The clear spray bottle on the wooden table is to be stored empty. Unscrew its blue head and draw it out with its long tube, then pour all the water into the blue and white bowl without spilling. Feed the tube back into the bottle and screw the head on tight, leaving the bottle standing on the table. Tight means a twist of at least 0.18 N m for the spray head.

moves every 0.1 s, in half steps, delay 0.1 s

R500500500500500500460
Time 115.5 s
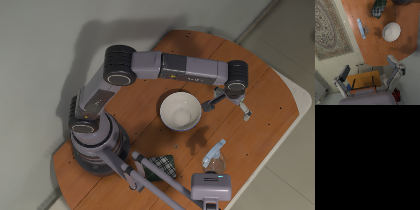C566 R525834392500600500425500566092

R499502498500508500460
R496508498500522500460
R494516494500546500462
R491522493500568500500
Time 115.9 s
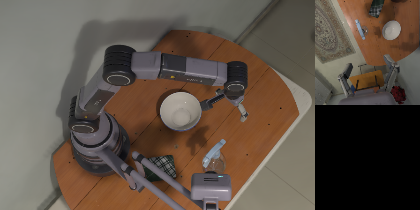C566 R524836392500600500434500575076

R489528490499584498500
R487530489500594500500
R487532489500600500500
R487532489500600500500
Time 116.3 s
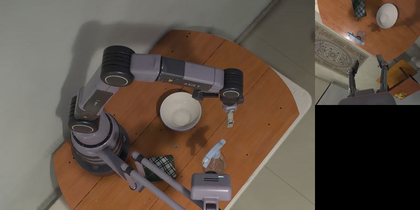C566 R522842390500600500493500600050

R487532489502598499500
R488532488502600499500
R488532488500602500500
R487534489500602500500
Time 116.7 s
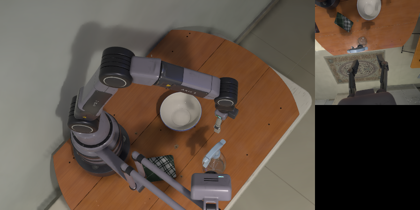C566 R519849387500600500562500579050

R487534489500600500500
R487532489500598500500
R487534489500600500500
R487540489500600500500
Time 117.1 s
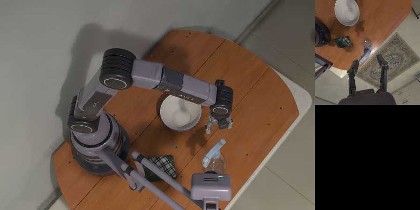C566 R516856385500600500599500515050

R486548488500598500500
R486554488500592500500
R487548489500574500500
R489538493500552500500
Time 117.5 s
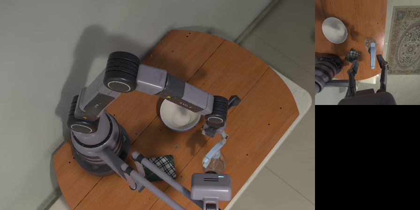C566 R513867382499600500585501448050

R493522497500528500500
hold
hold
R502502499
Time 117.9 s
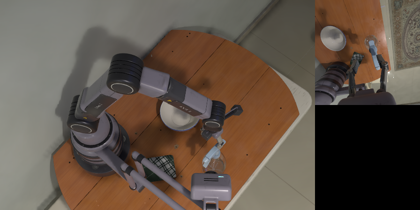C566 R512871382499600500574500433050

R509510488
R517524478500500500482
R517544478
R512560486
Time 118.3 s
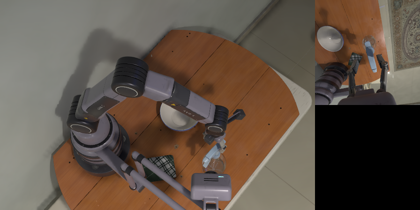C566 R514875379499600500574501433048

R505554492
R501536497
R500518500
hold
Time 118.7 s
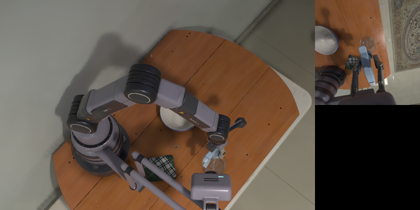C566 R515885377499600500574501433032

hold
R500500500500500500492
hold
hold
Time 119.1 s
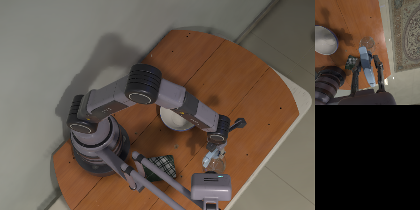C566 R515885377499600500574500433030

hold
hold
R500508500
R500514500500500500476
R498512501
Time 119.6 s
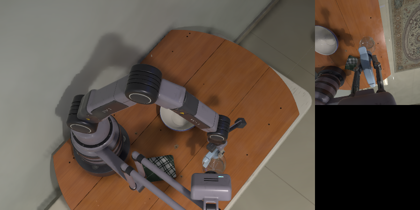C566 R515885377499600500574500433024

hold
R500506500500500500500
R500506500
hold
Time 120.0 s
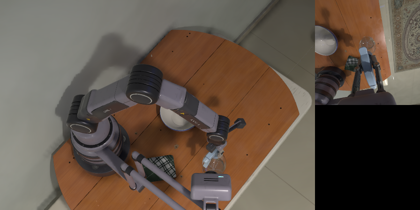C566 R515886377500600500574500433020

hold
hold
R497514499
R497522499500498500500
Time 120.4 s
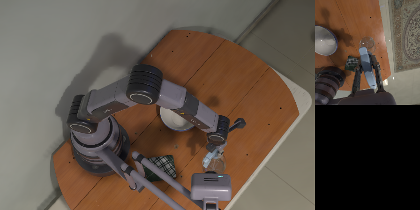C566 R515886377500600500574500433020

R497526499500484500500
R498526501500468500500
R497528502500454500500
R496528500499444503500
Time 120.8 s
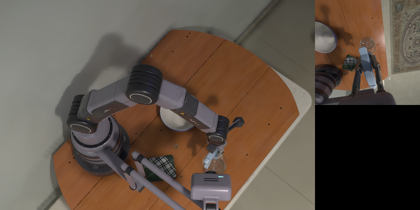C566 R515886377501600500581499441020

R496528500499436503500
R496526500499432503500
R496524500499432503500
R496520500501438502500
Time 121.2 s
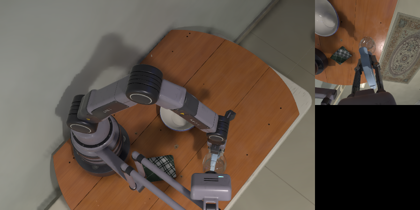C566 R516886377501600500598499481020

R496518500501448502500
R498514501499460503500
R498514501498476501500
hold
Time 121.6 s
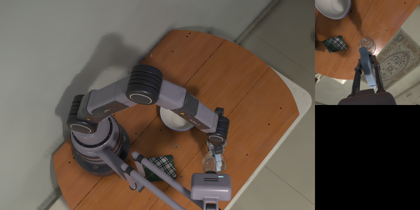C566 R516886377500600500598500518020

R496514500501496502500
hold
hold
R496520500
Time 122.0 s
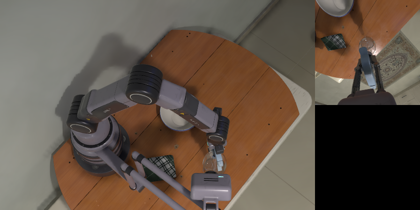C566 R516886377501600500598499522020

R496526500501490502500
R496532500499450503500
R494536501498408501500
R494534501498394501500
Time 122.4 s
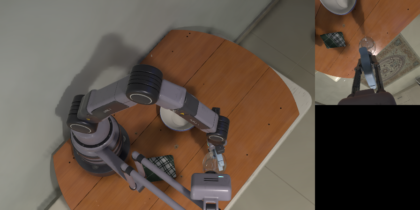C566 R516886377501600500596499528020

R496530500499402503500
R500500500500518500500
hold
hold
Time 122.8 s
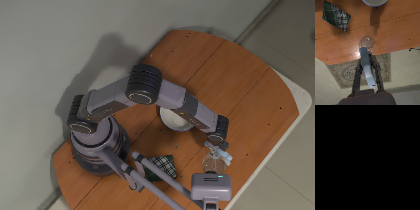C566 R515886377501600500572500570020

hold
hold
R500502500501476502500
R498504501501452502500
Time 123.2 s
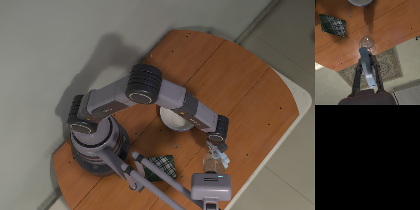C566 R516886377501600499579499562020

R497504499499426503500
R497506499499404503500
R497506499499392503500
R497506499499390503500
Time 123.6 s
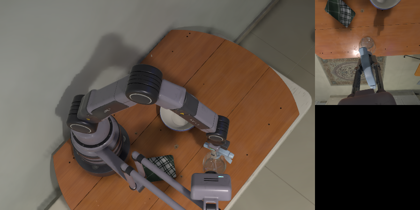C566 R516886377501600500538499592020

R497506499498390501500
R498506501498390501500
R498506501498390501500
R497506499498392501500
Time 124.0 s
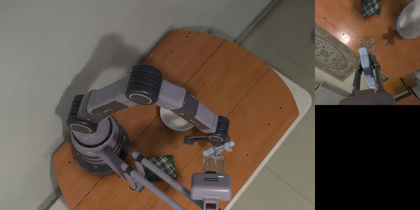C566 R515886377500600501460499592020

R497506499498390501500
R497506499498390501500
R498506501497390499500
R498506501497390499500
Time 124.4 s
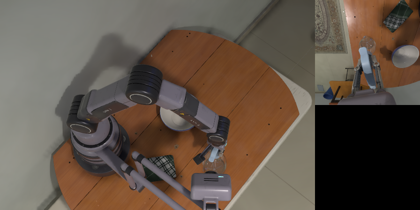C566 R515886377500600501406500535020

R498506501497388499500
R498506501500392500500
R497508499500392500500
R497506499500394500500
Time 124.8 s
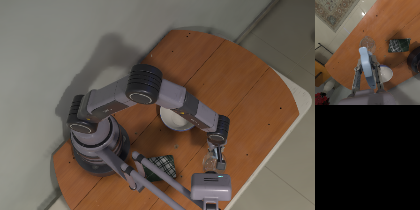C566 R515886377500600500410500457020

R497506499500414500500
R498506501500436500500
R498502501500466500500
R500498500500488500530
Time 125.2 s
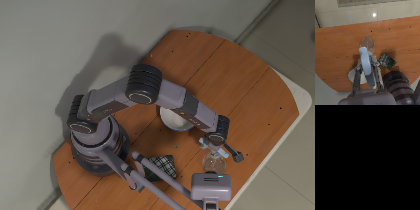C566 R515886377500600500453500412020

hold
hold
hold
hold
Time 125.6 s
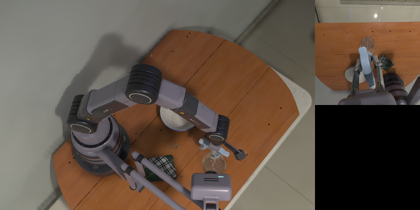C566 R515886377500600500457500410031

hold
hold
hold
hold
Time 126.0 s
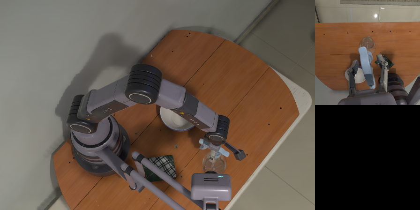C566 R515885377500600500457500410050

hold
R500486500
R500470500500502500500
R500452500500512500500
R500444500500530500500
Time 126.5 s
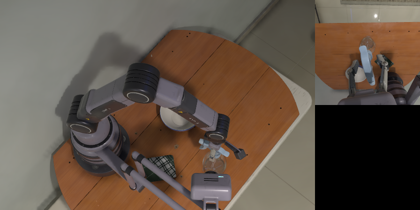C566 R515882377500600500457500410050

R500450500500556500500
R500466500500580500500
R500482500500596500500
R500492500500604500500
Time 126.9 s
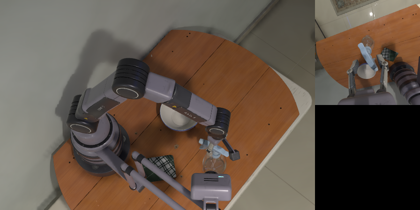C566 R515872377500600500426500433050

R500498500500606500500
R500498500500608500500
R500500500502608499500
R500500500502608499500
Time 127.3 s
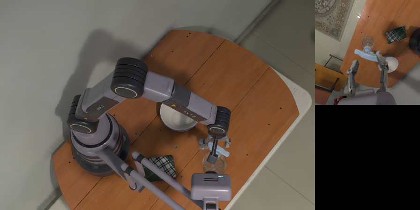C566 R515871377500600499400500506050

R500500500500608500500
R500500500500608500500
R500500500500608500500
R500500500502608499500
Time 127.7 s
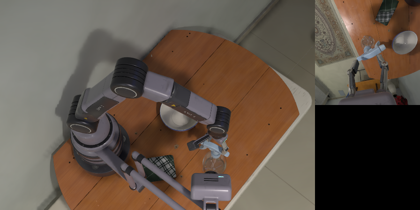C566 R515871377500600500435500576050

R500500500502606499500
R500500500501608502500
R500500500501608502500
R500500500500608500500
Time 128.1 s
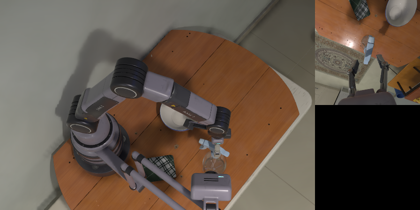C566 R515871377500600500510500599050

R500500500500608500500
R500500500500606500500
R500500500500608500500
R500500500500608500500
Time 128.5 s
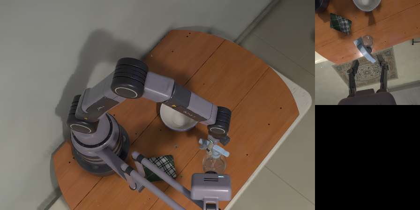C566 R515871377500600500579500562050

R500500500502606499500
R500500500501608497500
R500500500500610500500
R500500500500608500500
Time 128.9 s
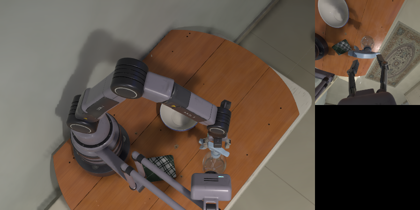C566 R515871377500600500599500486050

R500500500500608500500
R500500500500606500500
R500500500500600500500
R500500500500592500500
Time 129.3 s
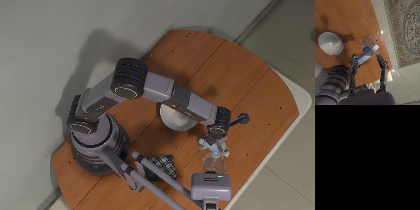C566 R515871377500600500558500418050

R500500500500572500500
R500500500500546500500
R500500500500522500500
hold
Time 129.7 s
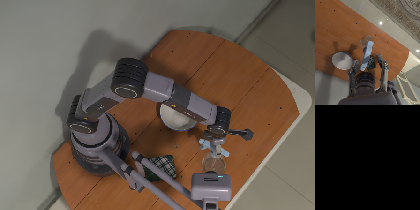C566 R515871377500600500508500400050

hold
R500516500500500500492
R501536502
R503552501
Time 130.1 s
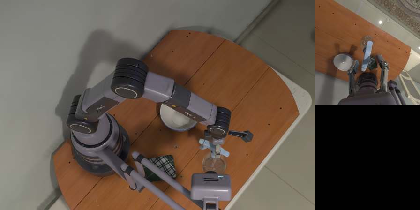C566 R515872377500600500505500400049

R503558501
R500548500
R500528500500500500460
R500512500500500500460
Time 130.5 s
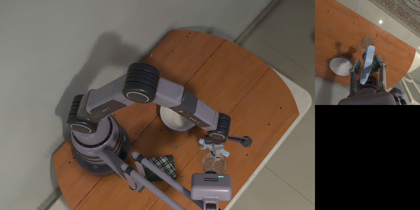C566 R516883378500600500505500400042

R500504500500500500462
hold
hold
hold
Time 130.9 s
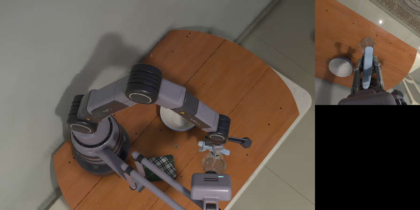C566 R516885377500600500505500400021

R500502500
R500506500
R500510500499496498500
R500510500499476498500
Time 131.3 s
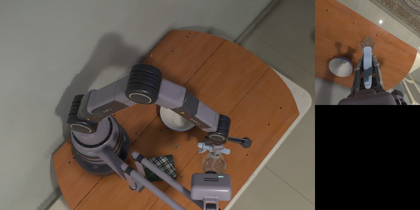C566 R516885378500600500505500400020

R500510500500452500500
R500510500499424498500
R498510501499400498500
R498510501499390498500
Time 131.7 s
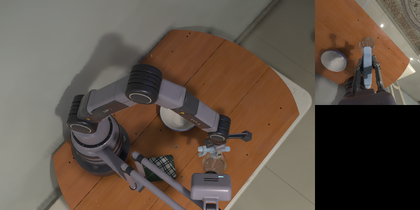C566 R516885378500600500538500407020

R500510500499388498500
R499510498499388498500
R499510498499388498500
R500510500499388498500
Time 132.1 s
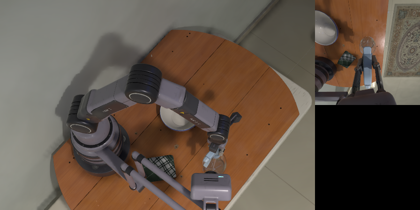C566 R516885378500600500593500464020

R500510500499388498500
R500510500499386498500
R502510499499388498500
R502510499500388500500
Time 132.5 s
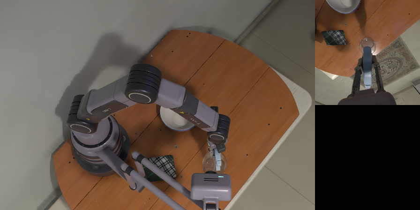C566 R516885378500600500589500545020

R500510500500388500500
R500512500500388500500
R500510500500388500500
R500512500500388500500
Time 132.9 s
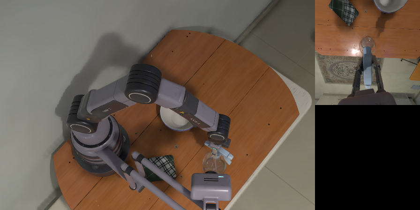C566 R516885378500600500538500593020

R500512500500386500500
R500512500500386500500
R500512500500388500500
R498512501500388500500
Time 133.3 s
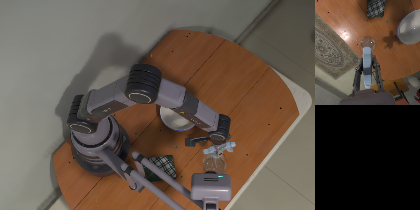C566 R516884377499600500448500585020

R498512501500388500500
R498512501500388500500
R500512500500388500500
R500512500500388500500
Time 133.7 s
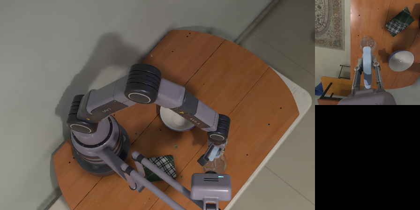C566 R516884377500600500402500520020

R498512501500388500500
R498512501500386500500
R498510501498392501500
R498510501498412501500
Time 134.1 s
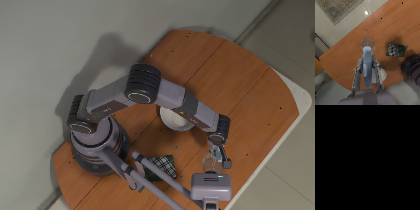C566 R516884377500600500420500441020

R498510501500436500500
R498506501500464500500
R498502501500486500522
hold
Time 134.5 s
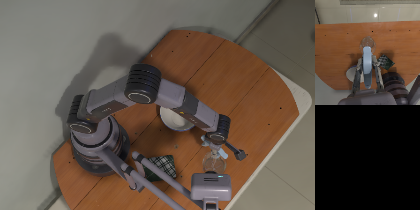C566 R516884377500600500456500410020

R500500500
hold
hold
hold
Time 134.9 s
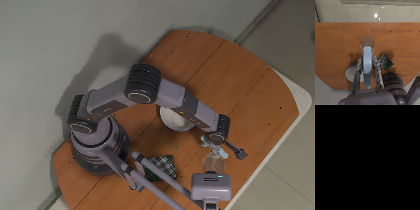C566 R516884378500600500458500409023

hold
R500500500
hold
hold
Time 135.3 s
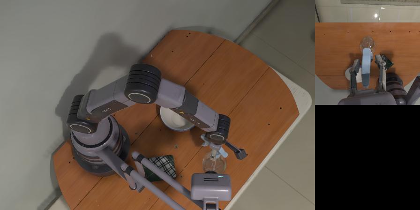C566 R516884378500600500458500409042

R500488500
R500474500
R501454502499502498500
R502442503498508497500
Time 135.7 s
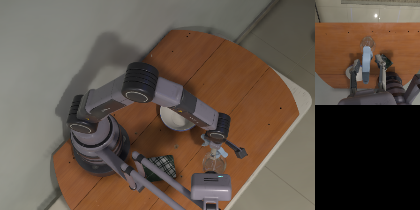C566 R516881378500600500458500409042

R507442512494522490500
R511452522489536481500
R514472527481548476500
R516488530477552474500
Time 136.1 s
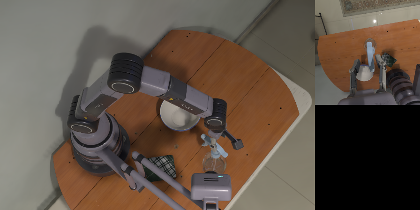C566 R517869381510599492440499420042

R514498531476554475500
R513506525472554477500
R510516520467550480500
R509520518465550481500
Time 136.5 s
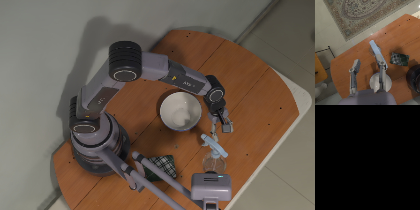C566 R520869387518592466414498449042

R510526520455558483500
R511536519441568484500
R510542517436570489500
R505544513435570497500
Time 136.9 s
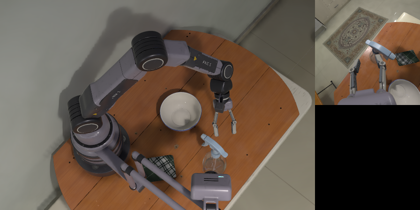C566 R523876391504570429400498492042

R497546502439564506500
R490546487447554513500
R489540481461538512500
R491528482475524508500
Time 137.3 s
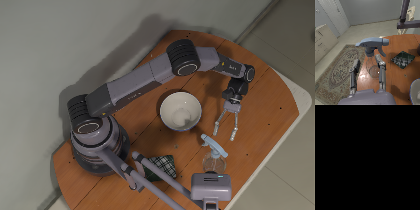C566 R522886390466534412407499536042

R495514487489512504500
R497504495
hold
hold
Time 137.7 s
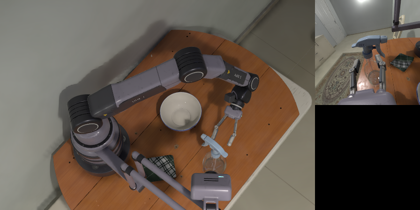C566 R521888388458526413410499543042

R502502496497508499500
R502504492492518498500
R501506486489528497500
R498508480489534497500
R493508476492526498500
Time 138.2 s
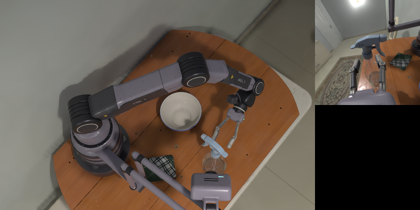C566 R521889387448522418416503554042

R487506475495516499500
R483506475
R482506478
R487504482
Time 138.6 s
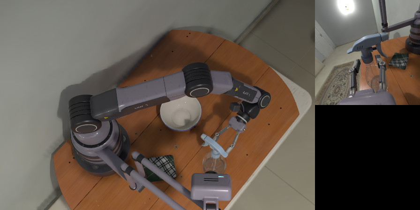C566 R519890382437520425424506565042

R491504489
hold
R499500498499500498460
R500500500499500498460
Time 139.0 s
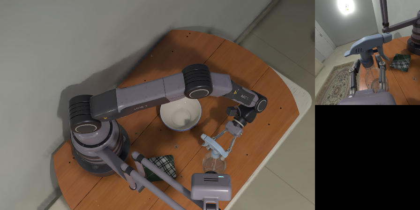C566 R517891379437520425424506565042

R500500500500500500460
hold
hold
hold
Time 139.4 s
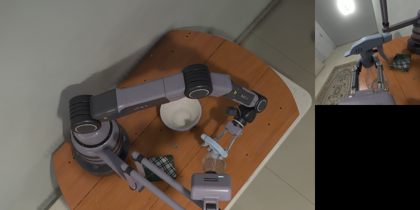C566 R517891379437520425424507565030

hold
hold
R500490500505500501500
R500480500511500503500
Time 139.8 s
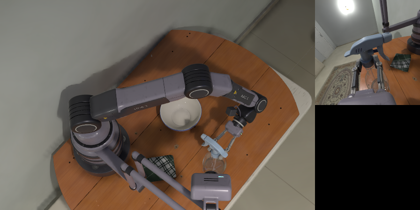C566 R517891379437520425424507565030

R500476500513500502500
R500478500513500502500
R500486500
hold
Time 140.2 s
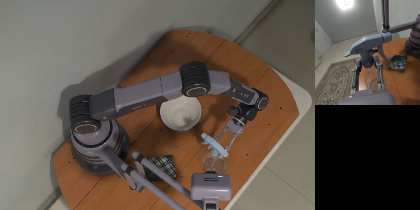C566 R517887379437525426424500565030

hold
R500482500500496500500
R500462500500490500500
R500434500500484500500
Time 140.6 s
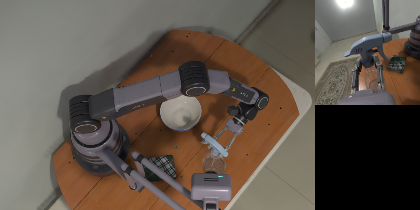C566 R516886379437526427424499565030

R502412499499480498500
R503396498501478497500
R503392498500478500500
R503388498500482500500
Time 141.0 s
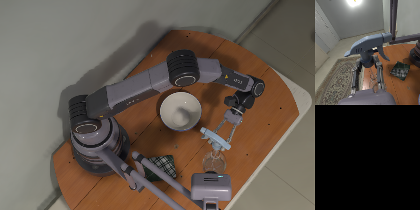C566 R517867379449527418415500553030

R504392502500490500500
R500406516503496498500
R496428537509500495500
R491466571520506490500
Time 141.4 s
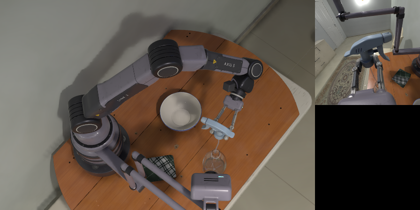C566 R517845380457528414411500545030

R486500601527508486500
R484520621532510483500
R483528631535510481500
R479534633537510480500
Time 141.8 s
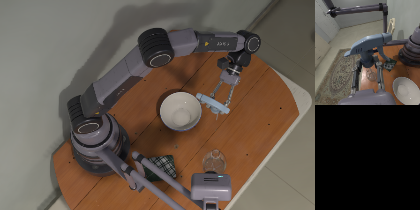C566 R515842400457547423413500549030

R475538631537512480500
R462548625533512481500
R450558616526510482500
R439564604521510485500
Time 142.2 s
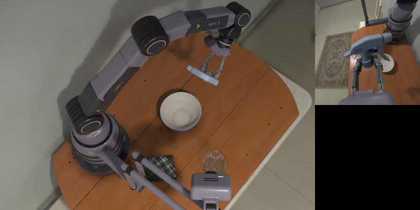C566 R509850428461571442417500556030

R433570598521510488500
R427574597521510488500
R429574596520510486500
R433576591519510484500
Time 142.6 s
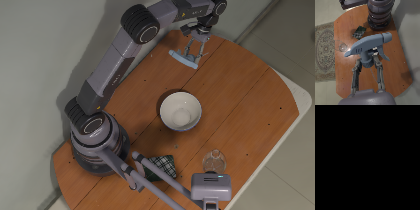C566 R497863448465581454420500560030

R438582583520510483500
R455594562527506479500
R471612541533504473500
R486626520537502469500
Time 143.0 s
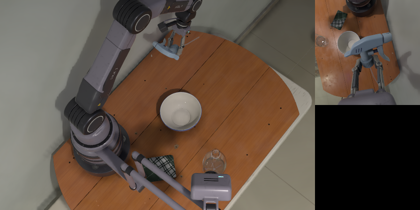C566 R483883468475592471424500565030

R497636507541502467500
R501632502542500466500
R503626501543500463500
R502614499541500464500
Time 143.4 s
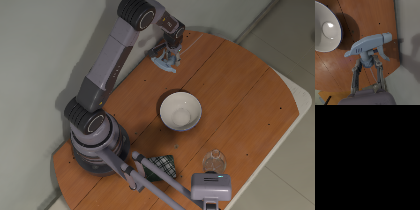C566 R481911471499600499425500566030

R500598500536500467500
R500574500530500475500
R501552497520500483500
R499530498511500491500
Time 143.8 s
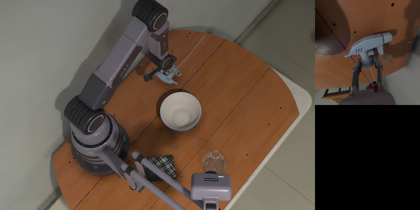C566 R482933471522594525425500566030

R500516500502500496512
R500508500
R500504500500500500500
hold
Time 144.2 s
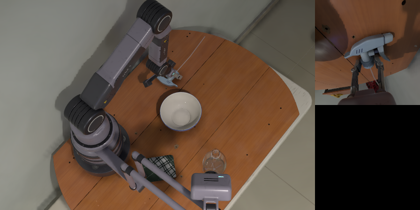C566 R482937471526592529425500566037

hold
hold
R500492500497500502500
R500478500494500506500
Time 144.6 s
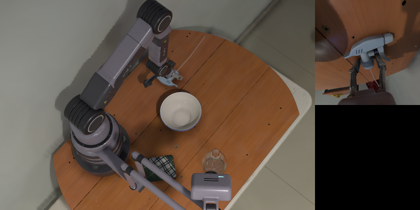C566 R482937471526592529425500566042

R501458502487500513500
R502442499477500520500
R505428497466500529500
R508422493457500537540
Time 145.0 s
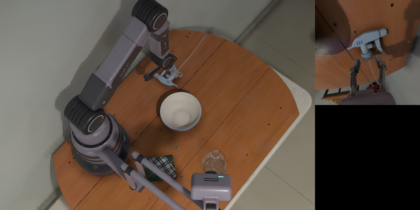C566 R482929471518596520425500566042

R511426479451498543540
R517438462448500545540
R529454443449500544540
R539470425455500538536
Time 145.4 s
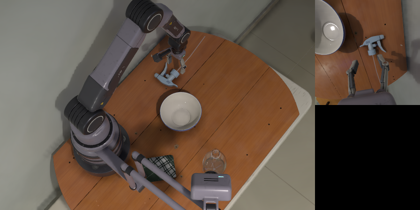C566 R484913466487598486425500566056

R551486407463500531500
R561498396470500525500
R566502391476500522500
R567504390476498522500
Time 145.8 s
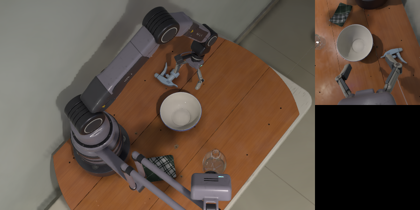C566 R495909447465585461425499566090

R567504390476498522500
R566504391476500519500
R567504390476500519500
R567504390476498519500
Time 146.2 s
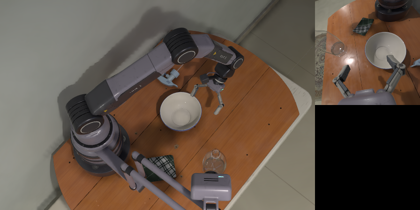C566 R509909423452570447425499567092

R566504391475498520500
R559508395476498522500
R542524405472498524500
R521538425469498526500
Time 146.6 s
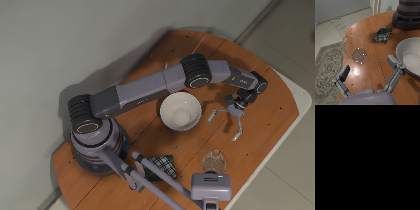C566 R523910399442551436425499566092

R503540450472498524500
R492534470480500517500
R492522486489500509500
hold
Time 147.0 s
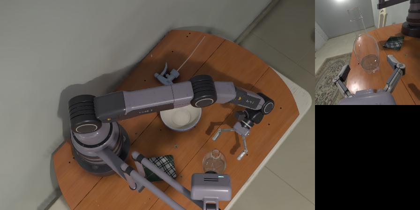C566 R524917387436528429425499567092

hold
hold
R492504495
R482508485
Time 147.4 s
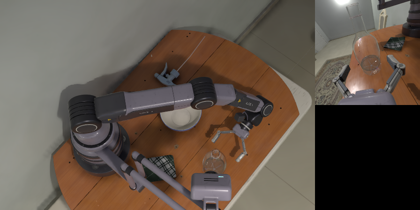C566 R524918387436526428425499567092

R472510472
R467512464
R466514462
R471512466
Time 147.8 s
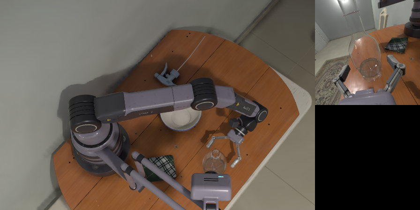C566 R518921381436526428425499566092

R481508476
R489506486
R494502494
hold
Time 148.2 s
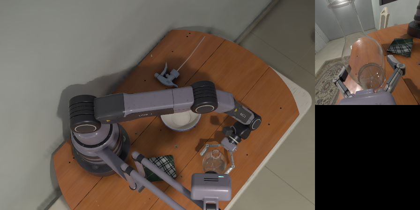C566 R514923376436526428425499566092

hold
R500500500500500500482
hold
hold
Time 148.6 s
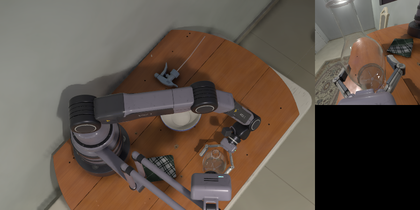C566 R514923376436526428425499566092

hold
hold
hold
hold
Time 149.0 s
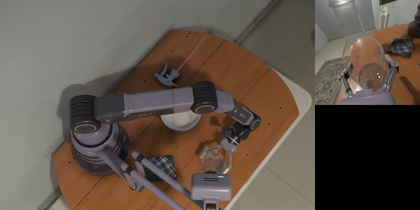C566 R514923376436526428425499566078

R500502500500500500495
hold
hold
hold
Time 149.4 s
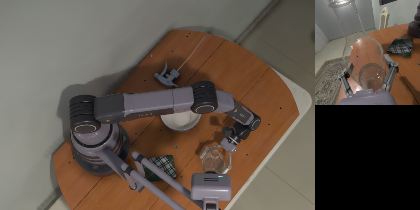C566 R514923376436526428425499566078

hold
R500492500
R500478500
R500458507
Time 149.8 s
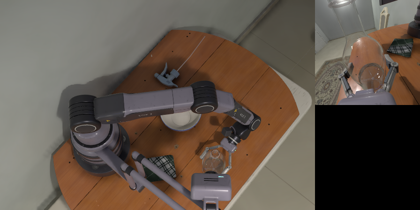C566 R514923376436526428425499566078

R499446517497500499500
R497448539494498494500
R495458561492498491500
R492474581486500485500
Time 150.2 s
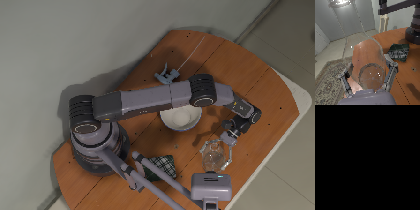C566 R513912380437526427425502566078

R491490591483500480500
R492498584480502475500
R493500567478504471500
R496502540475508466500
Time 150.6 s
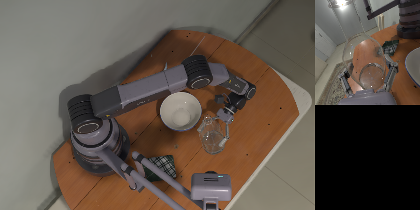C566 R512909398441526424426520564078

R499504514473512463500
R502506499472512461500
R503504493472512461500
R502502492477510469500
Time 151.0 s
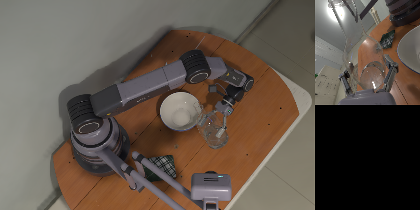C566 R511910404442526423438548563078

R501502495486506480500
hold
R500500500498502497500
hold
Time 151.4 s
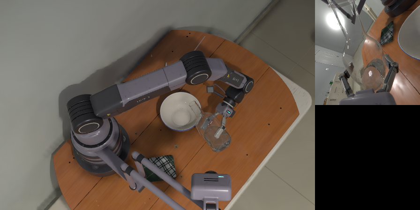C566 R512910402442526422453567557078

R500498500500500500500
R500500500500500500500
R499502498496502493500
R498506497489504486500
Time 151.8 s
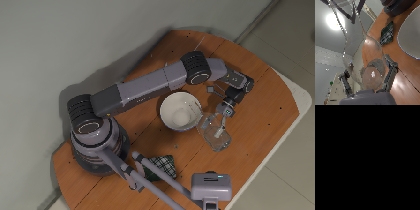C566 R512910402442526423454568557078

R497510495480508475500
R496514493475512466500
R496516489473512463500
R497518488473512463500
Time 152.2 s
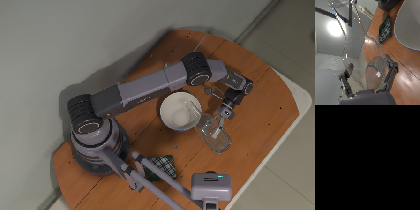C566 R511913401442526423470582549078

R497516488477512465500
R497514490479510468500
R494508494482508474500
R495504496484508477500
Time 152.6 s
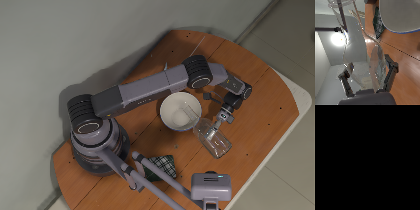C566 R510916399442526423497594534078

R495498496486508480500
R493496497487506482500
R493492500488504484500
R493490500489504486500
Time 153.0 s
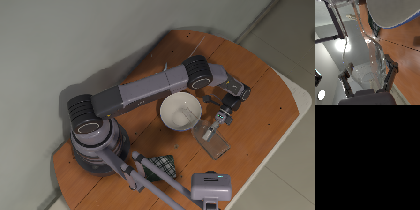C566 R509916398442526423513597523078

R493490500489506486500
R493490500489506486500
R494488501490504487500
R494486501492504486500
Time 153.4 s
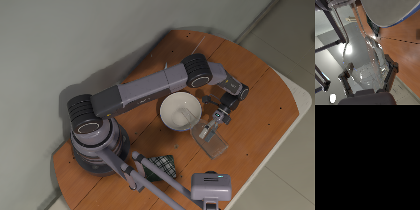C566 R507914398442526423525596514078

R491486501492504486500
R489486502490506487500
R490486503489506486500
R490486503489504486500
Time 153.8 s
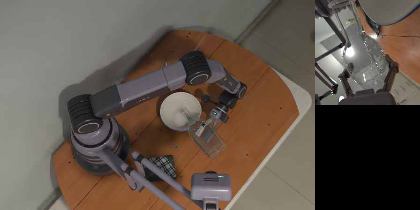C566 R505911398442526423534594506078

R490484503490504487500
R490482503489506486500
R488484503489506486500
R487484505491504485500
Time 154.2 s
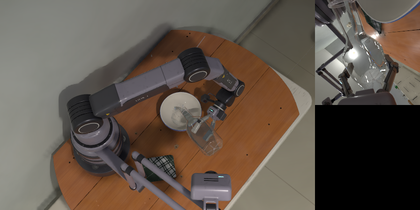C566 R503908399442526423544590497078

R487482505491504485500
R487482505489506486500
R485482506488506484500
R484484507488506484500
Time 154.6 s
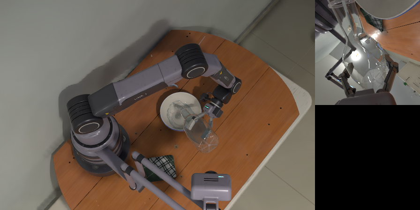C566 R500905400442526423554583488078

R485484509487506482500
R483482510486506480500
R481482511486508480500
R479482512485508479500
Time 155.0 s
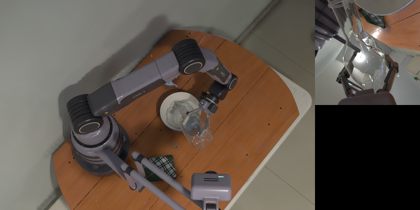C566 R497901402443526422564573477078

R478482513484508477500
R476482514482508478500
R475484517482508478500
R477486516485508479500
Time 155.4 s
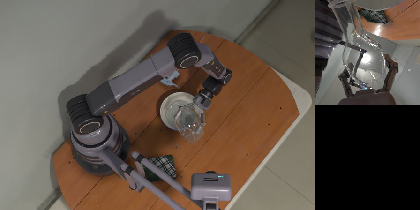C566 R493897404442526423572560466078

R484490512488506484500
R489494509491504489500
hold
R498498501
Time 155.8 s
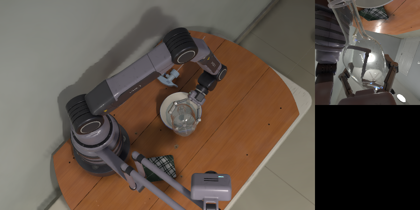C566 R488895407442526423578545457078

hold
hold
hold
hold
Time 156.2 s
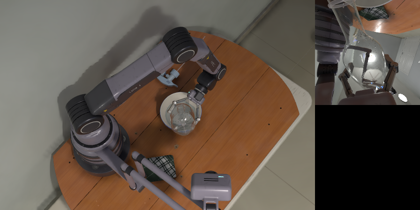C566 R488895407442526423578544456078

hold
hold
hold
hold
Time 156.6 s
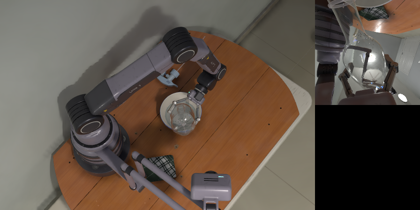C566 R488895407442526423578544456078

hold
hold
hold
hold
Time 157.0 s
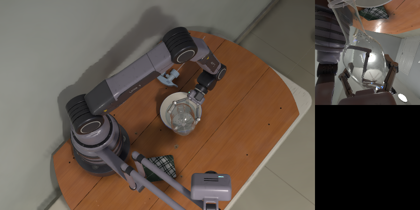C566 R488895407442526423578544456078

R510506494508496509500
R526514485519492524500
R543524474531486544500
R555532467542480559500
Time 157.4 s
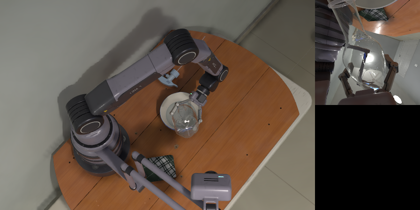C566 R491896406442526423575554462078

R560540469551476570500
R559542474556474574500
R551538484556474574500
R541528490554474575500
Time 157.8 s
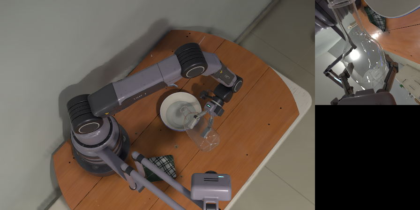C566 R503904399442526423542591499078

R530516496555474577500
R519504500555474577500
R513498502557476576500
R511496496557478576500
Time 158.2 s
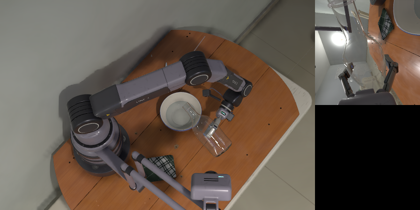C566 R510908398442526423484590542078

R510502473557478576500
R509512448556480574500
R509524429551484565500
R509532418546486558500
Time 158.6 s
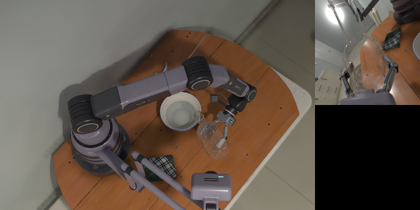C566 R512909392439526425437543565078

R506540429534490542500
R505546450523494526500
R501544471512496512500
R501536486
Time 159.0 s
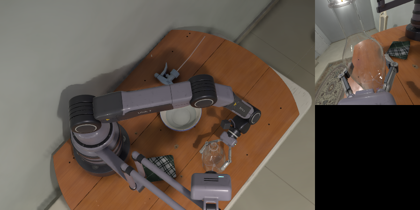C566 R513917378436525428425502567078

R501524495500500500500
R500514500
hold
R500502500500500500514
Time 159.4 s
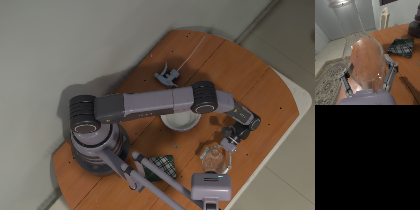C566 R514922376436526428425500566078

hold
hold
hold
hold
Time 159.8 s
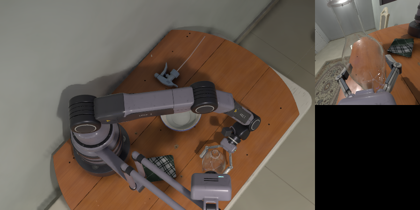C566 R514923376436526428425499566089

hold
hold
hold
R508496509
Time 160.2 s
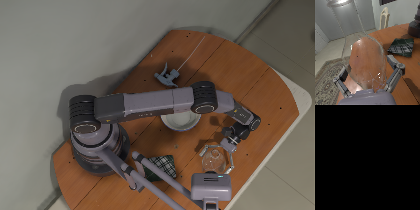C566 R514923376436526428425500566092

R518492522
R530486535
R540480548503500498500
R544466558511500491500
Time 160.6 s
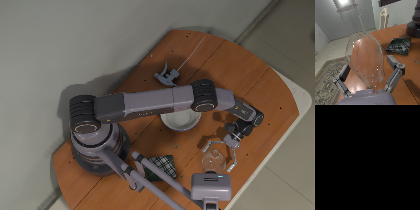C566 R517921380436526428425500566092

R540454563520500483460
R516452570526500477460
R490460581530500475460
R464476591528500476460
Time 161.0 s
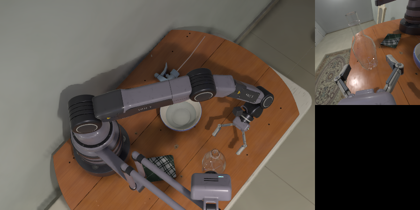C566 R525913394440542432425499566086

R446490597524500478464
R439496601523502480500
R438498602524502481500
R436498601522500482500
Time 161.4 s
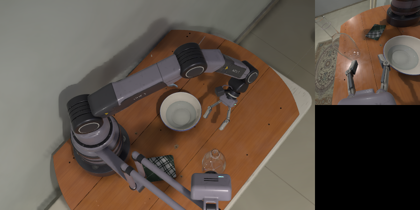C566 R515909415449563442425500566051

R435498602522502482500
R436498603522502482500
R439498601522500482500
R438498602523500480500
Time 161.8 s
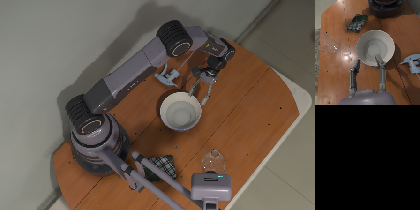C566 R501909437459578453425500566042

R438500600524502478500
R446508593530502475500
R454518583536500471500
R465534567544500465500
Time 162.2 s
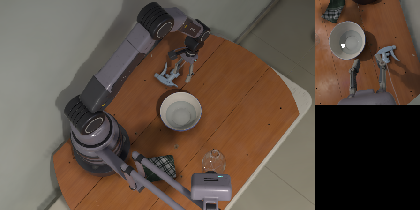C566 R488909459473591469425500566042

R475548552551500456500
R484560533551500456500
R490566515548500460500
R496558505537500469500
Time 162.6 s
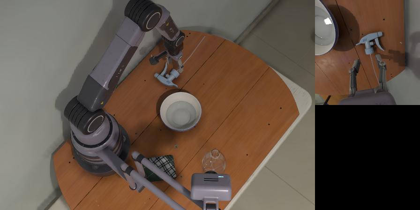C566 R482919470503600503425500566042

R496540500523500480500
R499522498511500491500
hold
R502500499502500499500
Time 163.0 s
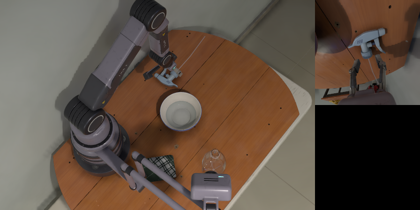C566 R481929471519596521425500566042

R500500500
hold
hold
R501508502504500495500
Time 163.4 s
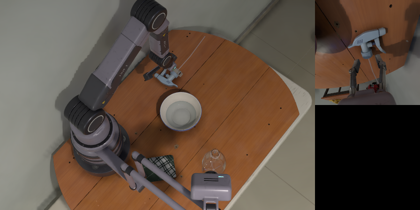C566 R481929471519596522425500566042

R501518502509500492500
R500526500509498492500
R500530500509498492500
R500526500506500494500
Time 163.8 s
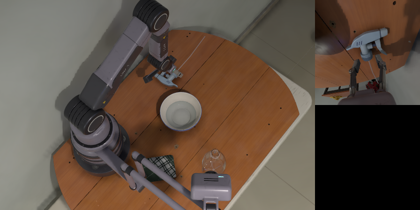C566 R482932471524593527425500566042

R500518500
hold
hold
R500500500500500500460
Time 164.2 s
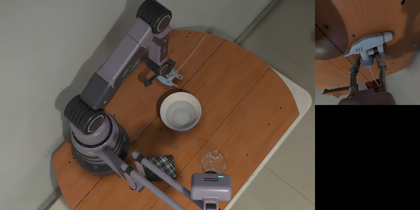C566 R482936471526592529425500566042

R500500500500500500460
R500500500500500500460
R500500500500500500462
hold
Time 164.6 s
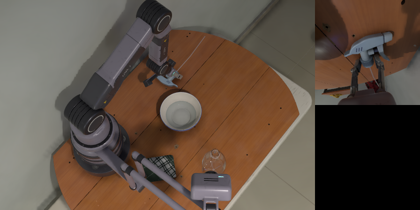C566 R482936471526592529425500566031

hold
hold
hold
R499492498498500501500
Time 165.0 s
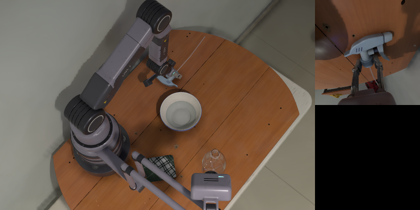C566 R482936471526592529425500566030

R499480498494500506500
R500460500488500512500
R500440500480500517500
R500414500469500526500
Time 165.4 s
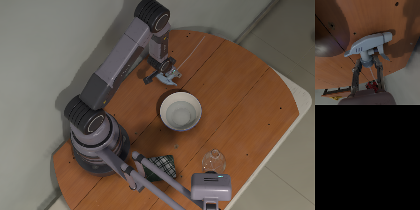C566 R482932471522594525425500566030

R500392500462500534500
R499374498457500537500
R499370498457500537500
R501368497459500536500
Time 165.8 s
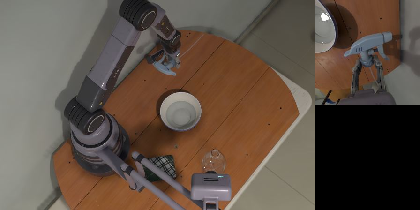C566 R481909471499600499425500566030

R504372491461500532500
R517384474465498528500
R533400455470496525500
R551414433476494522500
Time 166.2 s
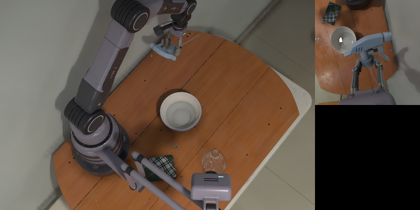C566 R482882468476593472424500565030

R564426416480492517500
R569434408480490514500
R570436407482490513500
R570436407481490511500
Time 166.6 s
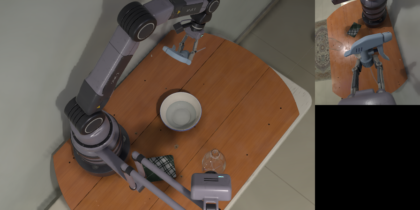C566 R495864451465583457421499561030

R569438405479490512500
R558446402479490515500
R548452397477490516500
R533460392474490515500
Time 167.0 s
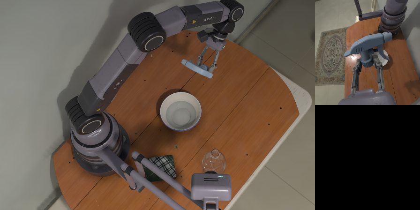C566 R509851430461572443417499556030

R522470392472490516500
R517474388471490517500
R517474388471488517500
R516474390470488516500
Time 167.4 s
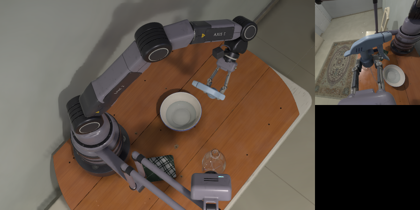C566 R514843406457554428414498550030

R516476393470490516500
R512488411475492513500
R510498431480494510500
R507504461490494506500
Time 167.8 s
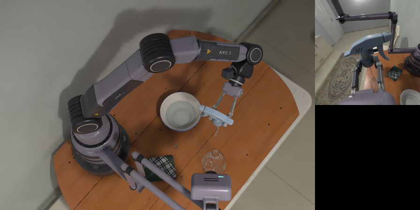C566 R517839384457533416411498545030

R502510485497496502500
R501508495
hold
hold
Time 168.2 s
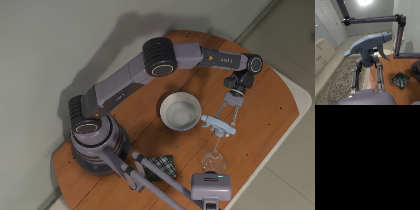C566 R517840378459528413410498543030

hold
R498506501498500501500
R500514500
R500526500
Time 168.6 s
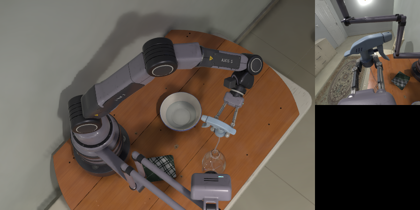C566 R517840378459528413410498543030

R500538500
R498554501
R497568502
R495582503
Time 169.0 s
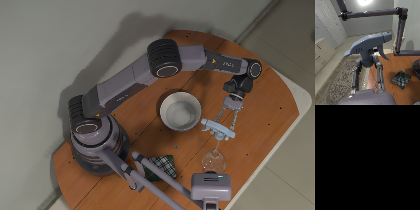C566 R517849378458527413410498543030

R495592503
R495596503
R497594502
R498586501
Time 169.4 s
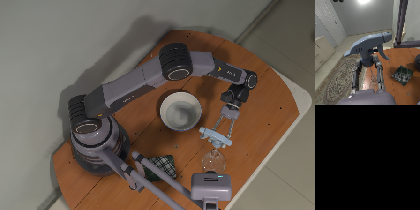C566 R516868379458527413410498543030

R498578501
R498558501
R498536501
R500518500
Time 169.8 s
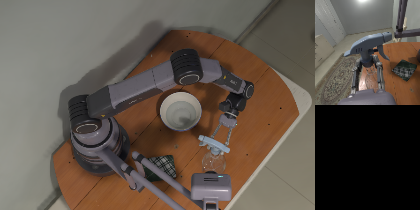C566 R516884379459527413410498543030

hold
hold
hold
R500502500
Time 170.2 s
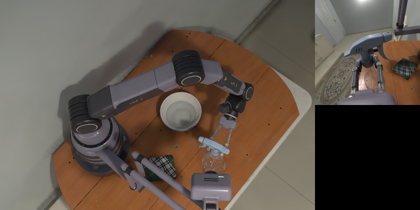C566 R516887379459527413409498542030

R500506500
R497512499499500498500
R497516499
R500518500
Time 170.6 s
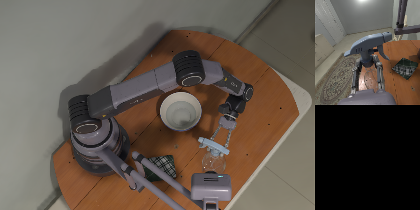C566 R516888379459527413410498543030

R501518502
R498520501
R497522499
R497522499
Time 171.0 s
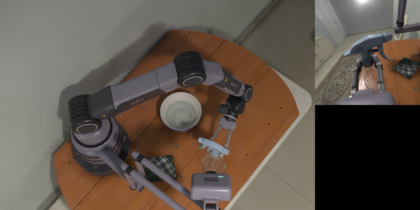C566 R516889379459525412410501543030

hold
hold
hold
hold
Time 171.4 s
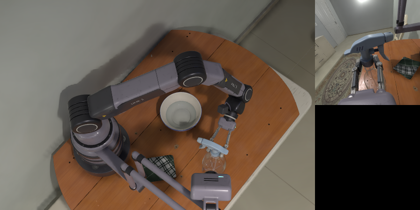C566 R516890379459525412410501543030

hold
hold
hold
hold
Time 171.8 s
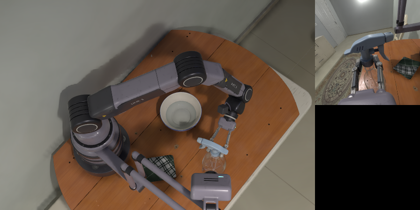C566 R516890379459525412410501543030

hold
R499514498507500503500
R499508498506500506500
R501500497507500508500
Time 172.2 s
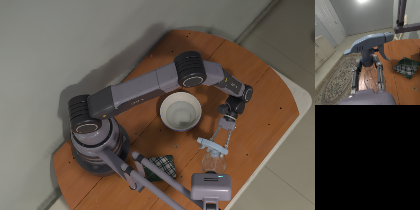C566 R516890379459526413410500543030

R502492499505500509500
R502496499504500507500
R502502499
R500512500
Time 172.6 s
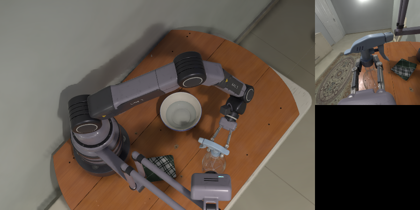C566 R516889379457527413410494542030

R500516500
R500518500
R500520500
hold
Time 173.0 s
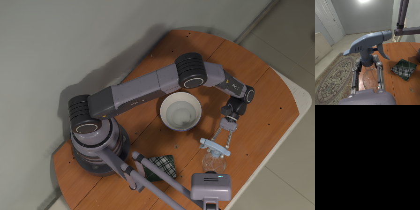C566 R516890379457525413410493543030

hold
hold
R497512499501498495500
R497506499499500491500
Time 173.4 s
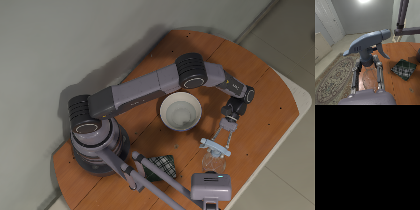C566 R516890379457525413410493543030

R497498499499500487500
R496492500499500487500
R497496502497500490500
R498504501497500495500
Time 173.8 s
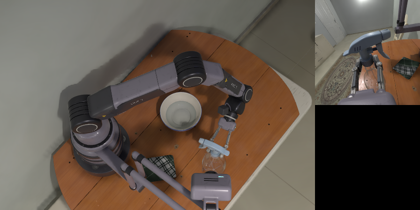C566 R516889379459527413409500542030

R500512500
R500516500
R500520500
R500522500
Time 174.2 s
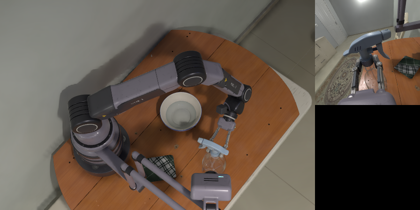C566 R516890379460526412410504542030

hold
hold
hold
R498512501505500504500
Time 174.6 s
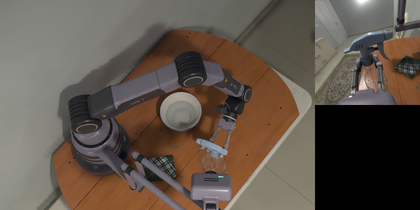C566 R516891379460525412409504542030

R500506500505500509500
R502498499504500511500
R502492499504500514500
R502496499502500511500
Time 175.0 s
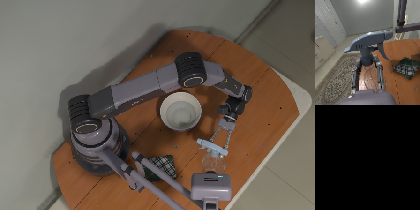C566 R516890379459525412409499542030

R502504499501500506500
R500512500
R500516500
R500520500500500500500
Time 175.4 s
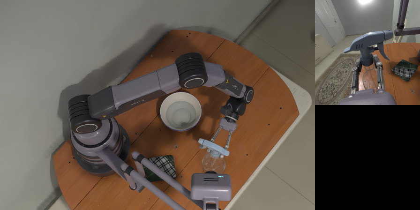C566 R516890379457523413410493542030

R500520500
hold
hold
R499516498
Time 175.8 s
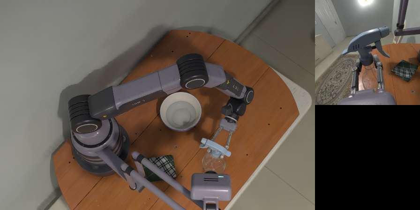C566 R516891379457522412410493543030

hold
hold
hold
hold
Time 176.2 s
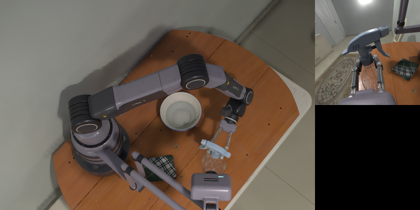C566 R516893379457523412410494542030

R500502500502500499512
hold
hold
hold
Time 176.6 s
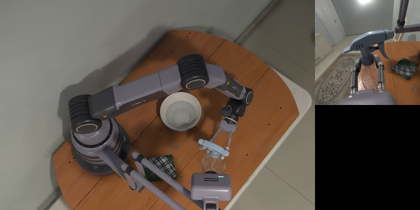C566 R516893379458524413410494542035

R500498504
R505496513
R513490525502498499500
R519484540505496497500
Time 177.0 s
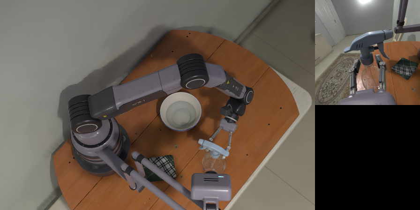C566 R517893380457524413410494542042

R524472548514488492508
R524458548528476484500
R521450539543462482500
R511448519555448483500
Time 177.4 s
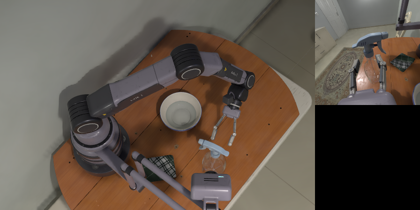C566 R521887389468536412406496533047

R503450501562440491500
R496454489564434499500
R493460484560434506500
R490466483552442513500
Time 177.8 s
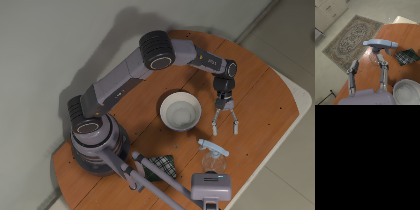C566 R522876390507573432401498488050

R491470482545446517500
R492476479539446519500
R491486477533446520500
R487492475530446524500
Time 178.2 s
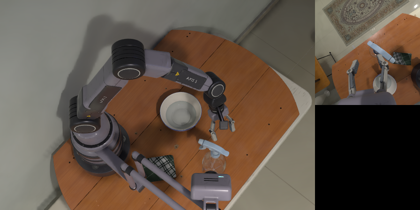C566 R520870386518593468414499449050

R485500471528442528500
R483508468525438530500
R486512473516448523500
R491510482510464517500
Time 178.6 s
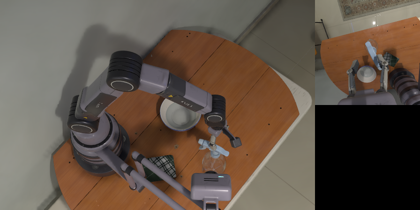C566 R517870380507600494443500418050

R495506491505482509500
R498502497
hold
hold
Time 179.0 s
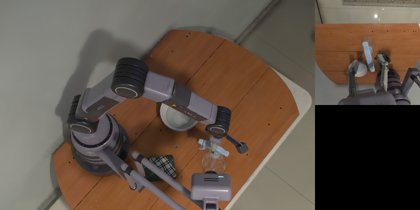C566 R516871378500600500458500409050

R500516500498500501492
R497534499
R497548499500500500500
R499554498
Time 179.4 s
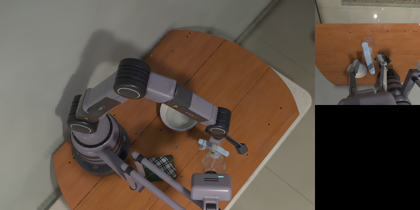C566 R516875378500600500458500409043

R499546498
R499530498500500500460
R500514500500500500460
R500504500500500500461
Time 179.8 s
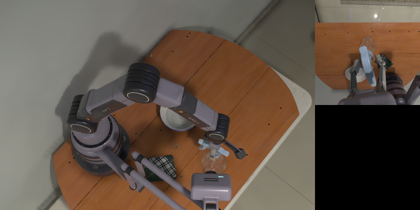C566 R515884377500600500458500409039

hold
hold
R500498500
hold
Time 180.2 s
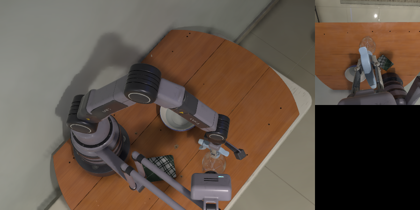C566 R515885377500600500458500409020

hold
R500500500
R500504500
R500508500500504500500
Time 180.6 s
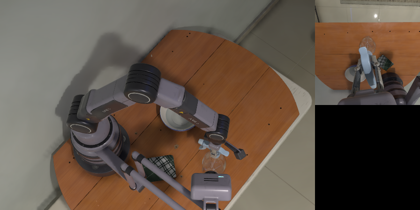C566 R515884377500600500458500409020

R500508500500524500500
R498508501500548500500
R498508501500576500500
R498508501502598499500
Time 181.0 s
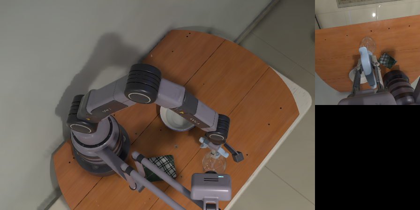C566 R515885377500600500442500418020

R498508501502608499500
R498508501502612499500
R500508500502612499500
R500508500502614499500
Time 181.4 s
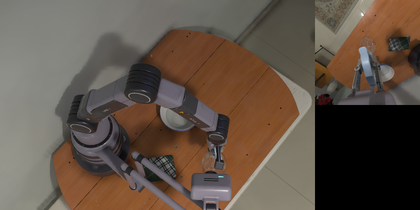C566 R515885377500600500402500481020

R500508500502612499500
R500508500502612499500
R500508500500612500500
R500508500499612498500
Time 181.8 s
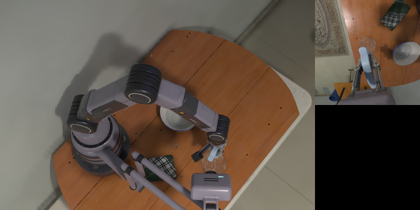C566 R515885377500600500420499560020

R498508501499614498500
R500508500500612500500
R500508500500612500500
R500508500500612500500
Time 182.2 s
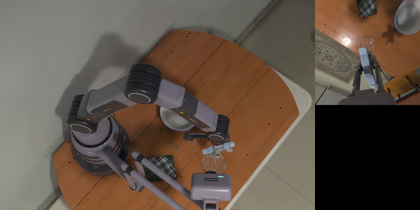C566 R515885378500600500489500599020

R500508500500614500500
R500508500500614500500
R500508500500614500500
R497508499500612500500
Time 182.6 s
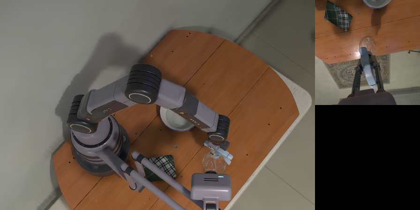C566 R515885378500600500567500574020

R497508499500612500500
R500508500500610500500
R500508500500612500500
R500508500500612500500
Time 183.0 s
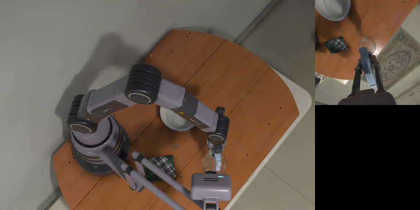C566 R515885378500600500600500502020

R497508499500612500500
R497508499500612500500
R498508501500612500500
R500508500500610500500
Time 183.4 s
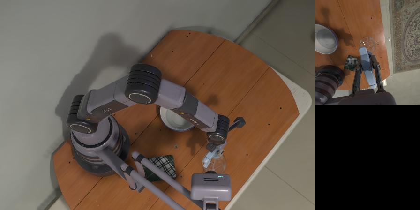C566 R515885377500600500569500428020

R500508500500590500500
R497508499500566500500
R498504501500536500500
R500500500500512500530
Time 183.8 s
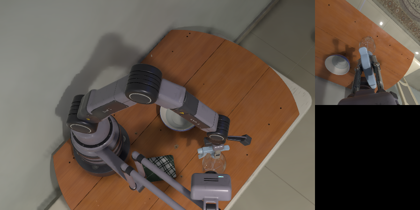C566 R515885377500600500511500401020

R500498500500502500500
hold
hold
hold
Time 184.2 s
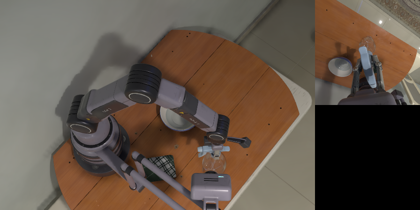C566 R515885378500600500505500400031

hold
hold
hold
hold
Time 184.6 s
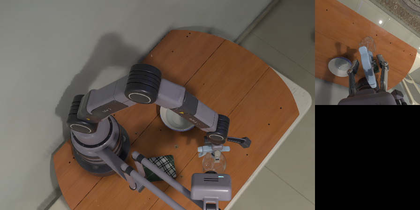C566 R515885378500600500505500400050

hold
R500486500
R500470500500498500500
R500454500500486500500
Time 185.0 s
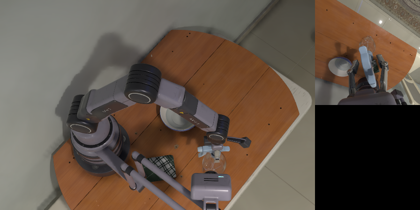C566 R515884378500600500505500400050

R500446500500470500500
R500452500500442500500
R500466500500418500500
R500482500500404500500
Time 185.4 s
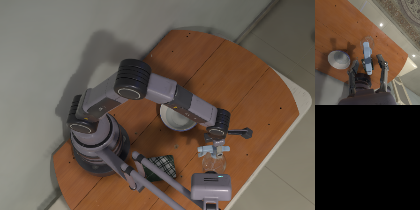C566 R515874378500600500529500404050

R502492499500396500500
R502498499500392500500
R500500500498392501500
R500500500498392501500
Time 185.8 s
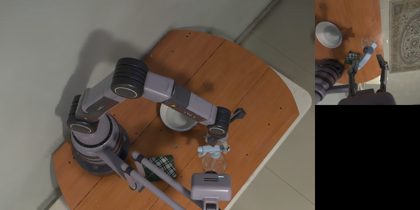C566 R515871377500600500587500450050

R500500500500392500500
R500500500500392500500
R500500500500394500500
R500500500500394500500
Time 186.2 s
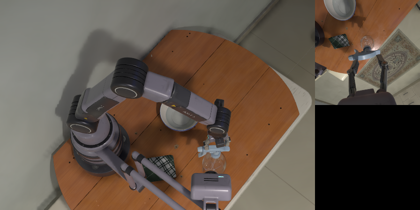C566 R515871377500600500596500528050

R500500500500392500500
R500500500498392501500
R500500500498392501500
R500500500500392500500
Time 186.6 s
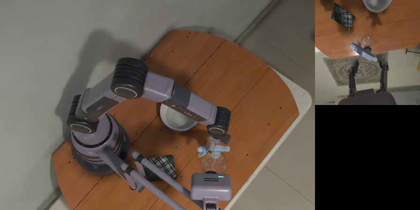C566 R515871377500600500546500589050

R500500500500392500500
R500500500500392500500
R500500500498394501500
R500500500498392501500
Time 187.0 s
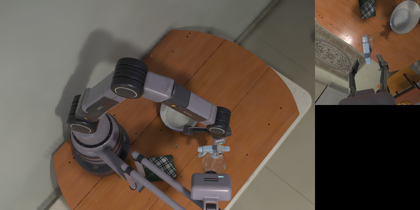C566 R515871377500600500469500595050

R500500500500392500500
R500500500500392500500
R500500500500392500500
R500500500500394500500
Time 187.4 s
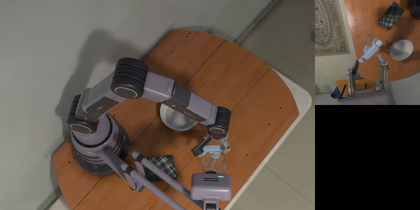C566 R515871377500600500414500552050

R500500500500394500500
R500500500498392501500
R500500500498394501500
R500500500500398500500
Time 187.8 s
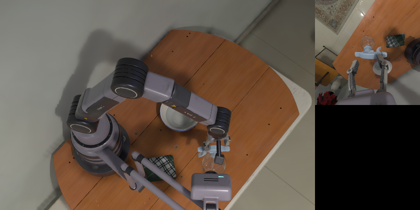C566 R515871377500600500407500464050

R500500500500408500500
R500500500500430500500
R498500501500454500500
R500500500500476500500
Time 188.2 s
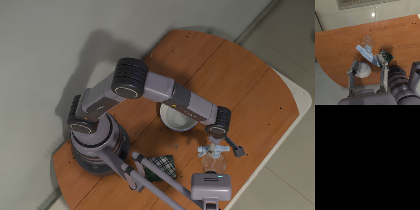C566 R515871377500600500448500414050

R500500500
hold
hold
R500514500500500500493
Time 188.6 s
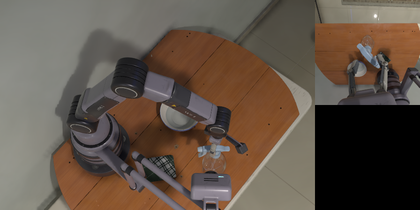C566 R515871377500600500458500409050

R500530500500500500483
R500546500
R500554500
R500544500
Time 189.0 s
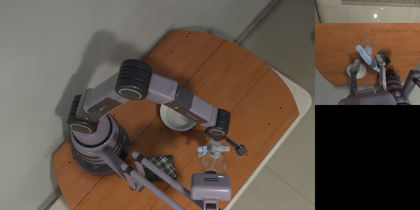C566 R515877377500600500458500409037

R500528500500500500491
R500514500
hold
hold
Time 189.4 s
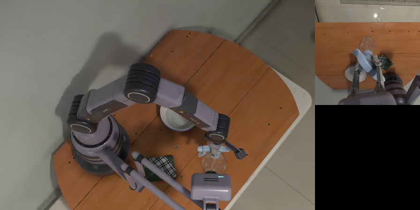C566 R515884377500600500458500409024

hold
R500508500
R500514500500500500477
R500510500
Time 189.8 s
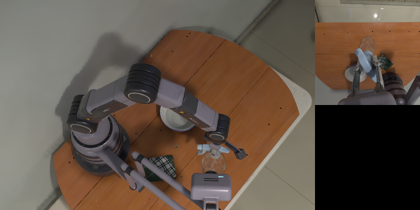C566 R515885377500600500458500409024

hold
R500504500
hold
hold
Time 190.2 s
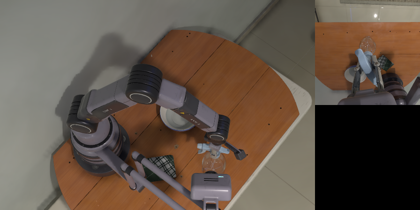C566 R515886377500600500458499409021

R500504500502504499500
R500506500502526499500
R498506501502552499500
R498508501502580499500
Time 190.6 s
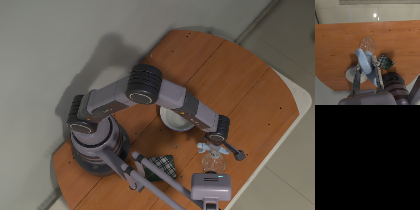C566 R515886377500600500455500411020

R501508502502604499500
R501508502502616499500
R501508502501616497500
R500508500501616497500
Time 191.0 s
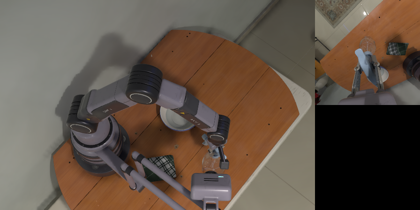C566 R515886377499600500406499465020

R500508500501618497500
R500508500501618497500
R501508502499618498500
R503508501499616498500
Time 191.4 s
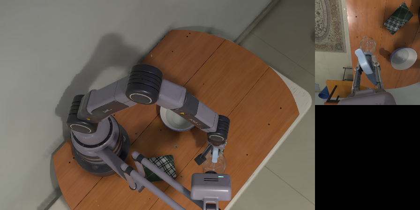C566 R515886377499600500408499539020

R502508499499616498500
R500508500501618497500
R500508500499612498500
R500508500499594498500
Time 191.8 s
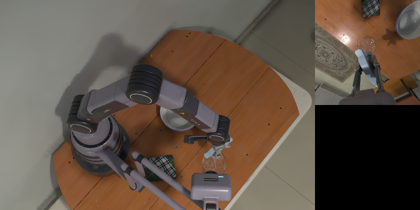C566 R515886378499600500480500598020

R502508499499570498500
R502508499500538500500
hold
hold
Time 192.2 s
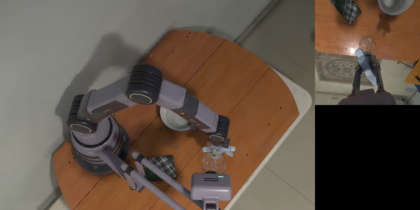C566 R515886377500600500531500595020

R498510501499516498500
R498512501499532498500
R500514500500542500500
R500514500500548500500
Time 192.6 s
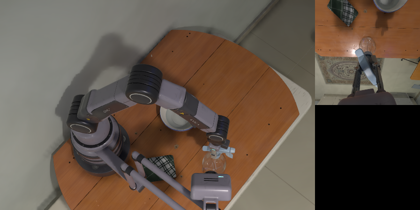C566 R515886378500600500542500591020

R500516500500550500500
R497516499500546500500
R496516500501540502500
R496516500501534502500
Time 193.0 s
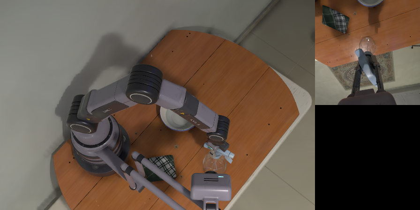C566 R516886377501600500570499572020

R498516501501528502500
R498516501501524502500
R498510501501514502500
R498506501
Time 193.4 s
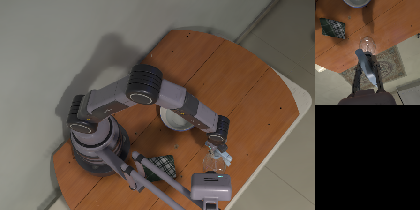C566 R516886377501600500583500556020

hold
hold
R497516499
R496524500501510502500
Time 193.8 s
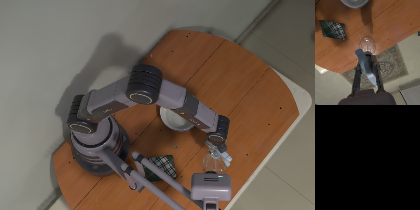C566 R516886378500600500584500554020

R494530501501550502500
R494532501501588502500
R496528500501586502500
R500500500500478500500
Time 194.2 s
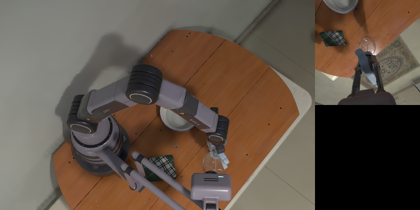C566 R516886377501600500597499524020

hold
hold
hold
hold
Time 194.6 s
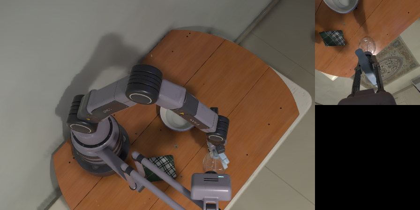C566 R516886377501600500594499534020

hold
R500498500499502503530
hold
hold
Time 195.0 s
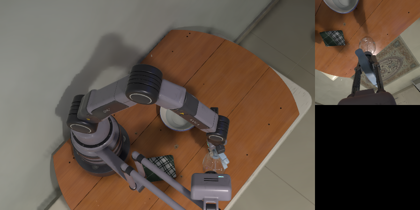C566 R516886377500600500594500533021

hold
hold
hold
R498498501500500500540
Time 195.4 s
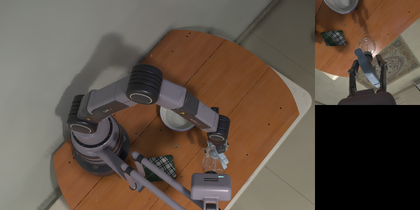C566 R516886377500600500595500533050

R498486501500500500540
R500468500500500500540
R502440499500500500538
R500420500
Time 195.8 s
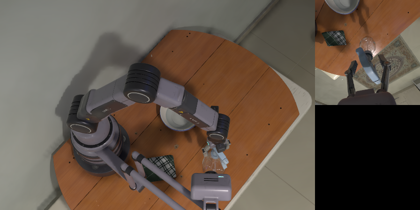C566 R515883378500600500595500533062

R500410500
R500414500
R500432500
R500458500
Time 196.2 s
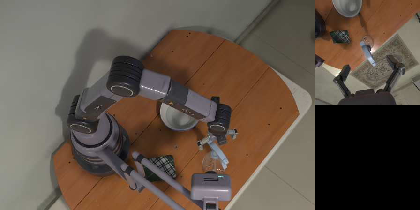C566 R515864378500600500595500533092

R502478499
hold
R500500500
hold
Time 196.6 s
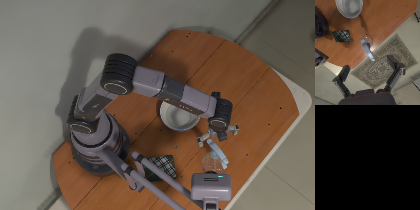C566 R516858377500600500594500533092

hold
hold
hold
hold
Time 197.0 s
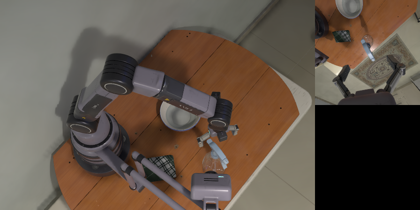C566 R515858378500600500595500533092

hold
hold
hold
hold
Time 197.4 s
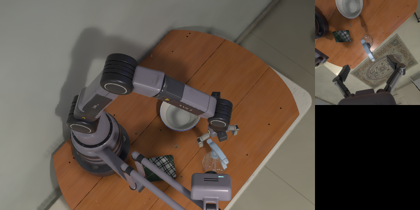C566 R515858378500600500595500533092

hold
hold
hold
hold
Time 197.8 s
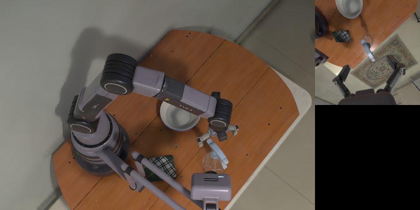C566 R515858378500600500595500533092

hold
hold
hold
hold
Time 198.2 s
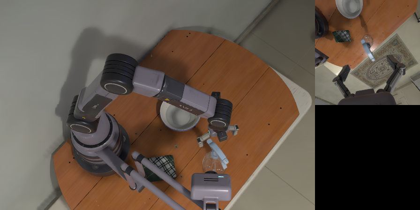C566 R515858378500600500595500533092

done
